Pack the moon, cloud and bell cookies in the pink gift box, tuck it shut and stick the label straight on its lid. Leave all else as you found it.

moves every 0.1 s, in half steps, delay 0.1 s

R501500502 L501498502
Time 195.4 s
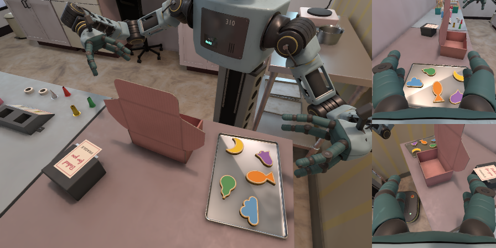C547 R436587402564547439430501429111t519434631i519566631m481566631r481434631e438598492 L563591314404527512514503599112t519566631i519434631m481434631r481566631e623619370

B497496505
B490487519
R502498506 B480475536
B473465551
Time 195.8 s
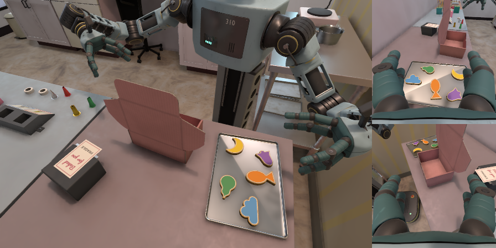C547 R438587401567547443434502425111t519434631i519566631m481566631r481434631e435598493 L569592320404527507508502600112t519566631i519434631m481434631r481566631e626619381

B468458559
B467457561
B470460557
B476467547
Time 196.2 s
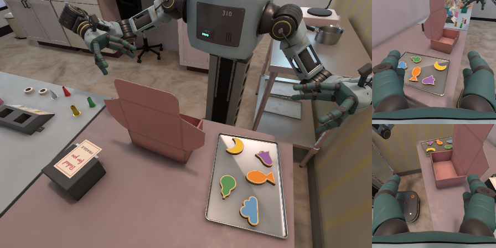C547 R444587406576547455449501414111t519434631i519566631m481566631r481434631e424598492 L587590349404527490490503599112t519566631i519434631m481434631r481566631e633619417

B483478532
B493491514
hold
hold
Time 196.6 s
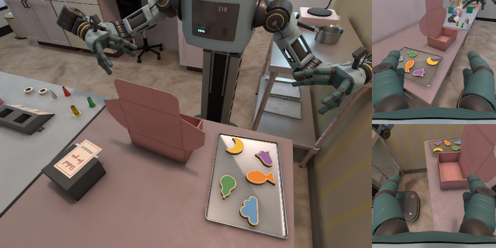C547 R445587406579547460454501411111t519434631i519566631m481566631r481434631e420598492 L591590358405527484484503599112t519566631i519434631m481434631r481566631e633619429

hold
hold
hold
hold
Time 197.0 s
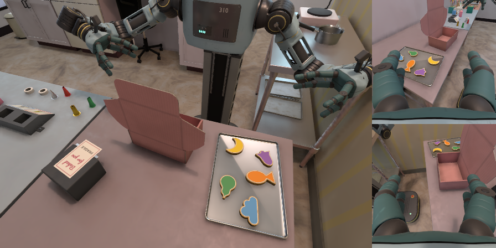C547 R445587405579547460454501411111t519434631i519566631m481566631r481434631e420598492 L591591358405527484484503599112t519566631i519434631m481434631r481566631e633619428

hold
hold
hold
hold
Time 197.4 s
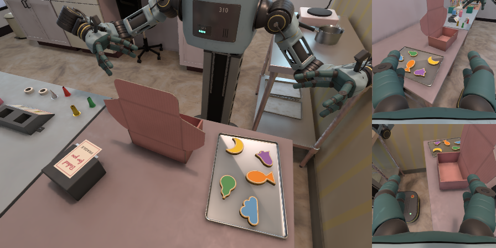C547 R445587405579547460454501411111t519434631i519566631m481566631r481434631e420598492 L591591357405527484484503599112t519566631i519434631m481434631r481566631e633619428

hold
R501506502e499508498 L501506502e500508500
R501520502e499522498 L501520502e500522500
R501538502e500538500 L501538502e500538500
R501554502e501550502 L501554502e499550502
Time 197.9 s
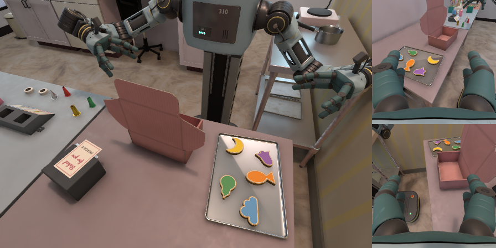C547 R445590405579547460454501411111t519434631i519566631m481566631r481434631e420601492 L592594357405527484484503599112t519566631i519434631m481434631r481566631e633623429

R501562502e502556501 L501562502e497556503
R501560502e502556501 L501560502e497554503
R501552502e500552500 L501552502e500550500
R501548502e499550498 L501548502e502548499
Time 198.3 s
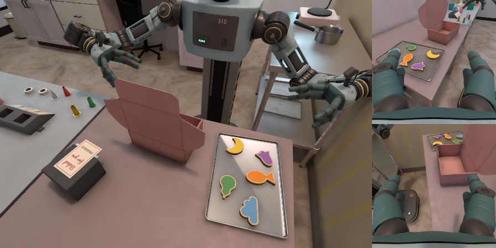C547 R445601405579547460454501411111t519434631i519566631m481566631r481434631e421611492 L592605357405527484484503599112t519566631i519434631m481434631r481566631e632632429

R501548504e499550498 L501548502e501550498
R501550502e499552498 L501550502e499550498
R501544502e499548498 L501544502e501548498
R501530502e498540494 L501530502e505540494
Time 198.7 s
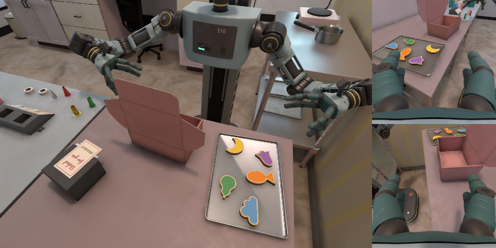C547 R445610405579547460454501411111t519434631i519566631m481566631r481434631e421620492 L592614357405527484484503599112t519566631i519434631m481434631r481566631e633641429

hold
hold
hold
hold
hold
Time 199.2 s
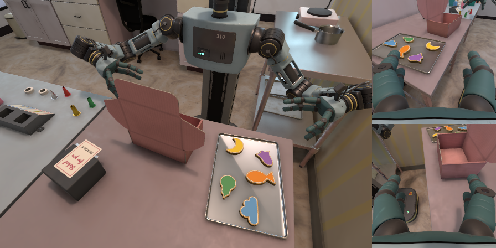C547 R445612405579547460454501411111t519434631i519566631m481566631r481434631e420623492 L592616357405527484484503599112t519566631i519434631m481434631r481566631e633644428

L485502498503494497500t500490500i500510500m500510500r500490500
L469504495506486492500t500488500i500512500m500512500r500488500
L449508490509476487500t500489500i500512500m500512500r500488500
L438510487510468485500t500489500i500511500m500511500r500489500
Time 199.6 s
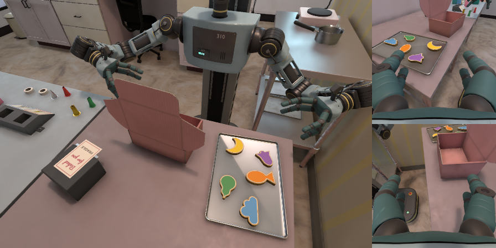C547 R445612405579547460454502411111t519434631i519566631m481566631r481434631e420623492 L587617356408532478477501597095t519555631i519444631m481444631r481556631e633645430

L428512484511464482500t500489500i500511500m500511500r500489500
L426512482513462481500t500489500i500511500m500511500r500489500
L424512483513462481500t500489500i500511500m500511500r500489500
L424512483513462481500t500489500i500511500m500511500r500489500
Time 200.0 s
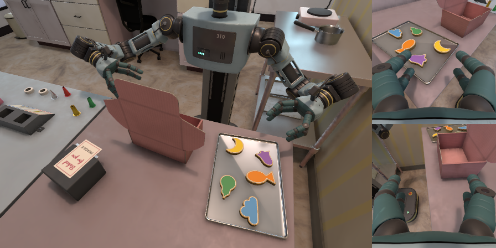C547 R445612405579547460454501411111t519434631i519566631m481566631r481434631e420623492 L574619352419544462456497590070t519542631i519456631m481456631r481544631e635643430

L424512483513462481500t500489500i500511500m500511500r500489500
L424512483513462481500t500495500i500511500m500511500r500489500e519456444
L423510481511462482500t500495500i500505500m500505500r500495500e513444425
L423510481511462482500t500499500i500501500m500501500r500499500e506432408
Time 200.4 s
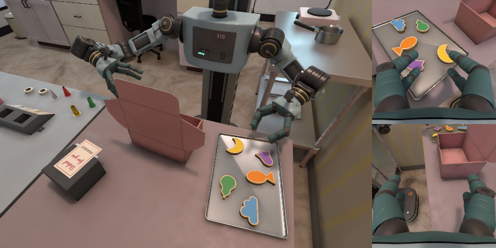C547 R445612405579547460454501411111t519434631i519566631m481566631r481434631e420623492 L558622348438558448434496575049t519532631i519467632m481467632r481533632e638636421

L425512480513462481500t500494499i500505499m500505499r500495499e490428397
L432512481511464482500t500499500i500501500m500501500r500499500e463446396
L445510483510468485500t500496499i500506499m500506499r500493499e445472412
L457506488507476488500t500501500i500501500m500501500r500499500
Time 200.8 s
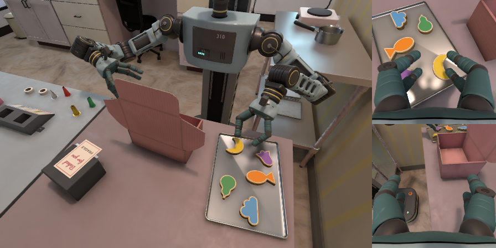C547 R445612405579547460454501411111t519434631i519566631m481566631r481434631e420623492 L548625344455567442420499560044t519530631i519470631m481470631r481530631e633626403

L475502495
L489498499i500499500m500499500r500502500
hold
hold
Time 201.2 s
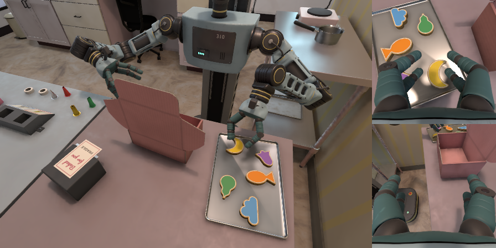C547 R445612405579547460454501411111t519434631i519566631m481566631r481434631e420623492 L544625344460570440417500556044t519530631i519470631m481470631r481530631e628626399

R501500502
L502502501
L502516499500498500500
L503530497
L503536497
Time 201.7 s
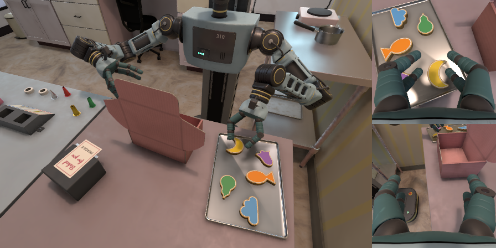C547 R445612405579547460454501411111t519434631i519566631m481566631r481434631e420623492 L544626343460570440417500555044t519530631i519470631m481470631r481530631e629627400

L504532499
L502526501
L501520502t500494500i500506500m500506500r500494500
L501514502t500488500i500512500m500512500r500488500
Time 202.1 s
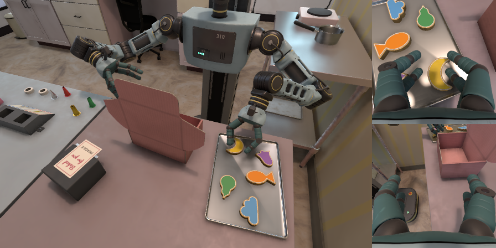C547 R445612405579547460454501411111t519434631i519566631m481566631r481434631e420623492 L545632343460570440417500555044t519530631i519470631m481470631r481530631e630627402

L501510502t500488500i500512500m500512500r500488500
Lt500489500i500512500m500512500r500488500
Lt500499499i500503499m500504499r500496499
Lt500498499i500505498m500508497r500491497
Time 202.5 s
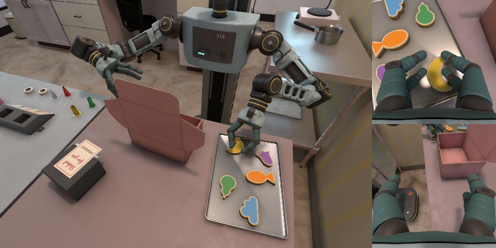C547 R445612406579547460454501411111t519434631i519566631m481566631r481434631e420623492 L545633343460569440417500555018t519517631i519483631m481479632r481522632e631628402

Lt500497498i500508496m500513495r500487495
Lt500496498
Lm500512496
Li500502499
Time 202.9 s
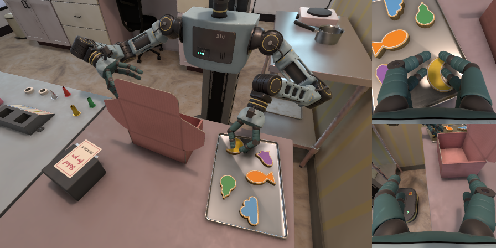C547 R445612405579547460454501411111t519434631i519566631m481566631r481434631e420623492 L545633343460569440417500555008t519514629i519490628m481480631r481521631e631628402

L502492501
L501476502
L488454503501498502500
L471436507
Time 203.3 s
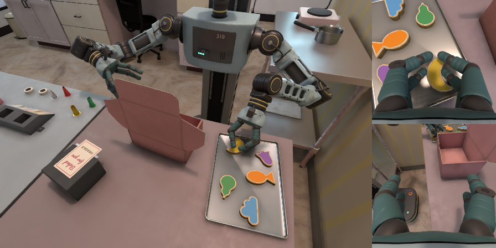C547 R445612405579547460454502411111t519434631i519566631m481566631r481434631e420623492 L545631343461570440417500555007t519513628i519491627m481480631r481521631e629627400

L447430512500496500500
L425430516500494500500e395496435
L410436519e385486436
L400444521498494501500e392460438
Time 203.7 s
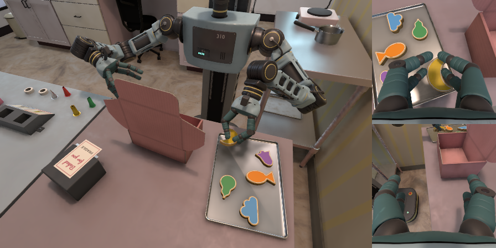C547 R445612405579547460454501411111t519434631i519566631m481566631r481434631e420623492 L534619345462570439415499552007t519513628i519491627m481480631r481521631e613626389

L394458523e408436444
L392470524498494501500t500501500i500499500m500511496r500489496e419426451
L392484524i500498501m500510497e422426463
L394494521501494502500t500500501i500499500m500512496r500488496e419436474
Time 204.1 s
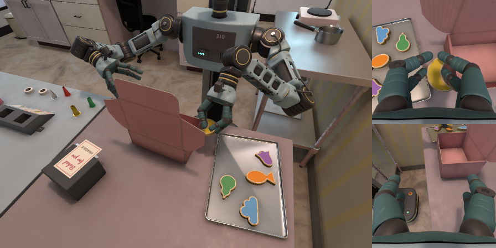C547 R445612405579547460454501411111t519434631i519566631m481566631r481434631e420623492 L515612348465569437413500549007t519514628i519490627m481480631r481521631e597614380

L408502519501496502500t500499500e428446484
L427508515t500499500i500501500e441464492
L457508509
L482506503501500502500
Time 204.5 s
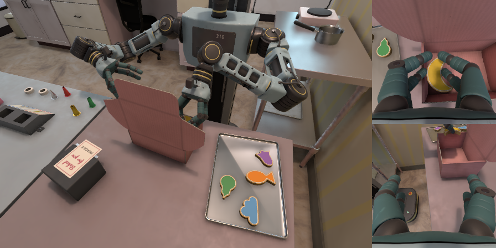C547 R445612405579547460454502411111t519434631i519566631m481566631r481434631e420623492 L499613351467570436412501547007t519513629i519490627m481480631r481521631e586607378

hold
L502500501
hold
hold
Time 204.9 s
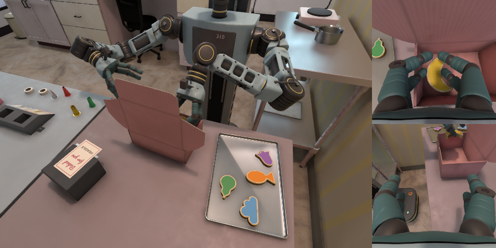C547 R445612405579547460454502411111t519434631i519566631m481566631r481434631e420623492 L497613352466569437412500547007t519513629i519491628m481480631r481521631e585607378

hold
hold
L505498503
hold
L504498501
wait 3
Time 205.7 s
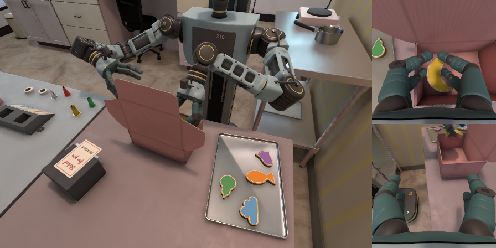C547 R445612405579547460454501411111t519434631i519566631m481566631r481434631e420623492 L498613352466569437412500547007t519513629i519491628m481480631r481521631e585607378

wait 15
L480514504500498500500t500503501i500496501m500508498r500492498
L454528507t500501500i500499500m500511496r500489496e461496503
L422544511500496500500t500500499m500512496r500488496e435490507
L403550510498494501500t500498499i500502499
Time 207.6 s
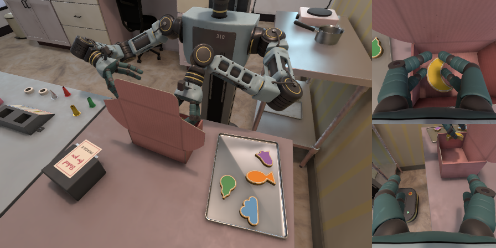C547 R445612405579547460454501411111t519434631i519566631m481566631r481434631e420623492 L490617352467570436411500546009t519515629i519489628m481479631r481521631e579606379

L397556512498494501500t500499500
L408556513498494501500e416498525
L438552510e447494518
L471546507e476500509
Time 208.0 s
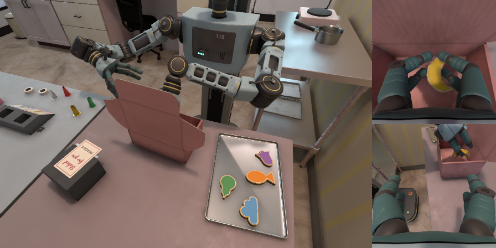C547 R445612405579547460454502411111t519434631i519566631m481566631r481434631e420623492 L475627354470570435409501542007t519514629i519490627m481480631r481521631e565605382

L492536502e497508503
L500526500501500502500
L502514499t500503501i500496502m500508498r500492498
Lt500509501i500488503m500500499r500500499
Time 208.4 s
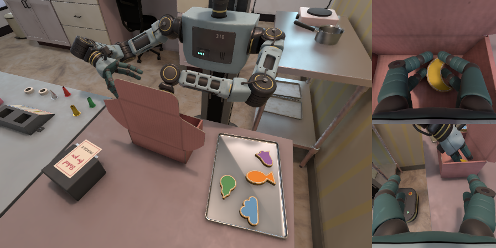C547 R445612405579547460454501411111t519434631i519566631m481566631r481434631e420623492 L472633354470569434409500542007t519514629i519491627m481479631r481521631e564606383

Lt500512502i500484504m500495500r500505500
L502500501i500486502m500494500r500505500
Lt500506501i500491501m500494500r500505500
L502500501m500497500r500503500
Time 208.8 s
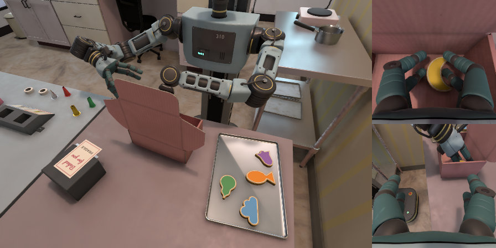C547 R445612405579547460454501411111t519434631i519566631m481566631r481434631e420623492 L472633354470569435409500542032t519525631i519476631m481475631r481525631e564607383

Lr500501500
L502496501
L504476501
L509452502t500507500i500493500m500494500r500506500
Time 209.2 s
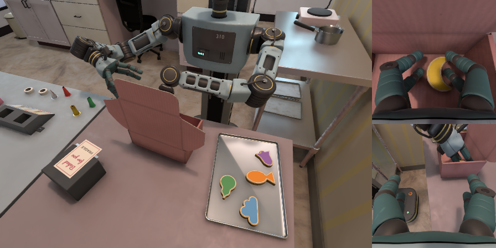C547 R445612405579547460454502411111t519434631i519566631m481566631r481434631e420623492 L472633354470569435409500542037t519527631i519474631m481473631r481527631e564606383

L530426497500498500500t500513500i500487500m500488500r500512500
L557412494500494500500
L584416488500492500500
L604430484500492500500m500496500
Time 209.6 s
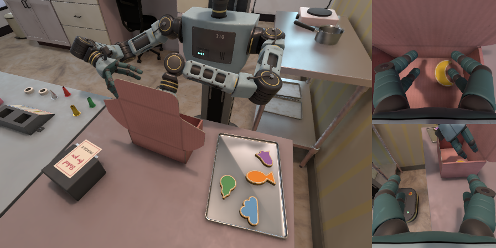C547 R445612406579547460454501411111t519434631i519566631m481566631r481434631e420623492 L480619353471569434408500540060t519539631i519462631m481463631r481537631e570600380

L618450477500490500500
L625466471500490500500
L627482462500490500500
L624494455501488498500
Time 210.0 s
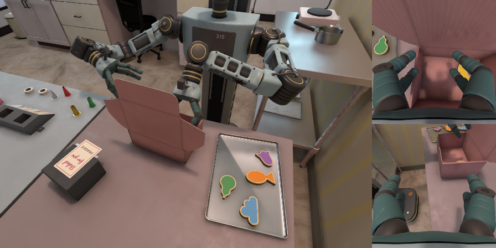C547 R445612405579547460454501411111t519434631i519566631m481566631r481434631e420623492 L502612348474569432406499535062t519539631i519461631m481461631r481539631e588599377

L618506442501488498500
L613514431501488498500
L603522417500488500500
L590526409500486500500
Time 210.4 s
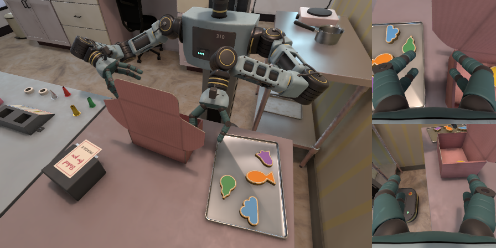C547 R445612405579547460454501411111t519434631i519566631m481566631r481434631e420623492 L522614336479569431404500529062t519539631i519461631m481461631r481539631e605600379

L577530400500486500500
L564532393500486500500
L552532387498486501500
L544532382498486499500
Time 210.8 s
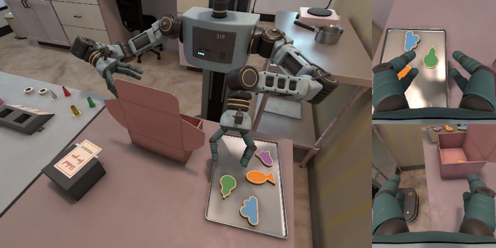C547 R445612405579547460454501411111t519434631i519566631m481566631r481434631e420623492 L534619317485570430402499520062t519539631i519461631m481461631r481539631e611602381

L539528380498486499500
L536522383498486501500
L534514402498488501500
L529508429498492501500
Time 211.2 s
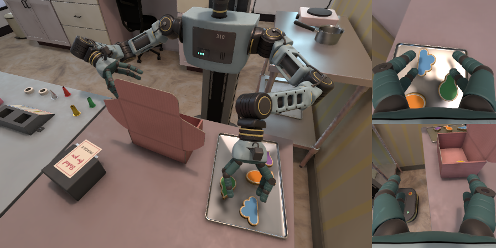C547 R445612405579547460454501411111t519434631i519566631m481566631r481434631e420623492 L540624296491570429401500512062t519539631i519461631m481461631r481539631e606602379

L520502461
L510498485498498501500
hold
L501498502
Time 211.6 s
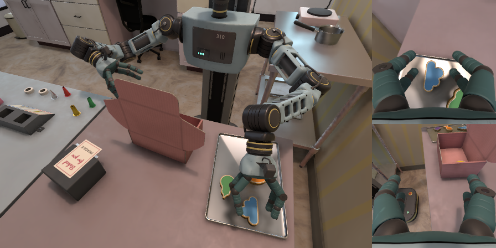C547 R445612405579547460454501411111t519434631i519566631m481566631r481434631e420623492 L543624290493570429400500510062t519539631i519461631m481461631r481539631e604602379

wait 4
L499498502
hold
hold
hold
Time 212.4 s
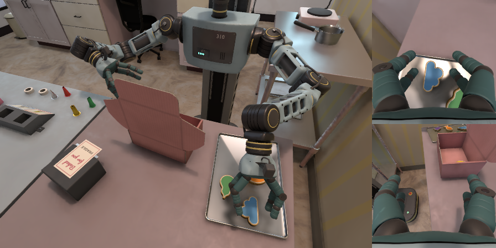C547 R445612405579547460454501411111t519434631i519566631m481566631r481434631e420623492 L543624290493570428400500510062t519539631i519461631m481461631r481539631e604602379

L502516501
L502532501
L502538501
L502534501
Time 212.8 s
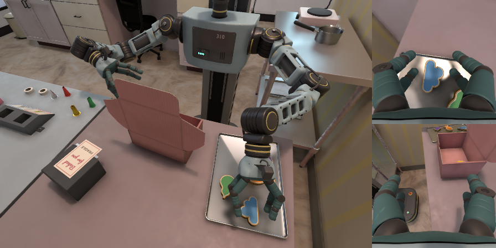C547 R445612405579547460454501411111t519434631i519566631m481566631r481434631e420623492 L543629290493570428400500510062t519539631i519461631m481461631r481539631e604604379

L501526502
L501522504t500494500i500506500m500506500r500494500
L503516503t500488500i500512500m500512500r500488500
L502510501t500488500i500512500m500512500r500488500
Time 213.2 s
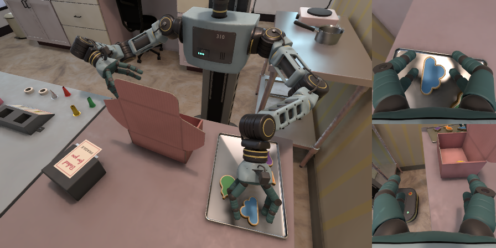C547 R445612405579547460454501411111t519434631i519566631m481566631r481434631e420623492 L543633290493570428400500510053t519534631i519465631m481465631r481535631e605605379

Lt500488500i500512500m500512500r500488500
Lt500498500i500501500m500502500r500499500
L501502502500500500500t500499499i500503499m500507498r500495499
Lt500498499i500507498m500512497r500490498
Lt500495499i500510498m500515497r500487497
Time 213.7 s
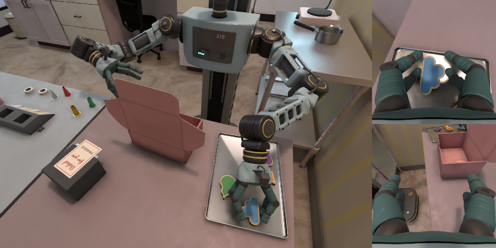C547 R445612405579547460454501411111t519434631i519566631m481566631r481434631e420623492 L543633290493569428400500510037t519526630i519473630m481469631r481530631e604605379

Lt500496499i500508498
hold
L501490502
L501472504
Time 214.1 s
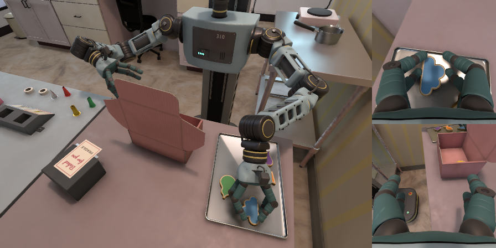C547 R445612405579547460454501411111t519434631i519566631m481566631r481434631e420623492 L543633290493569428400500510024t519522629i519482628m481470631r481529631e605605379

L497456526500502500500
L494448558500506500500m500513497
L484452588500510500500
L475456605500512500500
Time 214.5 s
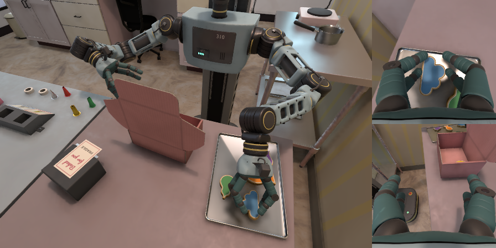C547 R445612405579547460454502411111t519434631i519566631m481566631r481434631e420623492 L542626296491569428401500512023t519522629i519482628m481470631r481529631e609603380

L465462613500512500500
L457466615502510499500
L446466612502510499500
L438468608502512499500
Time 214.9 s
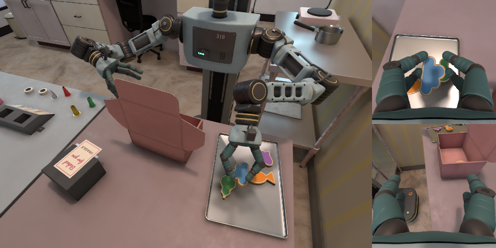C547 R445612405579547460454502411111t519434631i519566631m481566631r481434631e420623492 L535620316486569429402500519023t519522629i519482628m481470631r481529631e612602381

L429468605502512499500
L423470598502512499500
L413472593502510499500
L406476584500512500500i500499500m500512497r500488497
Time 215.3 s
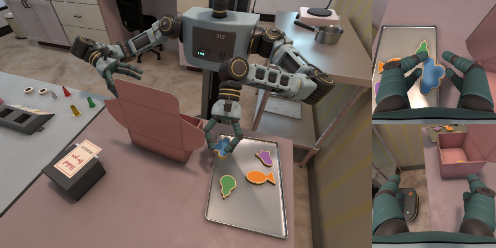C547 R445612405579547460454502411111t519434631i519566631m481566631r481434631e420623492 L522614334482569430403500526023t519522629i519482628m481470631r481529631e603600378

L398484572500512500500t500501501i500498501m500511498r500489498
L394490559500512500500t500501500i500500501m500513497r500488497
L404500541501510502500t500499500i500501500r500487497
L424506525501508502500t500499499
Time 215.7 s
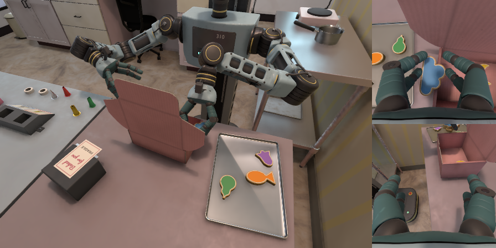C547 R445612405579547460454501411111t519434631i519566631m481566631r481434631e420623492 L503612346477569432405501532025t519522630i519481629m481470631r481530631e586599377

L454510514501506502500
L479506506
hold
hold
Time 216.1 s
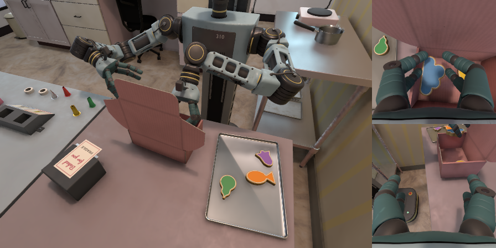C547 R445612405579547460454501411111t519434631i519566631m481566631r481434631e420623492 L495613349475569433406500535023t519521629i519482629m481470631r481529631e581599378

hold
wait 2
L506498500
hold
hold
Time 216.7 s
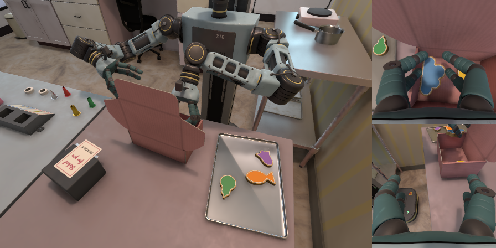C547 R445612405579547460454502411111t519434631i519566631m481566631r481434631e420623492 L495613349475569433406500535023t519521629i519482628m481470631r481529631e582599377

hold
L484518501500504500500
L466540500500506500500t500502501i500498501m500510498r500490498
L459568496500510500500t500501500i500499500m500512497r500488497
L466584489500512500500i500499500m500513497r500487497e490542507
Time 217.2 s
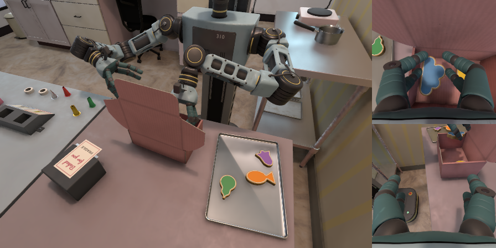C547 R445612405579547460454501411111t519434631i519566631m481566631r481434631e420623492 L491618348473570433407500537024t519522629i519482629m481470631r481530631e579601378

L481580491500510500500t500499500i500501500e500542506
L494562495
L502542499
L502526501
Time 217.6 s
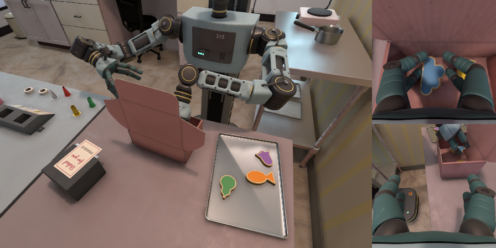C547 R445612405579547460454502411111t519434631i519566631m481566631r481434631e420623492 L487631347470570435409500542023t519522629i519482629m481470631r481529631e579607379

L502514501t500503501i500496501m500508499r500492499
Lt500510502i500488502m500500499r500500499
Lt500514501i500483502m500495500r500506500
L502500501t500511501i500485501m500494500r500506500
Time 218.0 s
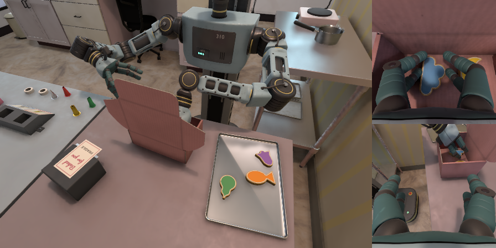C547 R445612405579547460454502411111t519434631i519566631m481566631r481434631e420623492 L487633347470570435409500542034t519527631i519477630m481469631r481531631e580608379

Lm500494500r500506500
Li500495500m500497500r500503500
Lt500501500
L502496501
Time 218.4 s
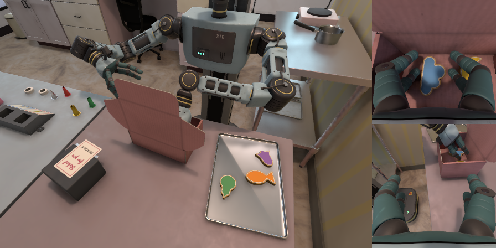C547 R445612405579547460454501411111t519434631i519566631m481566631r481434631e420623492 L487634347470570435409500542054t519535631i519465631m481464631r481536631e580608379

L502478501
L505456503502498499500
L511426507506490500500
L522406512510482499500i500501500r500499500
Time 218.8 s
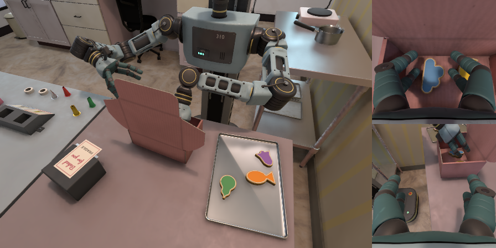C547 R445612405579547460454502411111t519434631i519566631m481566631r481434631e420623492 L488627347471571435409500540055t519536631i519464631m481464631r481536631e578605379

L548406509512476498500t500496500i500506500m500506500r500494500
L575420501514474498500t500498500i500502500m500503500r500497500e525458493
L598448485514474498500t500496500i500505500m500505500r500495500e553460490
L613472475514474498500t500499500i500499500m500499500r500501500e569474492
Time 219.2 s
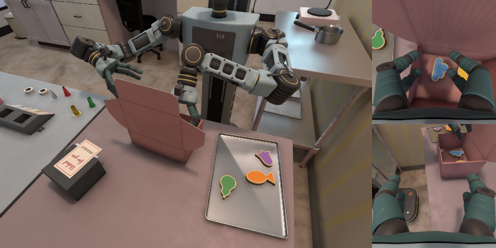C547 R445612406579547460454501411111t519434631i519566631m481566631r481434631e420623492 L499613348481576438404498527050t519533631i519467631m481467631r481533631e582597377

L618496469516474497500t500501500m500499500r500501500
L619510465516474497500t500501500
L619520465516474497500
L619524467514474498500
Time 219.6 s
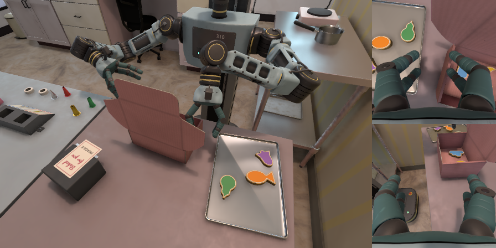C547 R445612405579547460454502411111t519434631i519566631m481566631r481434631e420623492 L520614342491582443401497511050t519533631i519467631m481467631r481533631e596597377

L618528469514474498500
L616530470514474498500
L616530470514474498500
L617530472514474498500
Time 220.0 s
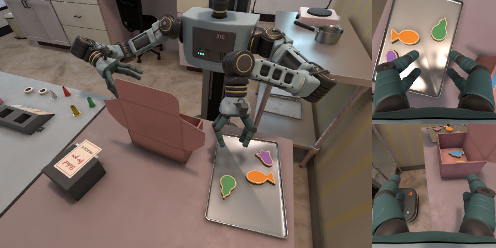C547 R445612405579547460454501411111t519434631i519566631m481566631r481434631e420623492 L541619336500586450400497495051t519533631i519467631m481467631r481533631e611599380

L615528474514474498500
L612528477514476498500
L597522482512480498500
L576516488510484499500
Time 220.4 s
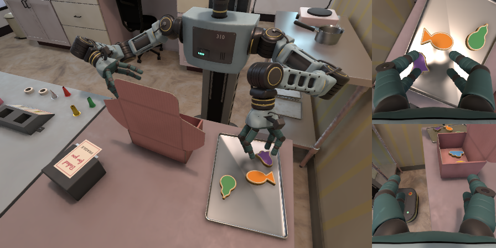C547 R445612405579547460454501411111t519434631i519566631m481566631r481434631e420623492 L561624331507590458402499480051t519533631i519467631m481467631r481533631e622600385

L544508495506490498500
L520504498
hold
hold
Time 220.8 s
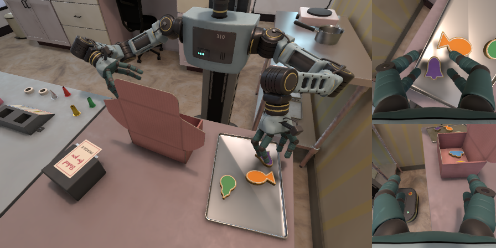C547 R445612405579547460454502411111t519434631i519566631m481566631r481434631e420623492 L567626330510591461403500476051t519533631i519467631m481467631r481533631e625600387

hold
hold
hold
L499498502
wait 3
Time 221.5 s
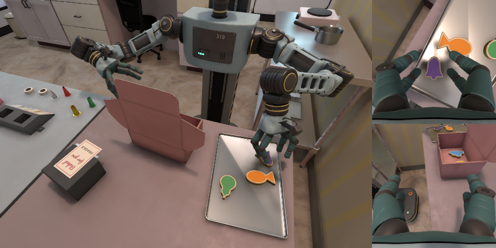C547 R445612405579547460454501411111t519434631i519566631m481566631r481434631e420623492 L566625330510591460403500476051t519533631i519467631m481467631r481533631e625600387

L501516504
L503532503500498500500
L503540503
L503534503
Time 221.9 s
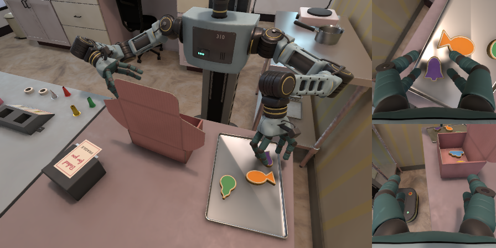C547 R445612405579547460454501411111t519434631i519566631m481566631r481434631e420623492 L567630331510591461403500475051t519533631i519467631m481467631r481533631e626601387

L501528504
L501520502t500494500i500506500m500506500r500494500
L501516502t500488500i500512500m500512500r500488500
L502510501t500488500
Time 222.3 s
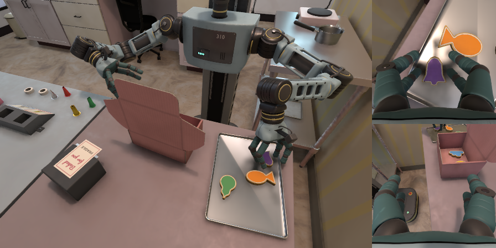C547 R445612405579547460454501411111t519434631i519566631m481566631r481434631e420623492 L567634331510591461403500475042t519529631i519471631m481471631r481529631e626602388

Lt500488500i500512500m500512500r500488500
Lt500495500i500510500m500510500r500489500
Lt500495500i500505500m500499500r500501500
Lt500496500i500505500r500501499
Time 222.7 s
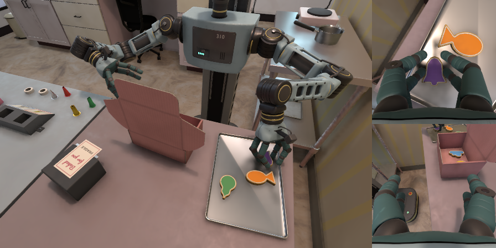C547 R445612406579547460454501411111t519434631i519566631m481566631r481434631e420623492 L567634331510591460403500475019t519518631i519483631m481477632r481525632e627602388

Lt500497499i500503499m500506498r500493498
Lt500495498i500507497m500512497r500488497
Lt500493497i500510496m500516496r500483496
hold
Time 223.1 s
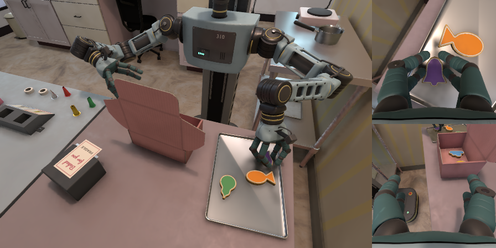C547 R445612405579547460454501411111t519434631i519566631m481566631r481434631e420623492 L567635331510591461403500475008t519512629i519489629m481478631r481525631e627602388

hold
Lt500499500
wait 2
L501492502
L501476502
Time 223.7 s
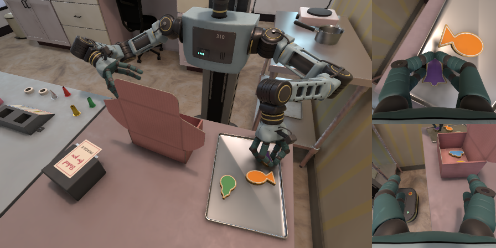C547 R445612405579547460454502411111t519434631i519566631m481566631r481434631e420623492 L567634331510591461403500475000t519509629i519494627m481478631r481524631e627602388

L481458508500506500500
L456448519500512500500m500515495
L426446530500518500500
L405450537500522500500
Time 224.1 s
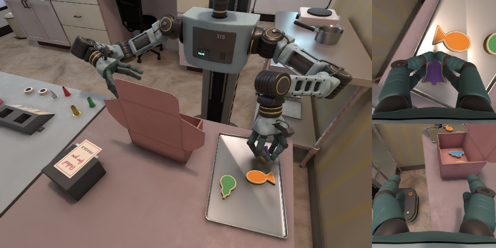C547 R445612405579547460454501411111t519434631i519566631m481566631r481434631e420623492 L560627333508591460402500481000t519509629i519494627m481477631r481524631e622601385

L393454540500524500500e430474467
L391456541500524500500e433454470
Re501502498 L391456541500524500500e430442475
L391458541501526502500e427450480
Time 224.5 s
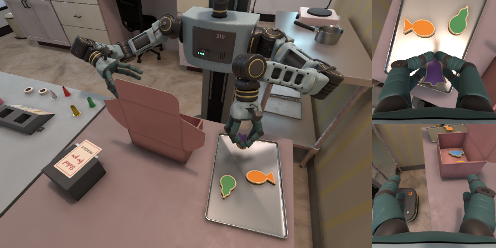C547 R445612405579547460454502411111t519434631i519566631m481566631r481434631e420623492 L540619340502591460400501496000t519509629i519494627m481477631r481524631e609594380

L389462539501526502500e423448485
L386468538501526502500e420454490
L386478538499524502500
L387488540499524502500
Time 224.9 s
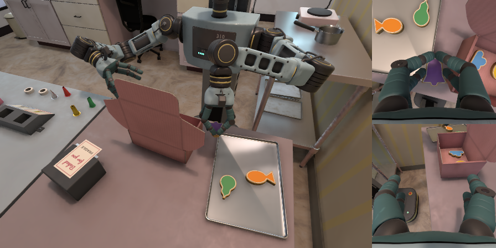C547 R445612405579547460454502411111t519434631i519566631m481566631r481434631e421623492 L519613347496592460401501512000t519509629i519494627m481478631r481524631e594586377

L400498536499522502500
L421506530501518502500
L449508519501512502500
hold
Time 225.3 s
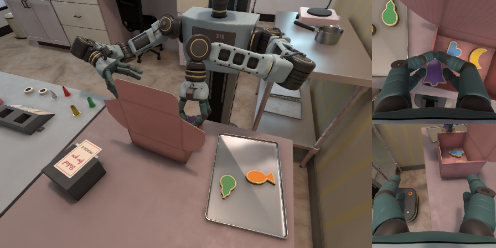C547 R445612405579547460454502411111t519434631i519566631m481566631r481434631e421623492 L503613353491592461403500523000t519509629i519494627m481478631r481524631e582585378

hold
hold
hold
hold
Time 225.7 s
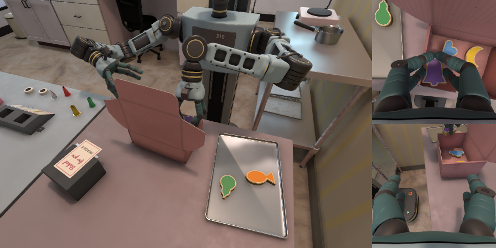C547 R445612405579547460454502411111t519434631i519566631m481566631r481434631e421623492 L503614353490591461403500524000t519509629i519494627m481478631r481524631e581585378

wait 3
L504498501
hold
hold
L499500502
L481508508500506500500
L460520514500510500500
L438540525498516501500
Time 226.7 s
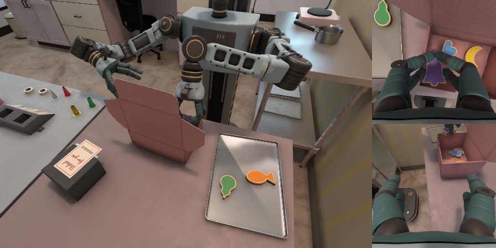C547 R445612405579547460454501411111t519434631i519566631m481566631r481434631e421623492 L499615354489592461404500527000t519509629i519494627m481478631r481524631e579585378

L426558530498522501500
L428570532498524501500
L440572528500522500500
L462564520501514502500
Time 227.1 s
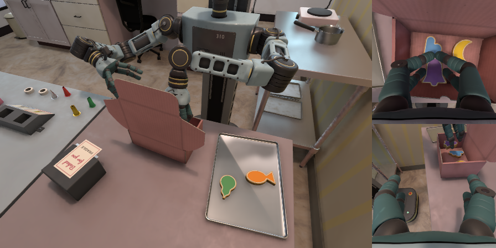C547 R445612405579547460454502411111t519434631i519566631m481566631r481434631e421623492 L488625358486591462407501537000t519509629i519494627m481478631r481524631e570590380

L483550511501508502500
L497534505499504502500
L502522501i500500499
L504512501t500505501i500494501m500510497r500490497
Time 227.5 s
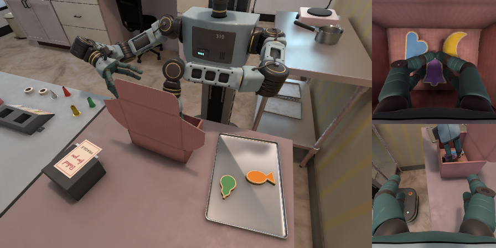C547 R445612405579547460454501411111t519434631i519566631m481566631r481434631e421623492 L484634360483591463409500542000t519509629i519494627m481478631r481524631e569593380

L502506501t500514502i500484503m500500499r500499499
Lt500519502i500478504m500493500r500505500
Lt500516502i500481503m500493500r500506500
Lm500493500r500506500
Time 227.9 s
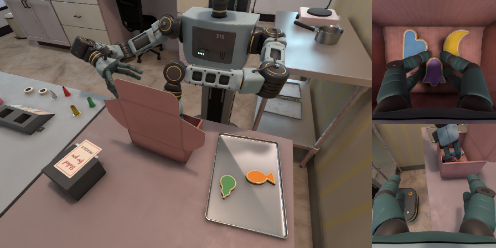C547 R445612405579547460454501411111t519434631i519566631m481566631r481434631e421623492 L484635360483591463409500542029t519524631i519479630m481474631r481526631e570594380

Lt500504500m500496500r500503500
Lm500499500
R502498499t500506500i500494500m500494500r500506500 L504496499
R499494490503504503500t500512500i500488500m500488500r500512500 L504478499500504500500
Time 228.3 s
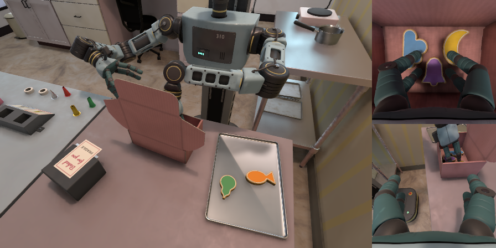C547 R445612405579547460454501411111t519435631i519565631m481565631r481435631e421623492 L484635360483591463409500542043t519530631i519471631m481470631r481530631e570594380

R494488479507506508500t500512500 L509456495500508500500
R490480467510510514500t500511500i500489500m500489500r500511500 L523436487500520500500
R486478458511514517500t500511500i500489500m500489500r500511500 L541426475500532500500t500496500i500504500m500504500r500496500
R483476451515516521500t500511500i500489500m500489500r500511500 L558422464500540500500i500505499m500506499r500494499
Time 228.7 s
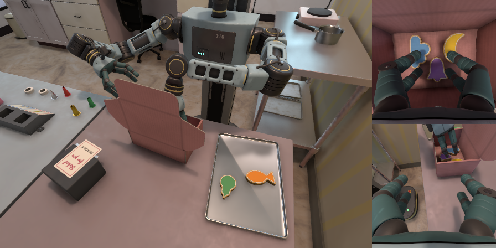C547 R442610400573554459449503414085t519450631i519551632m481551632r481449632e420620486 L487625358479591465415500552042t519529631i519471631m481470631r481530631e574590379

R482474447515518523500t500511500i500489500m500489500r500511500 L570424460500544500500i500503500m500504500r500496500
R482472445517518522500t500511500i500490500m500490500r500510500 L580430460500544500500t500496499i500507499m500507499r500493499
R480470446517520522500t500511500i500489500m500489500r500511500 L584438460500544500500t500499500i500499500m500500501r500500501
R479470444517520522500t500511500i500489500m500489500r500511500 L587444457500544500500i500500501m500499500
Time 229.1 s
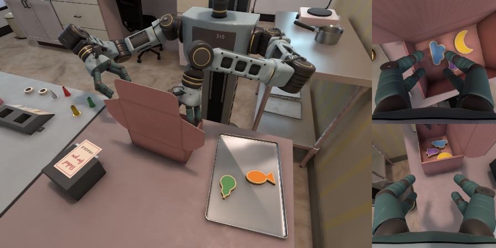C547 R438606390561567458440505420059t519464631i519539632m481539632r481461632e420612474 L500613351470591472432501573032t519525630i519476630m481476631r481524631e588587377

R481472443515520523500t500510500i500489500m500489500r500511500 L589450455500546500500i500498501
R481472443516518525500t500505499i500490499m500490499r500510499 L590454450500546500500r500501500
R481472443516518525500t500504499i500494499m500494499r500505499 L586458445500546500500
R479472444518520524500i500497499m500497499 L577460435500544500500
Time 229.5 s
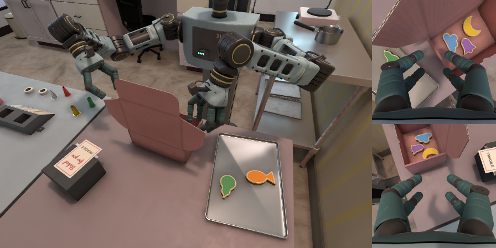C547 R434601380546579460431504428039t519473631i519528631m481528631r481472631e423602462 L515604342463591481455500590035t519526631i519474631m481474631r481526631e600586378

R480474446515520523500t500507499i500493498m500493498r500507498 L564462427500544500500
R481476449515518521500t500502500i500496500m500496500r500504500 L547464419498544501500
R481476451512516519500t500506499i500488498m500488498r500512498 L532466418498544499500
R486480460511514517500t500497501i500502501m500502501r500499501 L518472428498538499500
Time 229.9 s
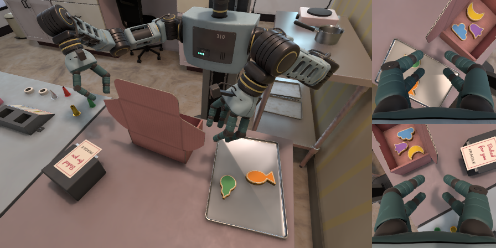C547 R430597370532588464423502436029t519477630i519522630m481522630r481477630e429590452 L525598328459591492482500598035t519526631i519474631m481474631r481526631e597583378

R489484470508510514500r500497501 L507478446498528499500
R494490485505506509500 L500488471498516499500
L499494490
R501498502
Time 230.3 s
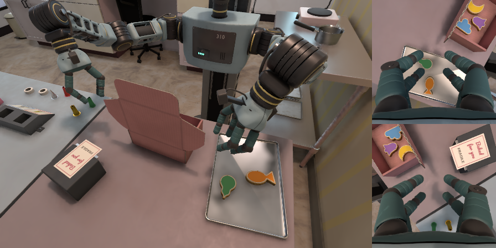C547 R428595366525591467420500439035t519474631i519525631m481525631r481475631e434583447 L526595320459591498495500600035t519526631i519474631m481474631r481526631e588578379

L501498502498500501500
hold
hold
hold
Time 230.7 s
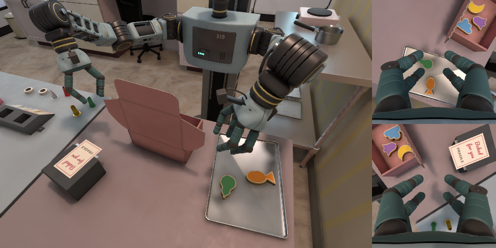C547 R428595365525591467420499439035t519474631i519526631m481526631r481475631e434583447 L526595320459591497495501600035t519526631i519474631m481474631r481526631e588578379

hold
L500500506
R504498505 L498500507
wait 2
R501500504
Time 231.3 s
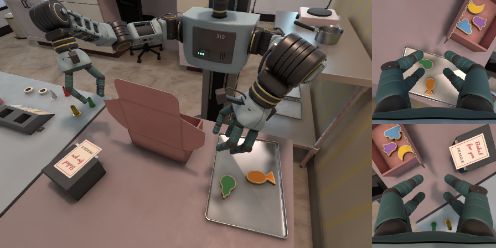C547 R428595366525591467420499439035t519474631i519526631m481526631r481475631e434584448 L525595321459591497495501600035t519526631i519474631m481474631r481526631e588578379

hold
hold
R518498497 L486498510
R534498488 L470498517
R547500482 L455500524
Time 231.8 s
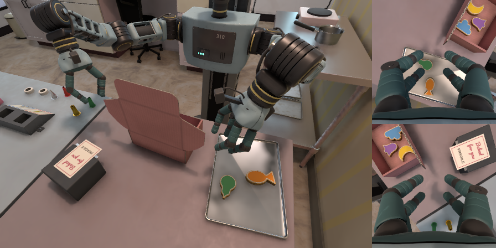C547 R431595365525591467420499439035t519474631i519526631m481526631r481475631e435584447 L523595322459591497495501600035t519526631i519474631m481474631r481526631e587578379

R550500479 L451500525
R554500478 L450500527
R554498480t500505500i500495500m500495500r500505500 L450498527t500495500i500505500m500504500r500495500
R551498481 L452498527
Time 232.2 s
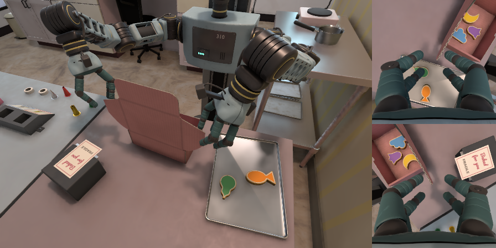C547 R440595360524591467420499439034t519475631i519525631m481525631r481475631e438584444 L514595326459591497495501600034t519525631i519475631m481474631r481525631e583578379

R545498484t500505500r500505500 L457498523i500505500m500504500r500495500
R531498491500500500500t500505500i500495500m500495500r500505500 L472500517t500495500i500505500m500504500r500495500
Rt500505500i500495500m500495500r500505500 L488500510t500495500i500505500m500504500r500495500
R506498505t500505500i500495500m500495500r500505500 L500500508i500505500m500504500r500495500
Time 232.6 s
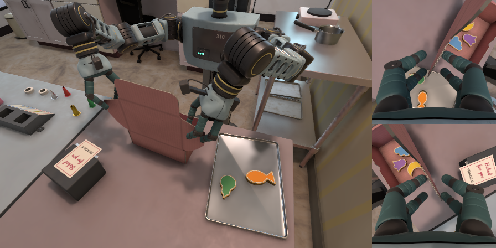C547 R446595358524591467420499440021t519482631i519519631m481519631r481481631e440583442 L508595329459591497495501600021t519518631i519481631m481479631r481519631e579578379

R504500507t500505500i500495500m500495500r500505500 Lt500495500i500505500m500504500r500495500
R504500507500502500500t500505500i500495500m500495500r500505500 L504498507t500501500i500505500m500504500r500495500
R504500507t500506500i500495500m500501500r500505500 L503498510t500501500i500505500m500504500r500495500
R505500509t500501500i500495500m500501500r500505500 L503498510i500505500m500499500r500495500
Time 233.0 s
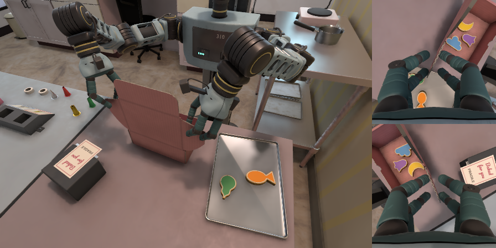C547 R446595358524591467420499440011t519487632i519514631m481516631r481487631e440584442 L508595329459591497495501600014t519517631i519486631m481483631r481513631e581578379

R505500509i500495500r500505500 L503500510500498500500i500505500r500495500
R503500510i500495500r500505500 L502500508i500505500r500495500
R504500507i500495500r500505500 L502500508i500505500r500495500
Ri500495500r500505500 Li500505500r500495500
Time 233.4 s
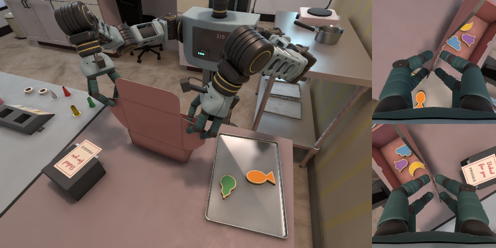C547 R447595360524591467420499440005t519486632i519508631m481518632r481492631e439585443 L508595330459591497494501600009t519517631i519492631m481481631r481508631e582579379

Rt500504499i500497499m500495499r500503499 L502498506t500495498i500506497m500507498r500494497
Rt500508497i500492496m500488496r500509496 Lt500495500i500503500m500505500r500497500
Rt500513494i500486491m500481492r500514491 Lr500499500
R501498504t500512494i500485491m500481491r500515491 Lt500499500i500503499m500503499r500497499
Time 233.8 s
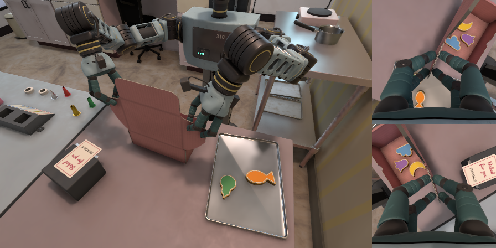C547 R447595360524591467420499440000t519489630i519504629m481513630r481499629e439585443 L508595331459591497494501600002t519514631i519496631m481484631r481504631e582579379

Rm500485493r500512493 Lt500495497i500511494m500510496r500490495
Rm500486494r500511494 Lt500491495i500517489m500517492r500483490
R501498504500502500500 L501498504500498500500t500490495i500516491
R504498505500510500500 L502498506500492500500i500514492m500514494r500486492
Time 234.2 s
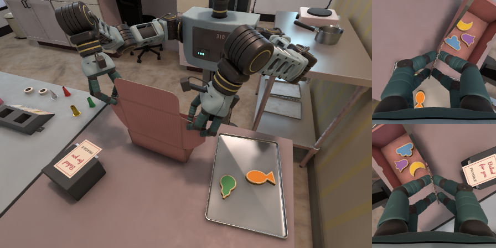C547 R447595360524591467420499440000t519490630i519503629m481512630r481499628e438585443 L508595331459591497494501600000t518513629i519499629m481487630r481501629e582579379

R506498507500520500500 L503498510500482500500
R511498509500530500500 L502500514500470500500t500492497
R514496512500538500500 L501500518500460500500
R519498513498544499500e491524505 L499500523501456502500
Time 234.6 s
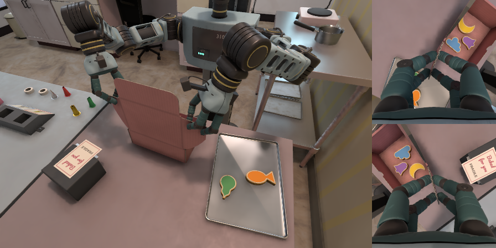C547 R448595361518591464411499454000t519490630i519504629m481512630r481499628e436587445 L508595332460591490478501598000t518512629i519499629m481487630r481500629e586580378

R521500515496546499500e490524507 L497500526499454502500
R521500515494546500500e490520507 L496500528497454503500
R523500514494546500500e492514507 L496500528495456504500
R525500513494544500500e497514503 L496500528495456506500
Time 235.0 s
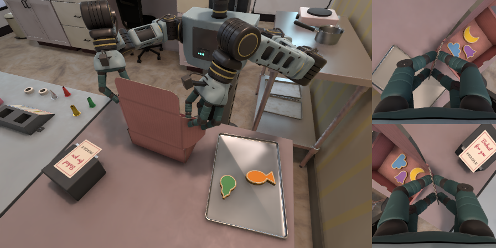C547 R452595363505590457401498485000t519491629i519505629m481512630r481499628e434591446 L508595337464590475448502585000t518512629i519498629m481487630r481500629e590580378

R525502513492544500500t500509496i500484491r500511493e495504504 L493502527495456506500
R524502512492544500500e493492506 L493502525495454506500i500516491
R524500510492544500500t500508497i500485492r500512493 L492502523493456506500
R523502508492544500500 L492504523493456506500
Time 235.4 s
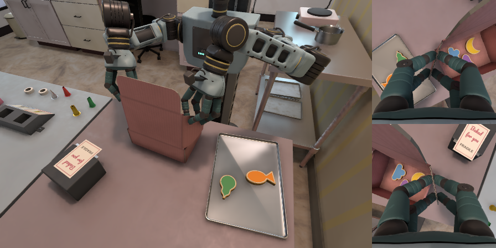C547 R454595365493588453401498510000t519492629i519505629m481512630r481499628e433591448 L508596340468588464428502570000t518511629i519498630m481487630r481500629e592580378

R523502508491544498500e502486499 L492504523494456508500
R523504506489544499500e502484499 L492504521496456507500
R521502506489544499500e504478499 L490502522496456507500r500487493
R521502506491544498500i500483490e510476493 L489502520496456507500
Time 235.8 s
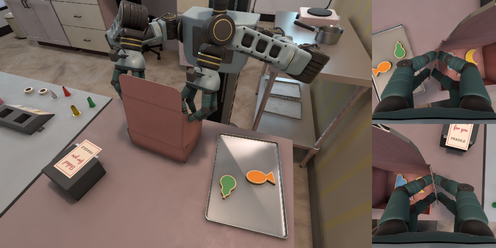C547 R458596366480585452407500537000t519492630i519505630m481512630r481499628e433588448 L506596343476585454412500547000t518512629i519498629m481487630r481500629e590578378

R520502504491544497500e512472492 L489504518494454508500
R520504503489544497500e516472489 L491504517493456511500
R521506506485542498500e511472495 L491506519491458511500
R521512515476530505500e495480510 L499512525481470514500
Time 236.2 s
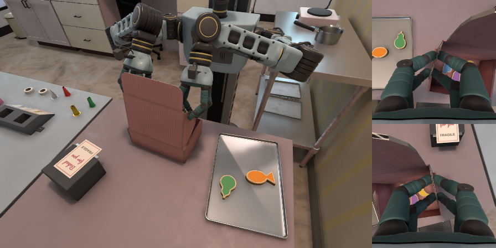C547 R461597366468582453421504561000t519492630i519505629m481512630r481499628e435583447 L505597346484582445402496522000t518512629i519498629m481487630r481500629e585578379

R519520528468514512500 L507520531472484517500
R517526535463502517500 L517528535461498518500
R517530537462494520500 L519532536459506516500
R514530533467486522500 L517532530459514510500
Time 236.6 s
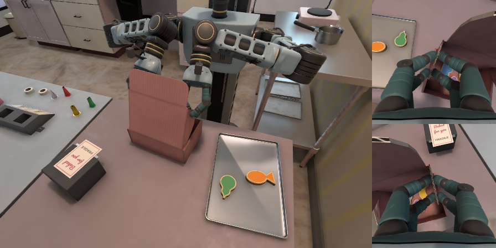C547 R463601371459567439424511564000t519492630i519505629m481512630r481499628e430585452 L507601351479567428402489518000t518512629i519498629m481487630r481501629e592581378

R509530531473478527500 L518530524462522505500
R506528525475476528500 L515530521463526501500
R507530523478476530500 L515530521464524498500i500516490r500486492
R508526519481480527500 L511528517470520496500t500494498m500511495
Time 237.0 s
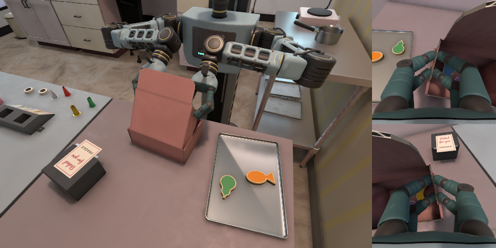C547 R464606375458548423414507551000t519492630i519505629m481511629r481498628e424589459 L509606355467548418406492533000t518510629i519496630m481490629r481503630e600585378

R508520512487484520500t500506497i500487493m500491496r500510494 L510522512478514496500t500496498i500518489r500484491
R502504501500492508500t500501499i500495498m500498499r500505498 L504506501494508493500m500508496
R498490494512496498500t500498501i500500499m500503501r500501500 L500492494507504489500m500507497r500482490
R498484492513498496500t500495501i500502500m500505501r500499500 L500488492512502490500
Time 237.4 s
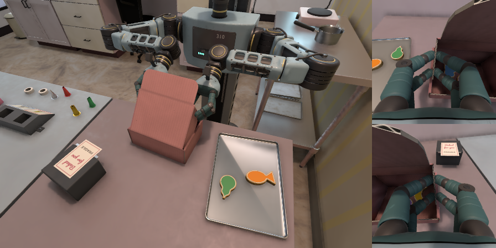C547 R465608376460543419411503545000t519492629i519507630m481511629r481496630e423590461 L509608355463543418408497539000t518509628i519496631m481491628r481505631e603586379

Rt500494500i500503499m500507500r500497499 Lm500506497
Rt500490501i500512500m500510501r500485500 L501494502
Rt500491501i500514501m500506501r500482501 Lt500497499i500519488r500480488
Ri500510501r500486501
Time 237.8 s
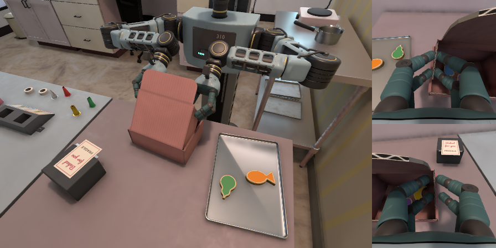C547 R465606376461547420410502544017t519483630i519516630m481519630r481485630e423589461 L509607355464547419408497539000t518509628i519496630m481491628r481505631e603585379

Rm500501501r500494501 Lm500505498r500480489
Rt500498500
Rm500501500
L502500501
Lr500480488
Lt500497499
hold
Li500519488
hold
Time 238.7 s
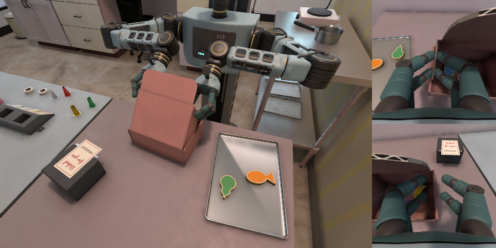C547 R465606376461547420410502544025t519479631i519521631m481521631r481479631e423589461 L509607355464547419408497539000t518510628i519496630m481491629r481505631e603585379

R505494511 Lt500498499m500504498
R514484527
R525474541501496504500t500504500i500496500m500496500r500504500 L501498502r500479487
R534470544501490510500 Li500520488
R544470537501482518500t500504500m500496500r500505500 Lt500498500
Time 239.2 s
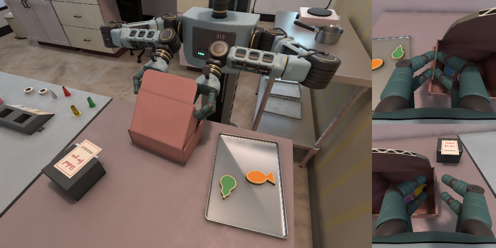C547 R468603380462546420410501543022t519481631i519519631m481520631r481480631e423587462 L509607355464547419408497539000t518510628i519496630m481491629r481505631e603585379

R554472526504474526500t500504500i500496500m500496500r500505500
R557474516505470530500t500504500i500496500m500496500r500504500
R557474510503468532500t500504500m500496500r500504500 Lm500504499
R552472505503468532500t500504500i500496500m500496500r500504500
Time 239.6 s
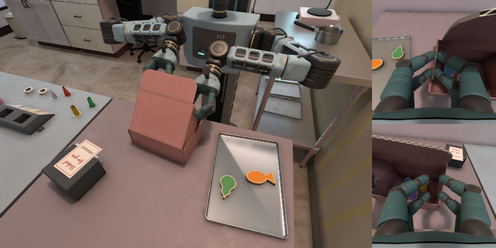C547 R477599384468542415405485528013t519486631i519515631m481515631r481485631e425582460 L509607355464547419408497539000t518510629i519496630m481491629r481505631e602585379

R547470505503466532500t500504500i500496500m500496500r500504500 Lr500478487
R544468501503466532500t500499500i500501500m500499500r500501500
R542468500501466533500t500503499i500495498m500494498r500506498 Lr500478486
R537468499501466533500t500501500i500498500m500498500r500501500 Li500520487
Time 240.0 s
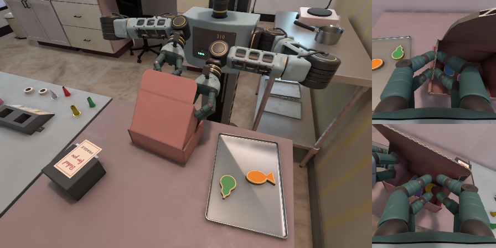C547 R486593385478539410407465508008t519488631i519512631m481512631r481489631e426578459 L509607355464547419408497539000t518510629i519496630m481491629r481505631e602585379

R533468499503466532500t500505499i500494498m500494498r500506498
R528466496503468532500t500508497i500489495m500489495r500511495 Lm500503498
R527466494503468530500t500499501i500502501m500502501r500499501
R525466493503466530500i500503502m500503502
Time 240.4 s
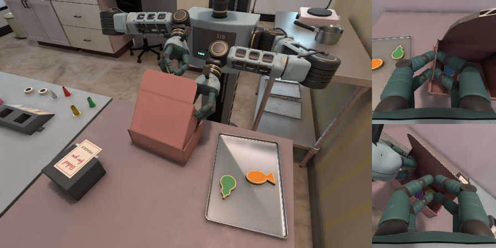C547 R492587384489537408416447489000t519493629i519506628m481506629r481494629e427574460 L509607355464547419408497539000t518510629i519496630m481491629r481505630e602585379

R522468491503466532500 Lm499503499
R520468490503466532500
R517470487501466533500e498482515
R516470485501466533500
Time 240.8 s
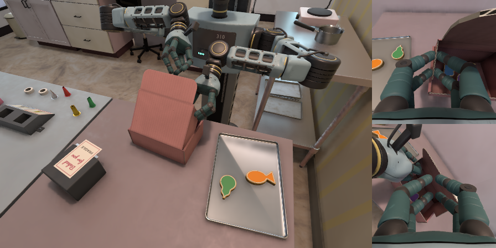C547 R496582382501538408433432471004t519490631i519510631m481510631r481491631e426571462 L509607355464547419408497539000t518510629i519496630m481491629r481505630e603585379

R514472483503466530500
R513474481503468530500
R511478480503468532500
R510482478501466533500
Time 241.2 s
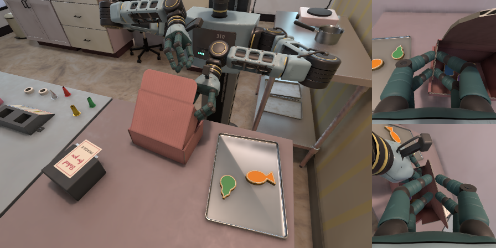C547 R499577378512541410455421458004t519490631i519510631m481510631r481491631e427569464 L509607355464547419408497539000t518510629i519496630m481491629r481505630e602585379

R509484474501466533500 Li499521487
R507488475503466532500
R507494473503468532500
R507498473503466532500
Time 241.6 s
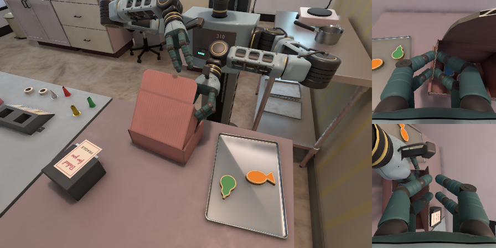C547 R500575373521547414481416450004t519490631i519510631m481510631r481491631e428568462 L509607355464547419408497539000t518510629i519496630m481491629r481505630e602585379

R505504474501466533500
R502508479501468531500
R501512483502470529500
R498516488502476522500 Lt500499500i500511494m500502500r500488494
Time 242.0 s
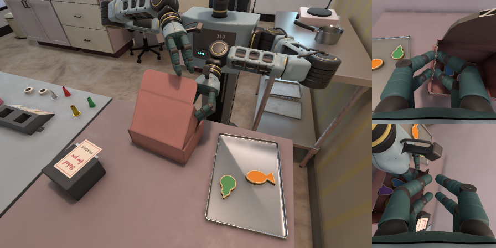C547 R501576369528553420509415447004t519490631i519510631m481510631r481491631e429568459 L509607355464547419408497539000t518510629i519496630m481491629r481505630e602585379

R497520490500486515500 Lt500501500i500501500m500501500r500501500
R498518492500494506500 Lt500502500i500498500m500498500r500502500
R499512496 Lt500504500i500496500m500496500r500504500
Rr500498501 Lt500509501i500486500m500490501r500514500
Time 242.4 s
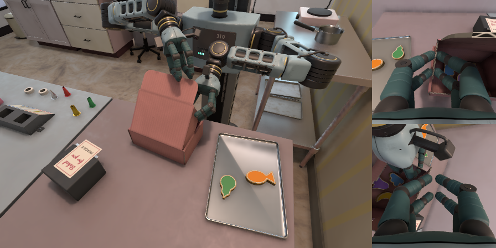C547 R501579367530556423521417448004t519490631i519510631m481510631r481492631e430570458 L509607355464547419408498539001t518511629i519494631m481490629r481507631e603585379

Lt500507501i500484500m500490501r500514500
Rr500497501 Lt500506501i500486500m500493501r500511500
Lt500503501i500494500
Rr500497500 L505494511
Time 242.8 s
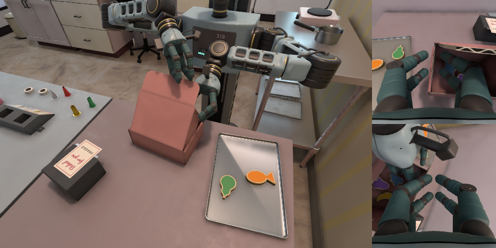C547 R501580366530556423520417448004t519490631i519510631m481510631r481491631e430570458 L509607355464547419408498540025t518520630i519479631m481480630r481520631e603585379

L512484528m500499501
L531478535502504501500
L555478523509510503500
L567486486518516505500
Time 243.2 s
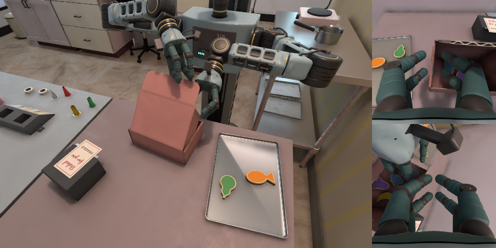C547 R501580366530556423520417448004t519490631i519510631m481510631r481490631e430570458 L513604359463547420409497541025t518520631i519479631m481479631r481521631e608584380

Rr500498501 L565494437525522505500
L541500398526526509500
L506502379526526511500
L467504381526526511500
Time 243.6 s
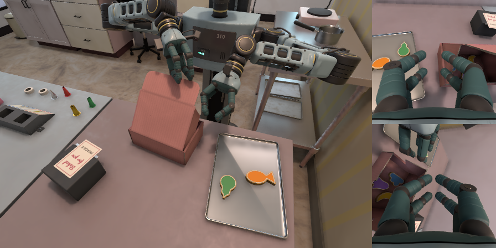C547 R501580366530556423520417448004t519490631i519510631m481510631r481489631e430570458 L522604347451557434416487552025t518521631i519479631m481479631r481521631e624588386

L434508390526526509500e443504471
L408516408524526510500e416502462
Rr500501500 L393522428524526510500
L383532449524524510500
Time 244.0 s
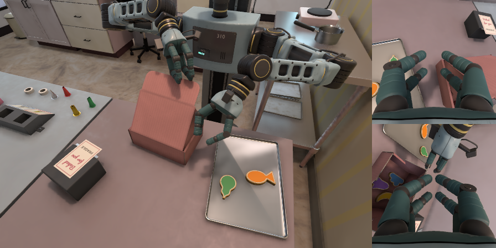C547 R501580366530556423520417448004t519490631i519510631m481510631r481489631e430570458 L510606329438563453426473562025t518521631i519479631m481479631r481521631e611588380

L377542472521522508500
L384552495519520509500
L396558514517518508500
R501498504495500497500 L424554527514514506500
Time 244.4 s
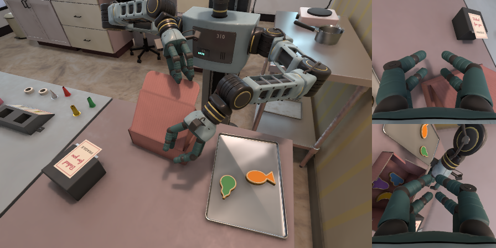C547 R501580366530556423520417448004t519490631i519510631m481510631r481490631e430570458 L489614324430566472437461567025t518521631i519479631m481479631r481521631e591593377

R499496504486500496500 L459542531509510503500
R499492504476500490500r500499500 L488528529
R499490504467500489500 L501516523
R500492506465500487500 L502510514
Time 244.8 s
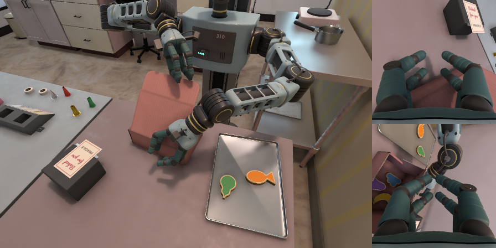C547 R500579367532548418517412456004t519490631i519510631m481510631r481490631e427572461 L482621329427565479441456568025t518521631i519479631m481479631r481521631e588596377

R503498510467500487500 L502506506
R505510515471500488500
R511522522474498489500
R512532526474498489500r500498500
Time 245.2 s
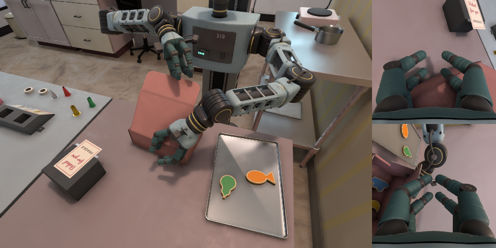C547 R501578369534529411511404473004t519490631i519510631m481510631r481491631e423579464 L482622330427565479441456568025t518521631i519479631m481479631r481521631e589596377

R514538525474500489500
R511542522474500489500
R511546516476498490500
R509548510481498491500r500498501e499586502
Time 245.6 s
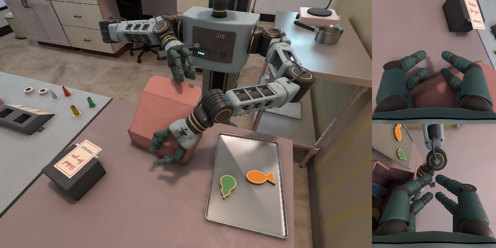C547 R503584373535513407505401488004t519490631i519510631m481510631r481490631e420590466 L482622330427566480441456568025t518521631i519479631m481479631r481521631e589596377

R507548504486498494500e510628499
R502546499e525660501
R495546491e538660508
R490546486e543632512
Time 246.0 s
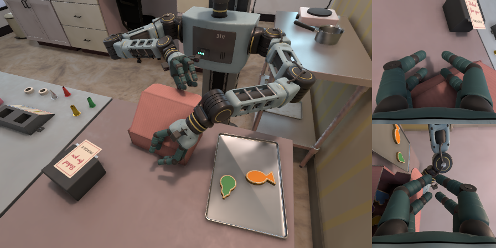C547 R504593374537506407502400495004t519490631i519510631m481510631r481489631e424614466 L482622329427566480441456568025t518521631i519479631m481479631r481521631e589596377

R489546484e539602518
R489544484500502500500e529568514
R491542484505502503500r500500499e517536508 L501498502498500501500m500499499
R492538481512504505500e507506494 L501496504493500504500
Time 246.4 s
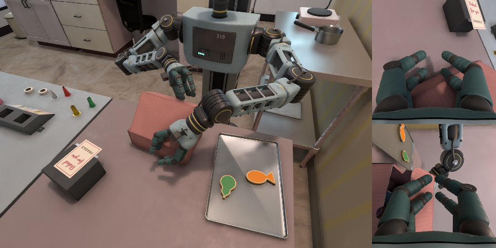C547 R502601371537506407502400495004t519490631i519510631m481510631r481490631e429627468 L482622329427566480441456568025t518521631i519479631m481479631r481521631e589596377

R492532479523506508500r500498501e503482476 L503494503486500508500
R495528483528510508500r500496502e503476468 L503494503476500511500
R500530492528512510500r500494503 L503492503471500515500
R504534501526512509500r500493503 L502492506469500515500
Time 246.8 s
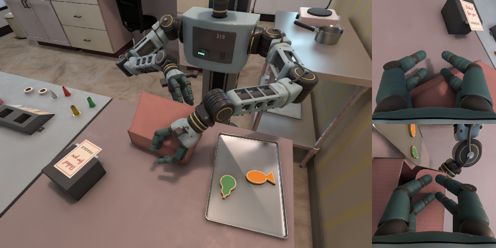C547 R501607368531521407507402480004t519490631i519510631m481510631r481492630e429624464 L482621329424558472444461573025t518521631i519479631m481479630r481521631e593597377

R508538506526512509500r500495502 L502492508469500515500m500500501
R511534509525512507500r500499501 L502492508467500516500
R512526513523510506500r500501500 L505492509464500519500
R512514519518508503500r500502499 L503492510466500519500m500501500
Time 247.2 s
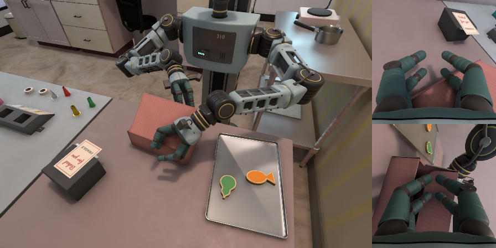C547 R502613369524535409509406466004t519490631i519510631m481509631r481488632e432623459 L482619330419546463447470579025t518521631i519479631m481478631r481521631e599600378

R513504521m500501500 L503496510472500517500
R509498516m500503501 L502498508479500513500
Rm500504501
Rm500505502 L501500502493500504500
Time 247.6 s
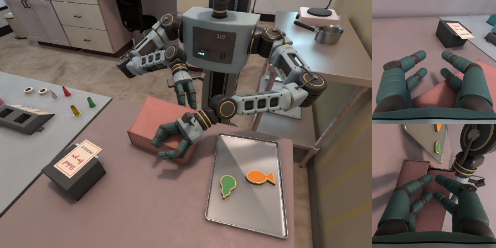C547 R504615372521541411509409460004t519490631i519510631m481507630r481490631e433623458 L483617331416533457449478583025t518521631i519479631m481479631r481521631e602603379

Rm500506502
hold
Rm500507502
R501492510501500502500
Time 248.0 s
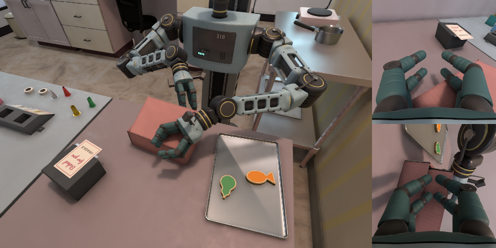C547 R504615372521541411509409460004t519490631i519510631m481507630r481490631e433623458 L482617331416532457449479584025t518521631i519479631m481479631r481521631e602603379

R505484524504504501500m500508503
R493466525511510501500
R470444513521516502500m500500501
R448432493528520502500m500497499
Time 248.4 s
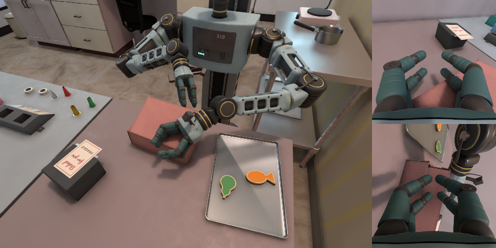C547 R502610375516547413508412454004t519490631i519510631m481514632r481490631e433619455 L483617331416532457449479584025t518521631i519479631m481479631r481521631e602604379

R435436469532524503500e514438454
R426454455532526503500m500497499e517446459
R421476446532526503500e519454465
R431502456528524502500 L499492498
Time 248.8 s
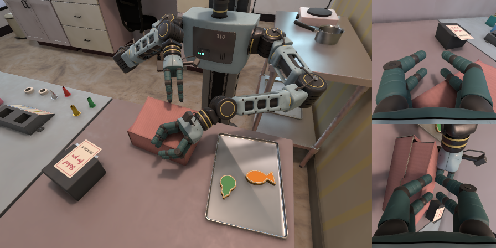C547 R489602368503564423501423436004t519490631i519510631m481511631r481490631e435608448 L483617331416532457449479584025t518521631i519479631m481479631r481521631e602604379

R451526477521520502500 L498476492
R474544497511520503500 L503462491500496494500
R493550512501522502500 L517458495505494482500e496450495
R503548518492526502500 L530460502508490472500e501438496
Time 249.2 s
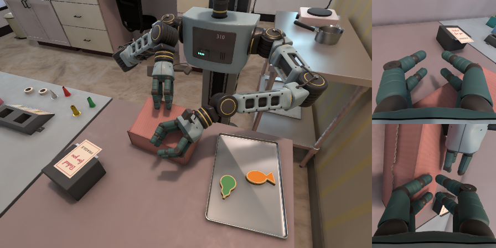C547 R482608366493570429493429430004t519490631i519510631m481510631r481490631e436608447 L483612329418535455447481583025t518521631i519479631m481479631r481521631e601599378

R507544517488526502500 L538464503511488466500
R508538512490522503500e501510502 L545470505511488461500
R505532509492518502500e500498500 L551476510511488461500
R504526507494514502500e496492501 L559484516511488461500
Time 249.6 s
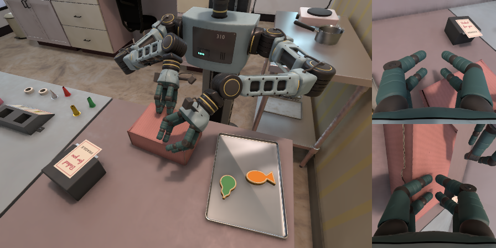C547 R483615368481566427484425436003t519490631i519510631m481510631r481490631e436610447 L491607330431555453438488577025t518521631i519479631m481479631r481521631e602589378

R502524506496510501500e498494501 L567494522511488461500
R501518504496506501500e498492501 L565502520510488464500
Rt500499500 L554506519508490471500
L535506513506494479500
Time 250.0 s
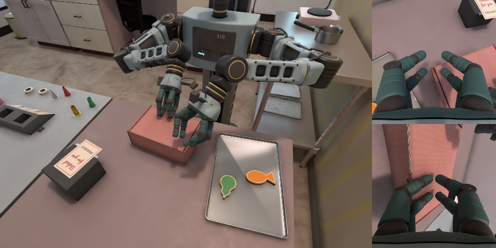C547 R483619369477564427481423439003t519491631i519510631m481510631r481491630e435609448 L504608333449572452430499572025t518521631i519479631m481479631r481521631e604584379

Rr500499501 L519504507
L506500505
Rt500498501
R501500502r500498501
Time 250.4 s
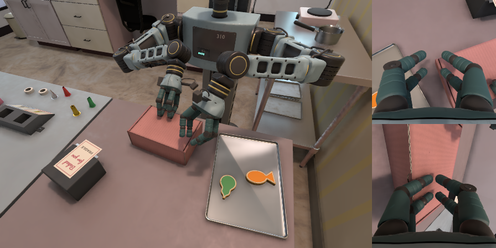C547 R483619369477564427481423439003t519491631i519510631m481510631r481491631e435609448 L505608334452574453430500571025t518521631i519479631m481479631r481521631e604583379

Rt500497501
Rr500497501
R501498502
R501488502
R496476501t500491501i500506501m500506500r500491501e499480496
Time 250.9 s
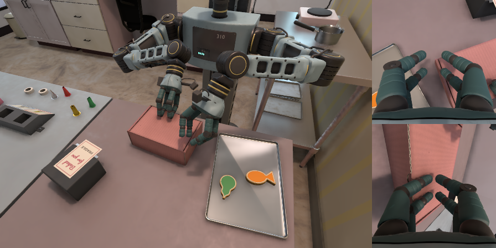C547 R483618368477564427481423439005t519489631i519510631m481510631r481490631e435609447 L505608334452574453430500571025t518521631i519479631m481479631r481521631e604583379

R478466496498504501500t500488500i500511500m500511500r500488500e488474503
R454462486494506502500t500491500r500491500e483476511
R424470477491510505500t500496499r500495499e474488524
R401478469487512506500i500503500
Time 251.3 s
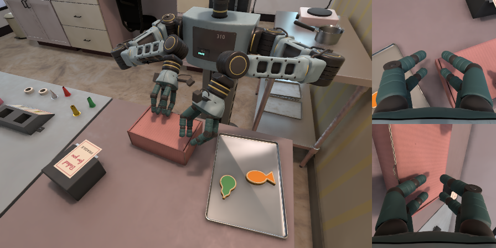C547 R476612366474562426480421441025t519479631i519520631m481520631r481480632e433605449 L505608334452574453430500571025t518521631i519479631m481479631r481521631e604583379

R388488467485514506500
R383496466483514507500
R383502464483516507500
R384510461483516507500
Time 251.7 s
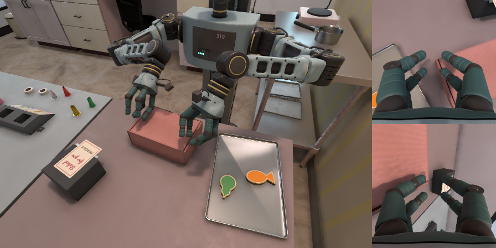C547 R453611358464553423478415452025t519479631i519521631m481521631r481479631e427605456 L505608334452574453430500571025t518521631i519479631m481479631r481521631e604583379

R391526457484516509500
R403540456484516509500
R427550459484514509500
R450552467485512506500
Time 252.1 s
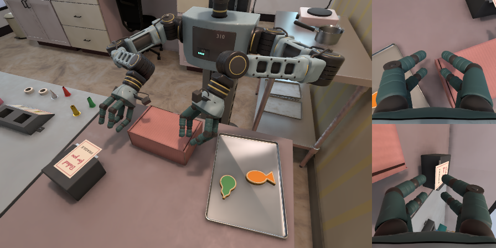C547 R437617351455545423478411461025t519479631i519521631m481521631r481479631e426608459 L505608334452574453430500571025t518521631i519479631m481479631r481521631e604583379

R475536478
hold
hold
hold
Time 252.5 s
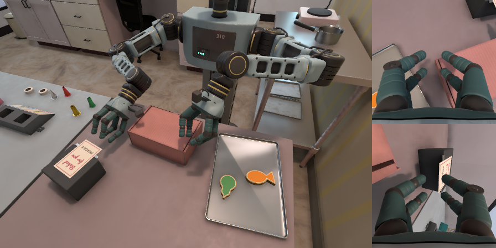C547 R434621348452541422479409465025t519479631i519521631m481521631r481479631e427610459 L505608334452574453430500571025t518521631i519479631m481479631r481521631e604583379

R494500487
R483500472
R479500465500502500500
R480498466t500504500i500495500m500495500r500505500
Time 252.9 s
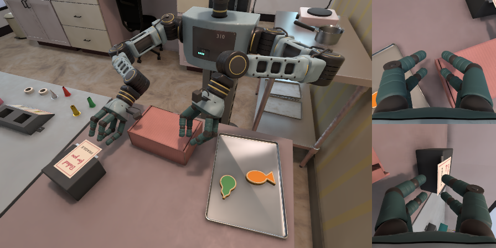C547 R432622344452541422479409465025t519479631i519521631m481521631r481479631e428610457 L505608334452574453430500571025t518521631i519479631m481479631r481521631e604583379

R481498470
R484498474t500504500i500495500m500495500
R489498484t500504500i500495500m500495500r500505500
Rt500504500i500495500m500495500r500505500
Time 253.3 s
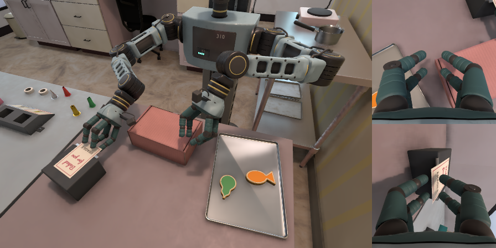C547 R428622339452541423478409465016t519484631i519516631m481516631r481484631e430609453 L505608334452574453430500571025t518521631i519479631m481479631r481521631e604583379

Rt500504500i500495500m500495500
R501498502t500504500i500495500m500495500r500505500
Rt500504500i500495500m500495500r500505500
Rt500504500i500495500m500495500r500505500
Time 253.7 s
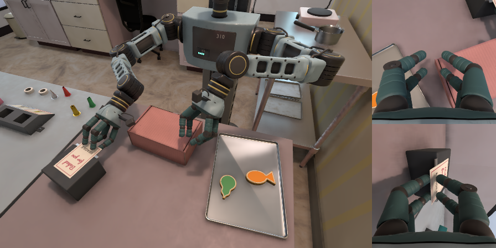C547 R428622338452541423478409465005t519488631i519510631m481510631r481490631e430609453 L505608334452574453430500571025t518521631i519479631m481479631r481521631e604583379

Rt500504500i500495500m500495500r500505500
Rt500504500i500496500m500495500r500505500
Rt500504501i500499500m500499500r500501500
Rt500501499i500497498m500496498r500503498
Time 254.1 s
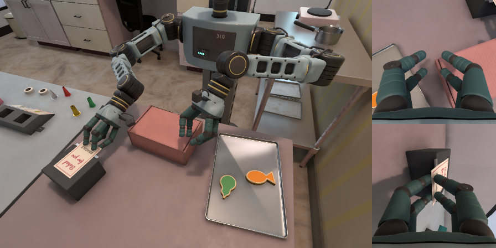C547 R428622339452541423478409465000t519492631i519507632m481507632r481492632e430609453 L505608334452574453430500571025t518521631i519479631m481479631r481521631e604583379

Rt500502499i500494497m500493497r500506497
Rt500502498
hold
R501490502m500495498
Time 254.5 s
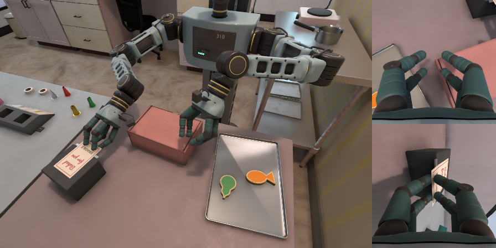C547 R428622338452541423478409465000t519492631i519507631m481507631r481492631e430609453 L505608334452574453430500571025t518521631i519479631m481479631r481521631e604583379

R501480502
R501464502500498500500
R501448502502498499500
R503418503504496499500
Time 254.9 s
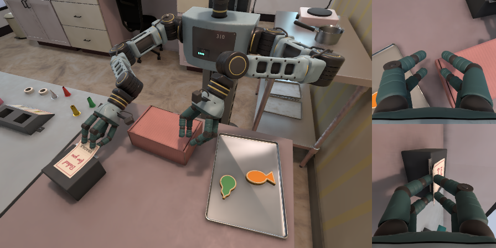C547 R428615338452541423479409465000t519492631i519506631m481506631r481493631e430606453 L505608334452574453430500571025t518521631i519479631m481479631r481521631e604583379

R509394503505494496500
R540402515507494496500
R576426530507494496500
R604458542505494496500
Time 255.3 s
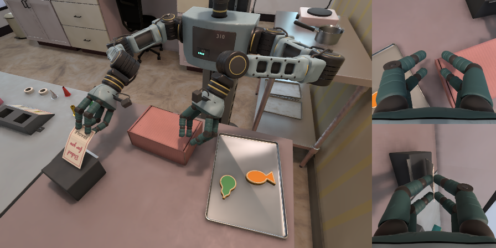C547 R434600340456545423478411461000t519492631i519506631m481506631r481493631e430599451 L505608334452574453430500571025t518521631i519479631m481479631r481521631e604583379

R617482551505494496500
R620496554506494498500
R622500553506496498500
R624500553505496496500
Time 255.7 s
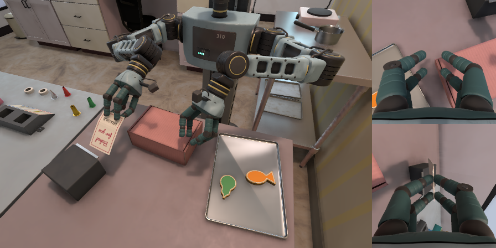C547 R455598349459548422478412457000t519492631i519506631m481506631r481493631e433597448 L505608334452574453430500571025t518521631i519479631m481479631r481521631e604583379

R624500553505496496500e530478468
R625500555505494496500e529456472
R620502554505496496500e532438474
R597510544505496496500e529448479 L501498502
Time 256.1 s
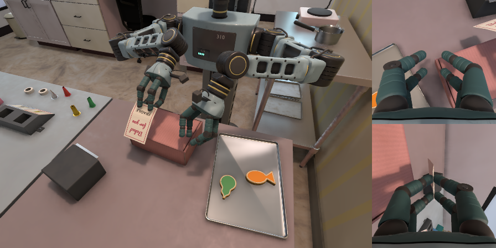C547 R478598358463551422478414454000t519492631i519506631m481506631r481493631e438590443 L505608334452574453430500571025t518521631i519479631m481479631r481521631e604583379

R568520532e523466485
R536518516504498499500e512484492
Ri500496499m500494497r500504498
hold
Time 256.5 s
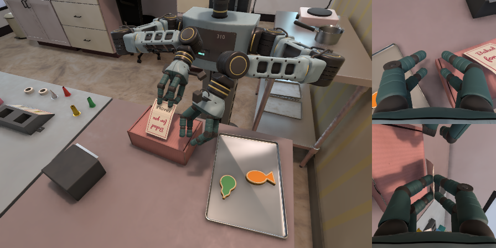C547 R487601362464553423478415452000t519492631i519506631m481506631r481493631e441586441 L505608334452574453430500571025t518521631i519479631m481479631r481521631e604583379

hold
hold
R499512502499500498500
R499524504499502496500
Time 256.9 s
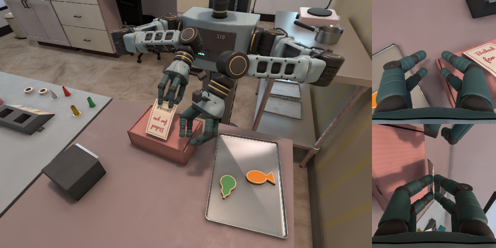C547 R487601362464553423478415452000t519492631i519506631m481506631r481493631e441586441 L505608334452574453430500571025t518521631i519479631m481479631r481521631e604583379

R502532508
R506530513 L497500503
R508530519 L481500512503498497500
R508530521e493504504 L460502520508496491500
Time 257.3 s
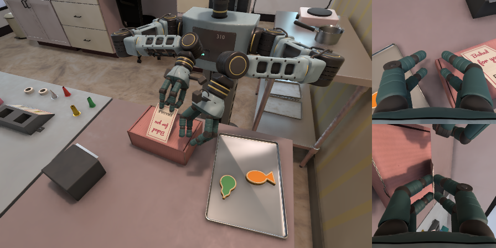C547 R487607364464553423476415453000t519492631i519506631m481506631r481493631e440589441 L504608334453575453430500571025t518521631i519479631m481479631r481521631e603583379

R506532519e497494503 L429506534514492485500
R505532517499500498500e497496503 L406510543518490482500
R505532515e495502504 L393512548520490482500
R504530513e498512501 L395512548520490482500
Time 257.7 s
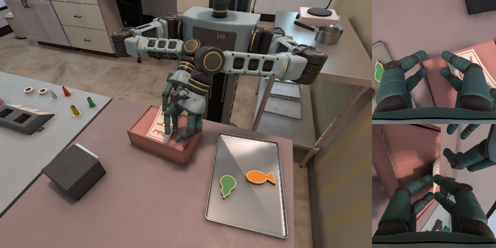C547 R488613366464553423476415453000t519492631i519506631m481506631r481493631e439588442 L490610340463583459426500567025t518521631i519479631m481479631r481521631e584579379

R505518509e498508501 L418518541513492488500
L445526531507496494500
R503502503 L474528516
L492522507
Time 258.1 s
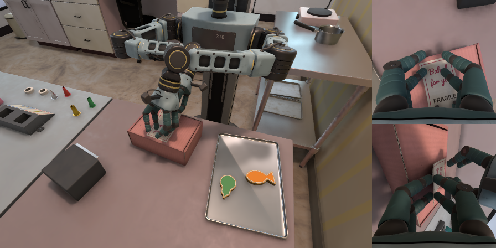C547 R489616367465553423475415453000t519492631i519506631m481506631r481493631e439589442 L478615346470588464424500565025t518521631i519479631m481479631r481521631e569579382

L499516502
L501512502
L501512502
hold
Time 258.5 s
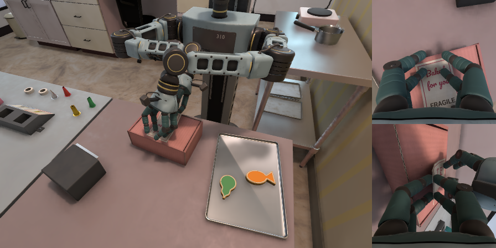C547 R489616368465553423475415453000t519492631i519506631m481506631r481493631e439589442 L478616346469588463424500565025t518521631i519479631m481479631r481520631e569580382

Lr500501501
hold
hold
R501494502t500501499i500498499m500498499r500502499 L502512499m500501501
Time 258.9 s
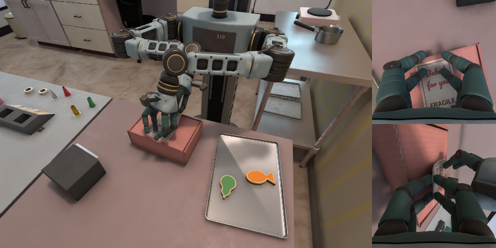C547 R489616368465553423475415453000t519492631i519506631m481506631r481493631e439589442 L478616346469588463424500565025t518521631i519479631m481479631r481520631e569580382

R501492502t500501500i500501500m500501500r500499500 L502514499
R501490502t500498500i500502500m500502500r500498500
R503490503t500496500i500505500m500504500r500496500 Lr500501501
R504490505t500490500i500511500m500510500r500491500
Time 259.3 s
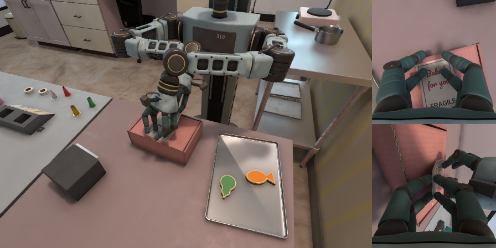C547 R489615367465553423475415453001t519490631i519507631m481508631r481490631e439589442 L478616346469588463424500565025t518521631i519479631m481480631r481521631e569580382

Rt500490500r500491500
R504494507t500492499i500507500r500492499
R505494509r500495499
Rt500498499 Lm500500502
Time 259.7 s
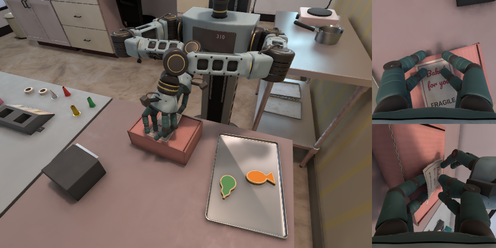C547 R489614367464553423475415453021t518479631i519517631m481516631r481480632e439589442 L478616346469588464424500565025t518521631i519479631m481480631r481521631e569580381

R505496511i500498499m500498499r500502498
Rt500506499i500490497m500490497r500511497
R506496513t500512497i500484494m500484494r500519494 Lm500499502
Rt500514495i500481492m500482492r500521492
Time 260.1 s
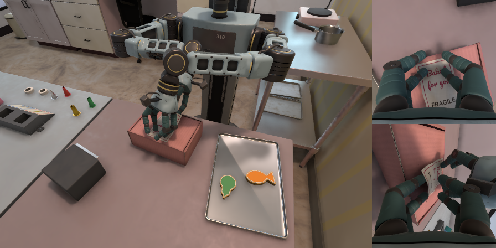C547 R489614368464553423476415453011t518483630i519510629m481510629r481486631e439588442 L478616346469588464424500565025t518521631i519479631m481480631r481521631e569580382

R505496511t500509497i500489495m500489495r500514494
R506496513t500505499i500496499m500495499r500507497 L498516501m500498501
Rt500502500i500502502m500498501r500503499
R506494513t500500501i500503502m500500501r500501500
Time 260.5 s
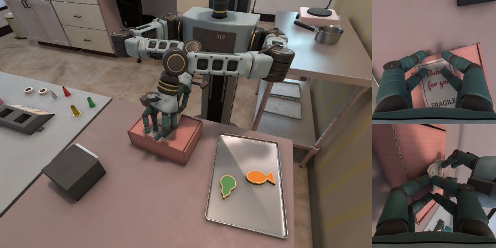C547 R489614368465553423476415453000t518488630i519503627m481505628r481491630e439589442 L478616346470588464424501565025t518521631i519479631m481480631r481521631e569580382

Rt500499500i500504502m500502501r500499500 Lm500498501
R505496511i500503502m500501501r500501500
R505496511t500501500m500502502r500501500e499484502 Lr500500501
R505496511i500502502r500501500e501480502
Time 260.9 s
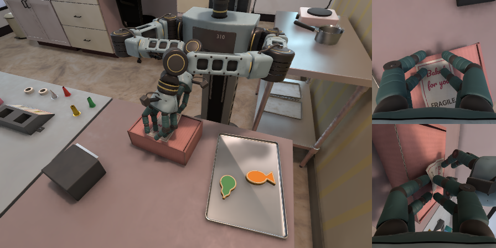C547 R489614369464553423475415453005t518486631i519507629m481506629r481489631e439588442 L478616346469588464424500565025t518521631i519479631m481479631r481521631e569580382

R505496511t500501500i500502501m500502501e502478501 Lm500498501
R503498510t500496500i500510501m500510501r500495499
hold
Ri500508501r500495500 Lr500501500
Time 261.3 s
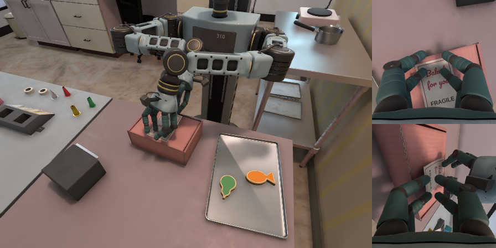C547 R490614371465553423476415453013t518484631i519513630m481513631r481485631e439585442 L478616347469588463424500565025t518521631i519479631m481479631r481520631e569580382

R500500500
hold
Lm500499502r500502501
hold
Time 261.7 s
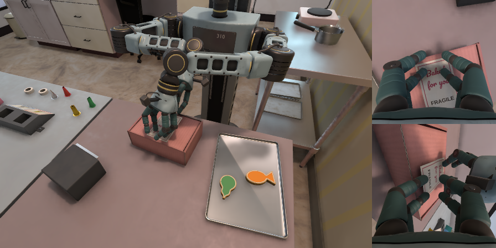C547 R490614371465553423475415453017t518483631i519517631m481517631r481484631e439585442 L478616346469588463424501565025t518521631i519479631m481479631r481520631e569580382

hold
Lm500498502
R499502498
R497502497
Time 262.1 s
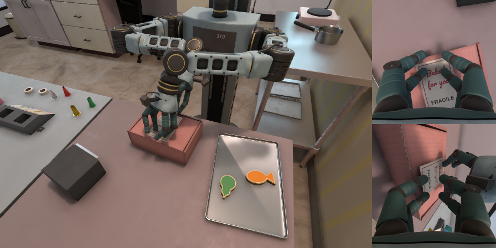C547 R490614371465553423476415453017t518483631i519517631m481517631r481484631e439585442 L478616346469588463424501565025t518521631i519479631m481480631r481521631e569580382

Lr500501500
hold
hold
hold
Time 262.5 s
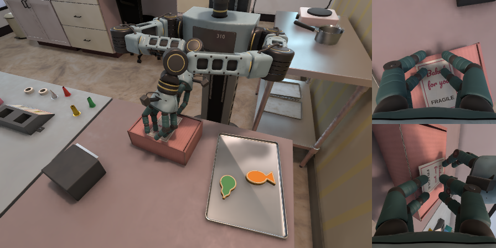C547 R490614370465553423476415453017t518483631i519517631m481517631r481484631e439585442 L478616346470588463424501565025t518521631i519479631m481480631r481521631e569580382

hold
Lm500497501
R501500502
R506500515
R514496533t500496500i500504500m500504500r500495500e502484501
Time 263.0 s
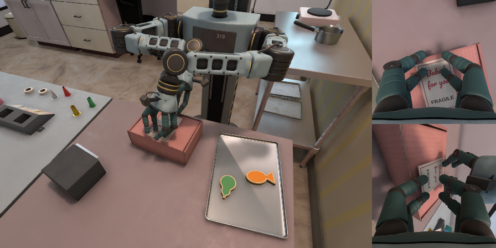C547 R490614371465553423475415453017t518483631i519517631m481517631r481484631e439585442 L478616346470588463424501565025t518521631i519479631m481479631r481521631e569580382

R506488555500504500500t500484500i500516500m500516500r500484500e497460511 L499506498
R485476569500510500500i500516500m500516500r500484500e489438526 L500496500
R447470566500518500500i500513500m500513500r500487500e474434545 L510490520495500506500m500497502
R412466555500526500500 L521488544489500512500
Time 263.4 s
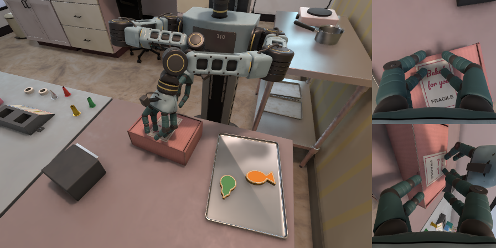C547 R488611382461553425473415454046t518468631i519531631m481531631r481469631e437576447 L478616347469588463424500565025t518521631i519479631m481478632r481521631e569580381

R388464546500530500500 L526494553487500512500m500499500
R381464542501532502500 L521504544490500509500m500502499r500499500
R378466540502532501500 L511512524
R378468538502532501500 L505514509m500502499
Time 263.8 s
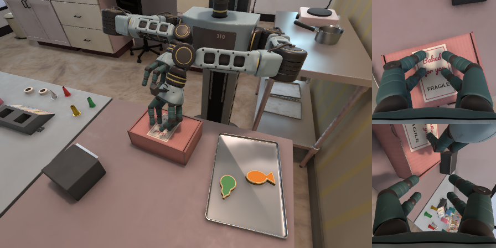C547 R464604390447553434465415460050t518467631i519533631m481533631r481467631e427573460 L481616354464583457424500565025t518521631i519479631m481478632r481521631e577579379

R395474533500528500500 L501510504
R418478526500524500500
R451486517 L502502501m500502500
L503494503500500500500r500501500
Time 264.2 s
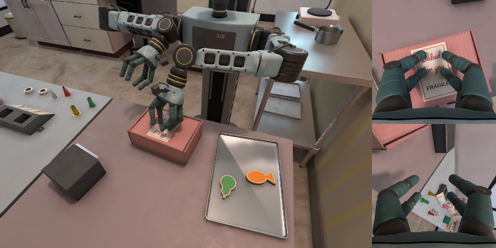C547 R451600394439553441460415465050t518467631i519533631m481533631r481467631e422574470 L481616354464583457424501565025t518521631i519479631m481478631r481520631e577579379

L513490523495500506500
R501498502 L525488549489500512500
L529496556487500512500
L523506543490500509500
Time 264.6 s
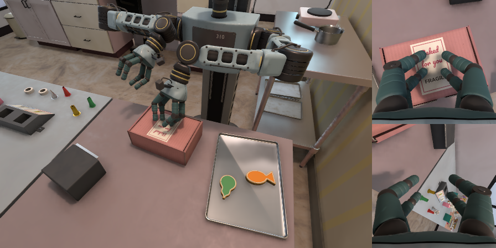C547 R450600395439553442460415465050t518467631i519533631m481533631r481467631e422574470 L484615361460578453424500565025t518521631i519479631m481480631r481521631e582579379

L511514524m500499500
L505516509498500501500
hold
L502508501
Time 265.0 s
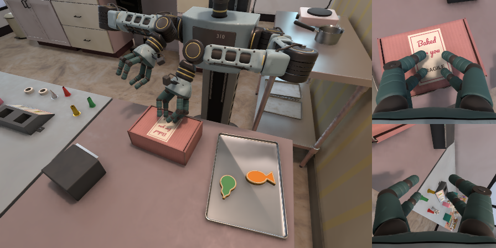C547 R450600395439553442460415465050t518467631i519533631m481533631r481467631e422574470 L486616363458576450424500565025t518521631i519479631m481479631r481521631e584579379

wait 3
Lr500499500
R502498501
R504498501 Lm500499501
hold
hold
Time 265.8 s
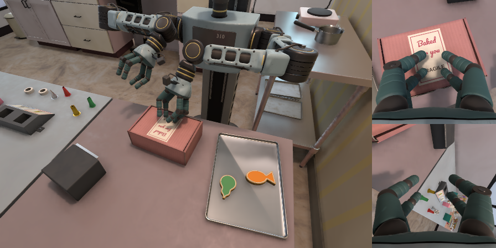C547 R451600395439553442460415465050t518467631i519533631m481533631r481467631e422574470 L486616363458576451424501565025t518521631i519479631m481480631r481521631e584579379

hold
L502500501
L506486500t500507500i500494500m500492501r500506500
L525456499499502502500t500518500i500483500m500478500r500520500
L549428496495504506500m500480499r500518500
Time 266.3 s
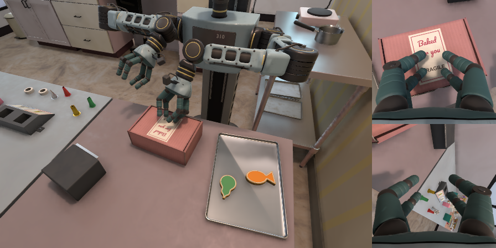C547 R450600394439553442460415465050t518467631i519533631m481533631r481467631e422574470 L487614363458576451424501565037t518527631i519474631m481473632r481526631e585578379

L584428494494506508500i500487500m500488499r500513500
L610446490492508509500r500505500
L626460488490508509500
L625468486490508509500
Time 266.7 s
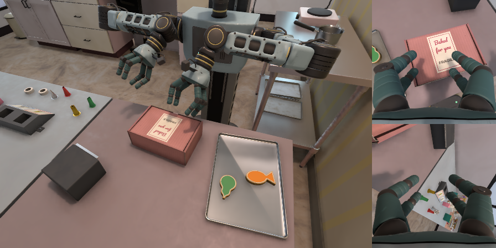C547 R451600395439553442460415465050t518467631i519533631m481533631r481467631e422574470 L504603361452571449427500569060t518538631i519462631m481461631r481538631e605578381

L605474490492506507500
L579480493493506504500
L547488496
L521496500498502501500
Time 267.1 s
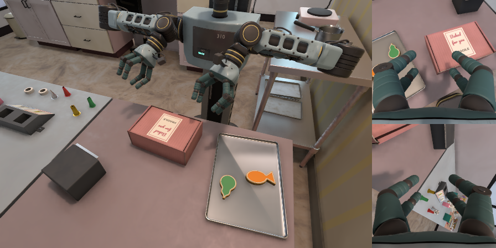C547 R451600395439553442460415465050t518467631i519533631m481533631r481467631e422574470 L519599360447567448430500571061t518538631i519462631m481461631r481539631e622581386

hold
hold
hold
hold
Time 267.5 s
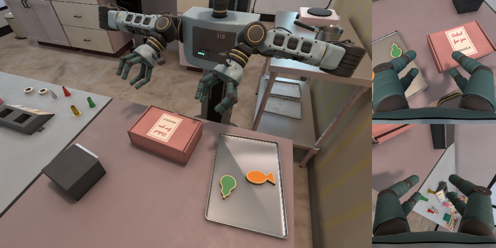C547 R451600395439553442460415465050t518467631i519533631m481533631r481467631e422574470 L520599360447567448430500572061t518538631i519462631m481461631r481539631e623581387

hold
hold
hold
hold
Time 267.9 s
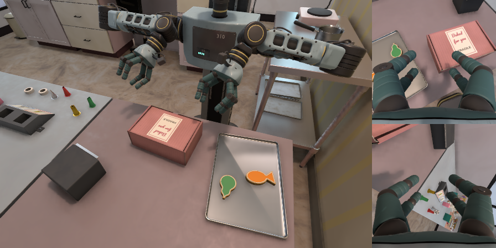C547 R451600395439553442460415465050t518467631i519533631m481533631r481467631e422574470 L520599360447567448430500571061t518538631i519462631m481461631r481539631e623581387

hold
hold
hold
hold
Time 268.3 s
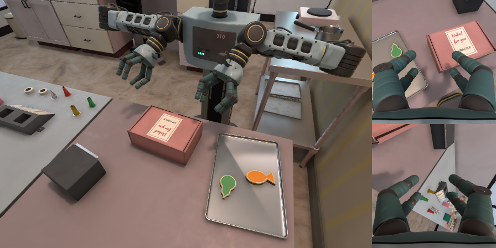C547 R451600395439553442460415465050t518467631i519533631m481533631r481467631e422574470 L520599360447567448430500571061t518538631i519462631m481461631r481539631e623581387

done
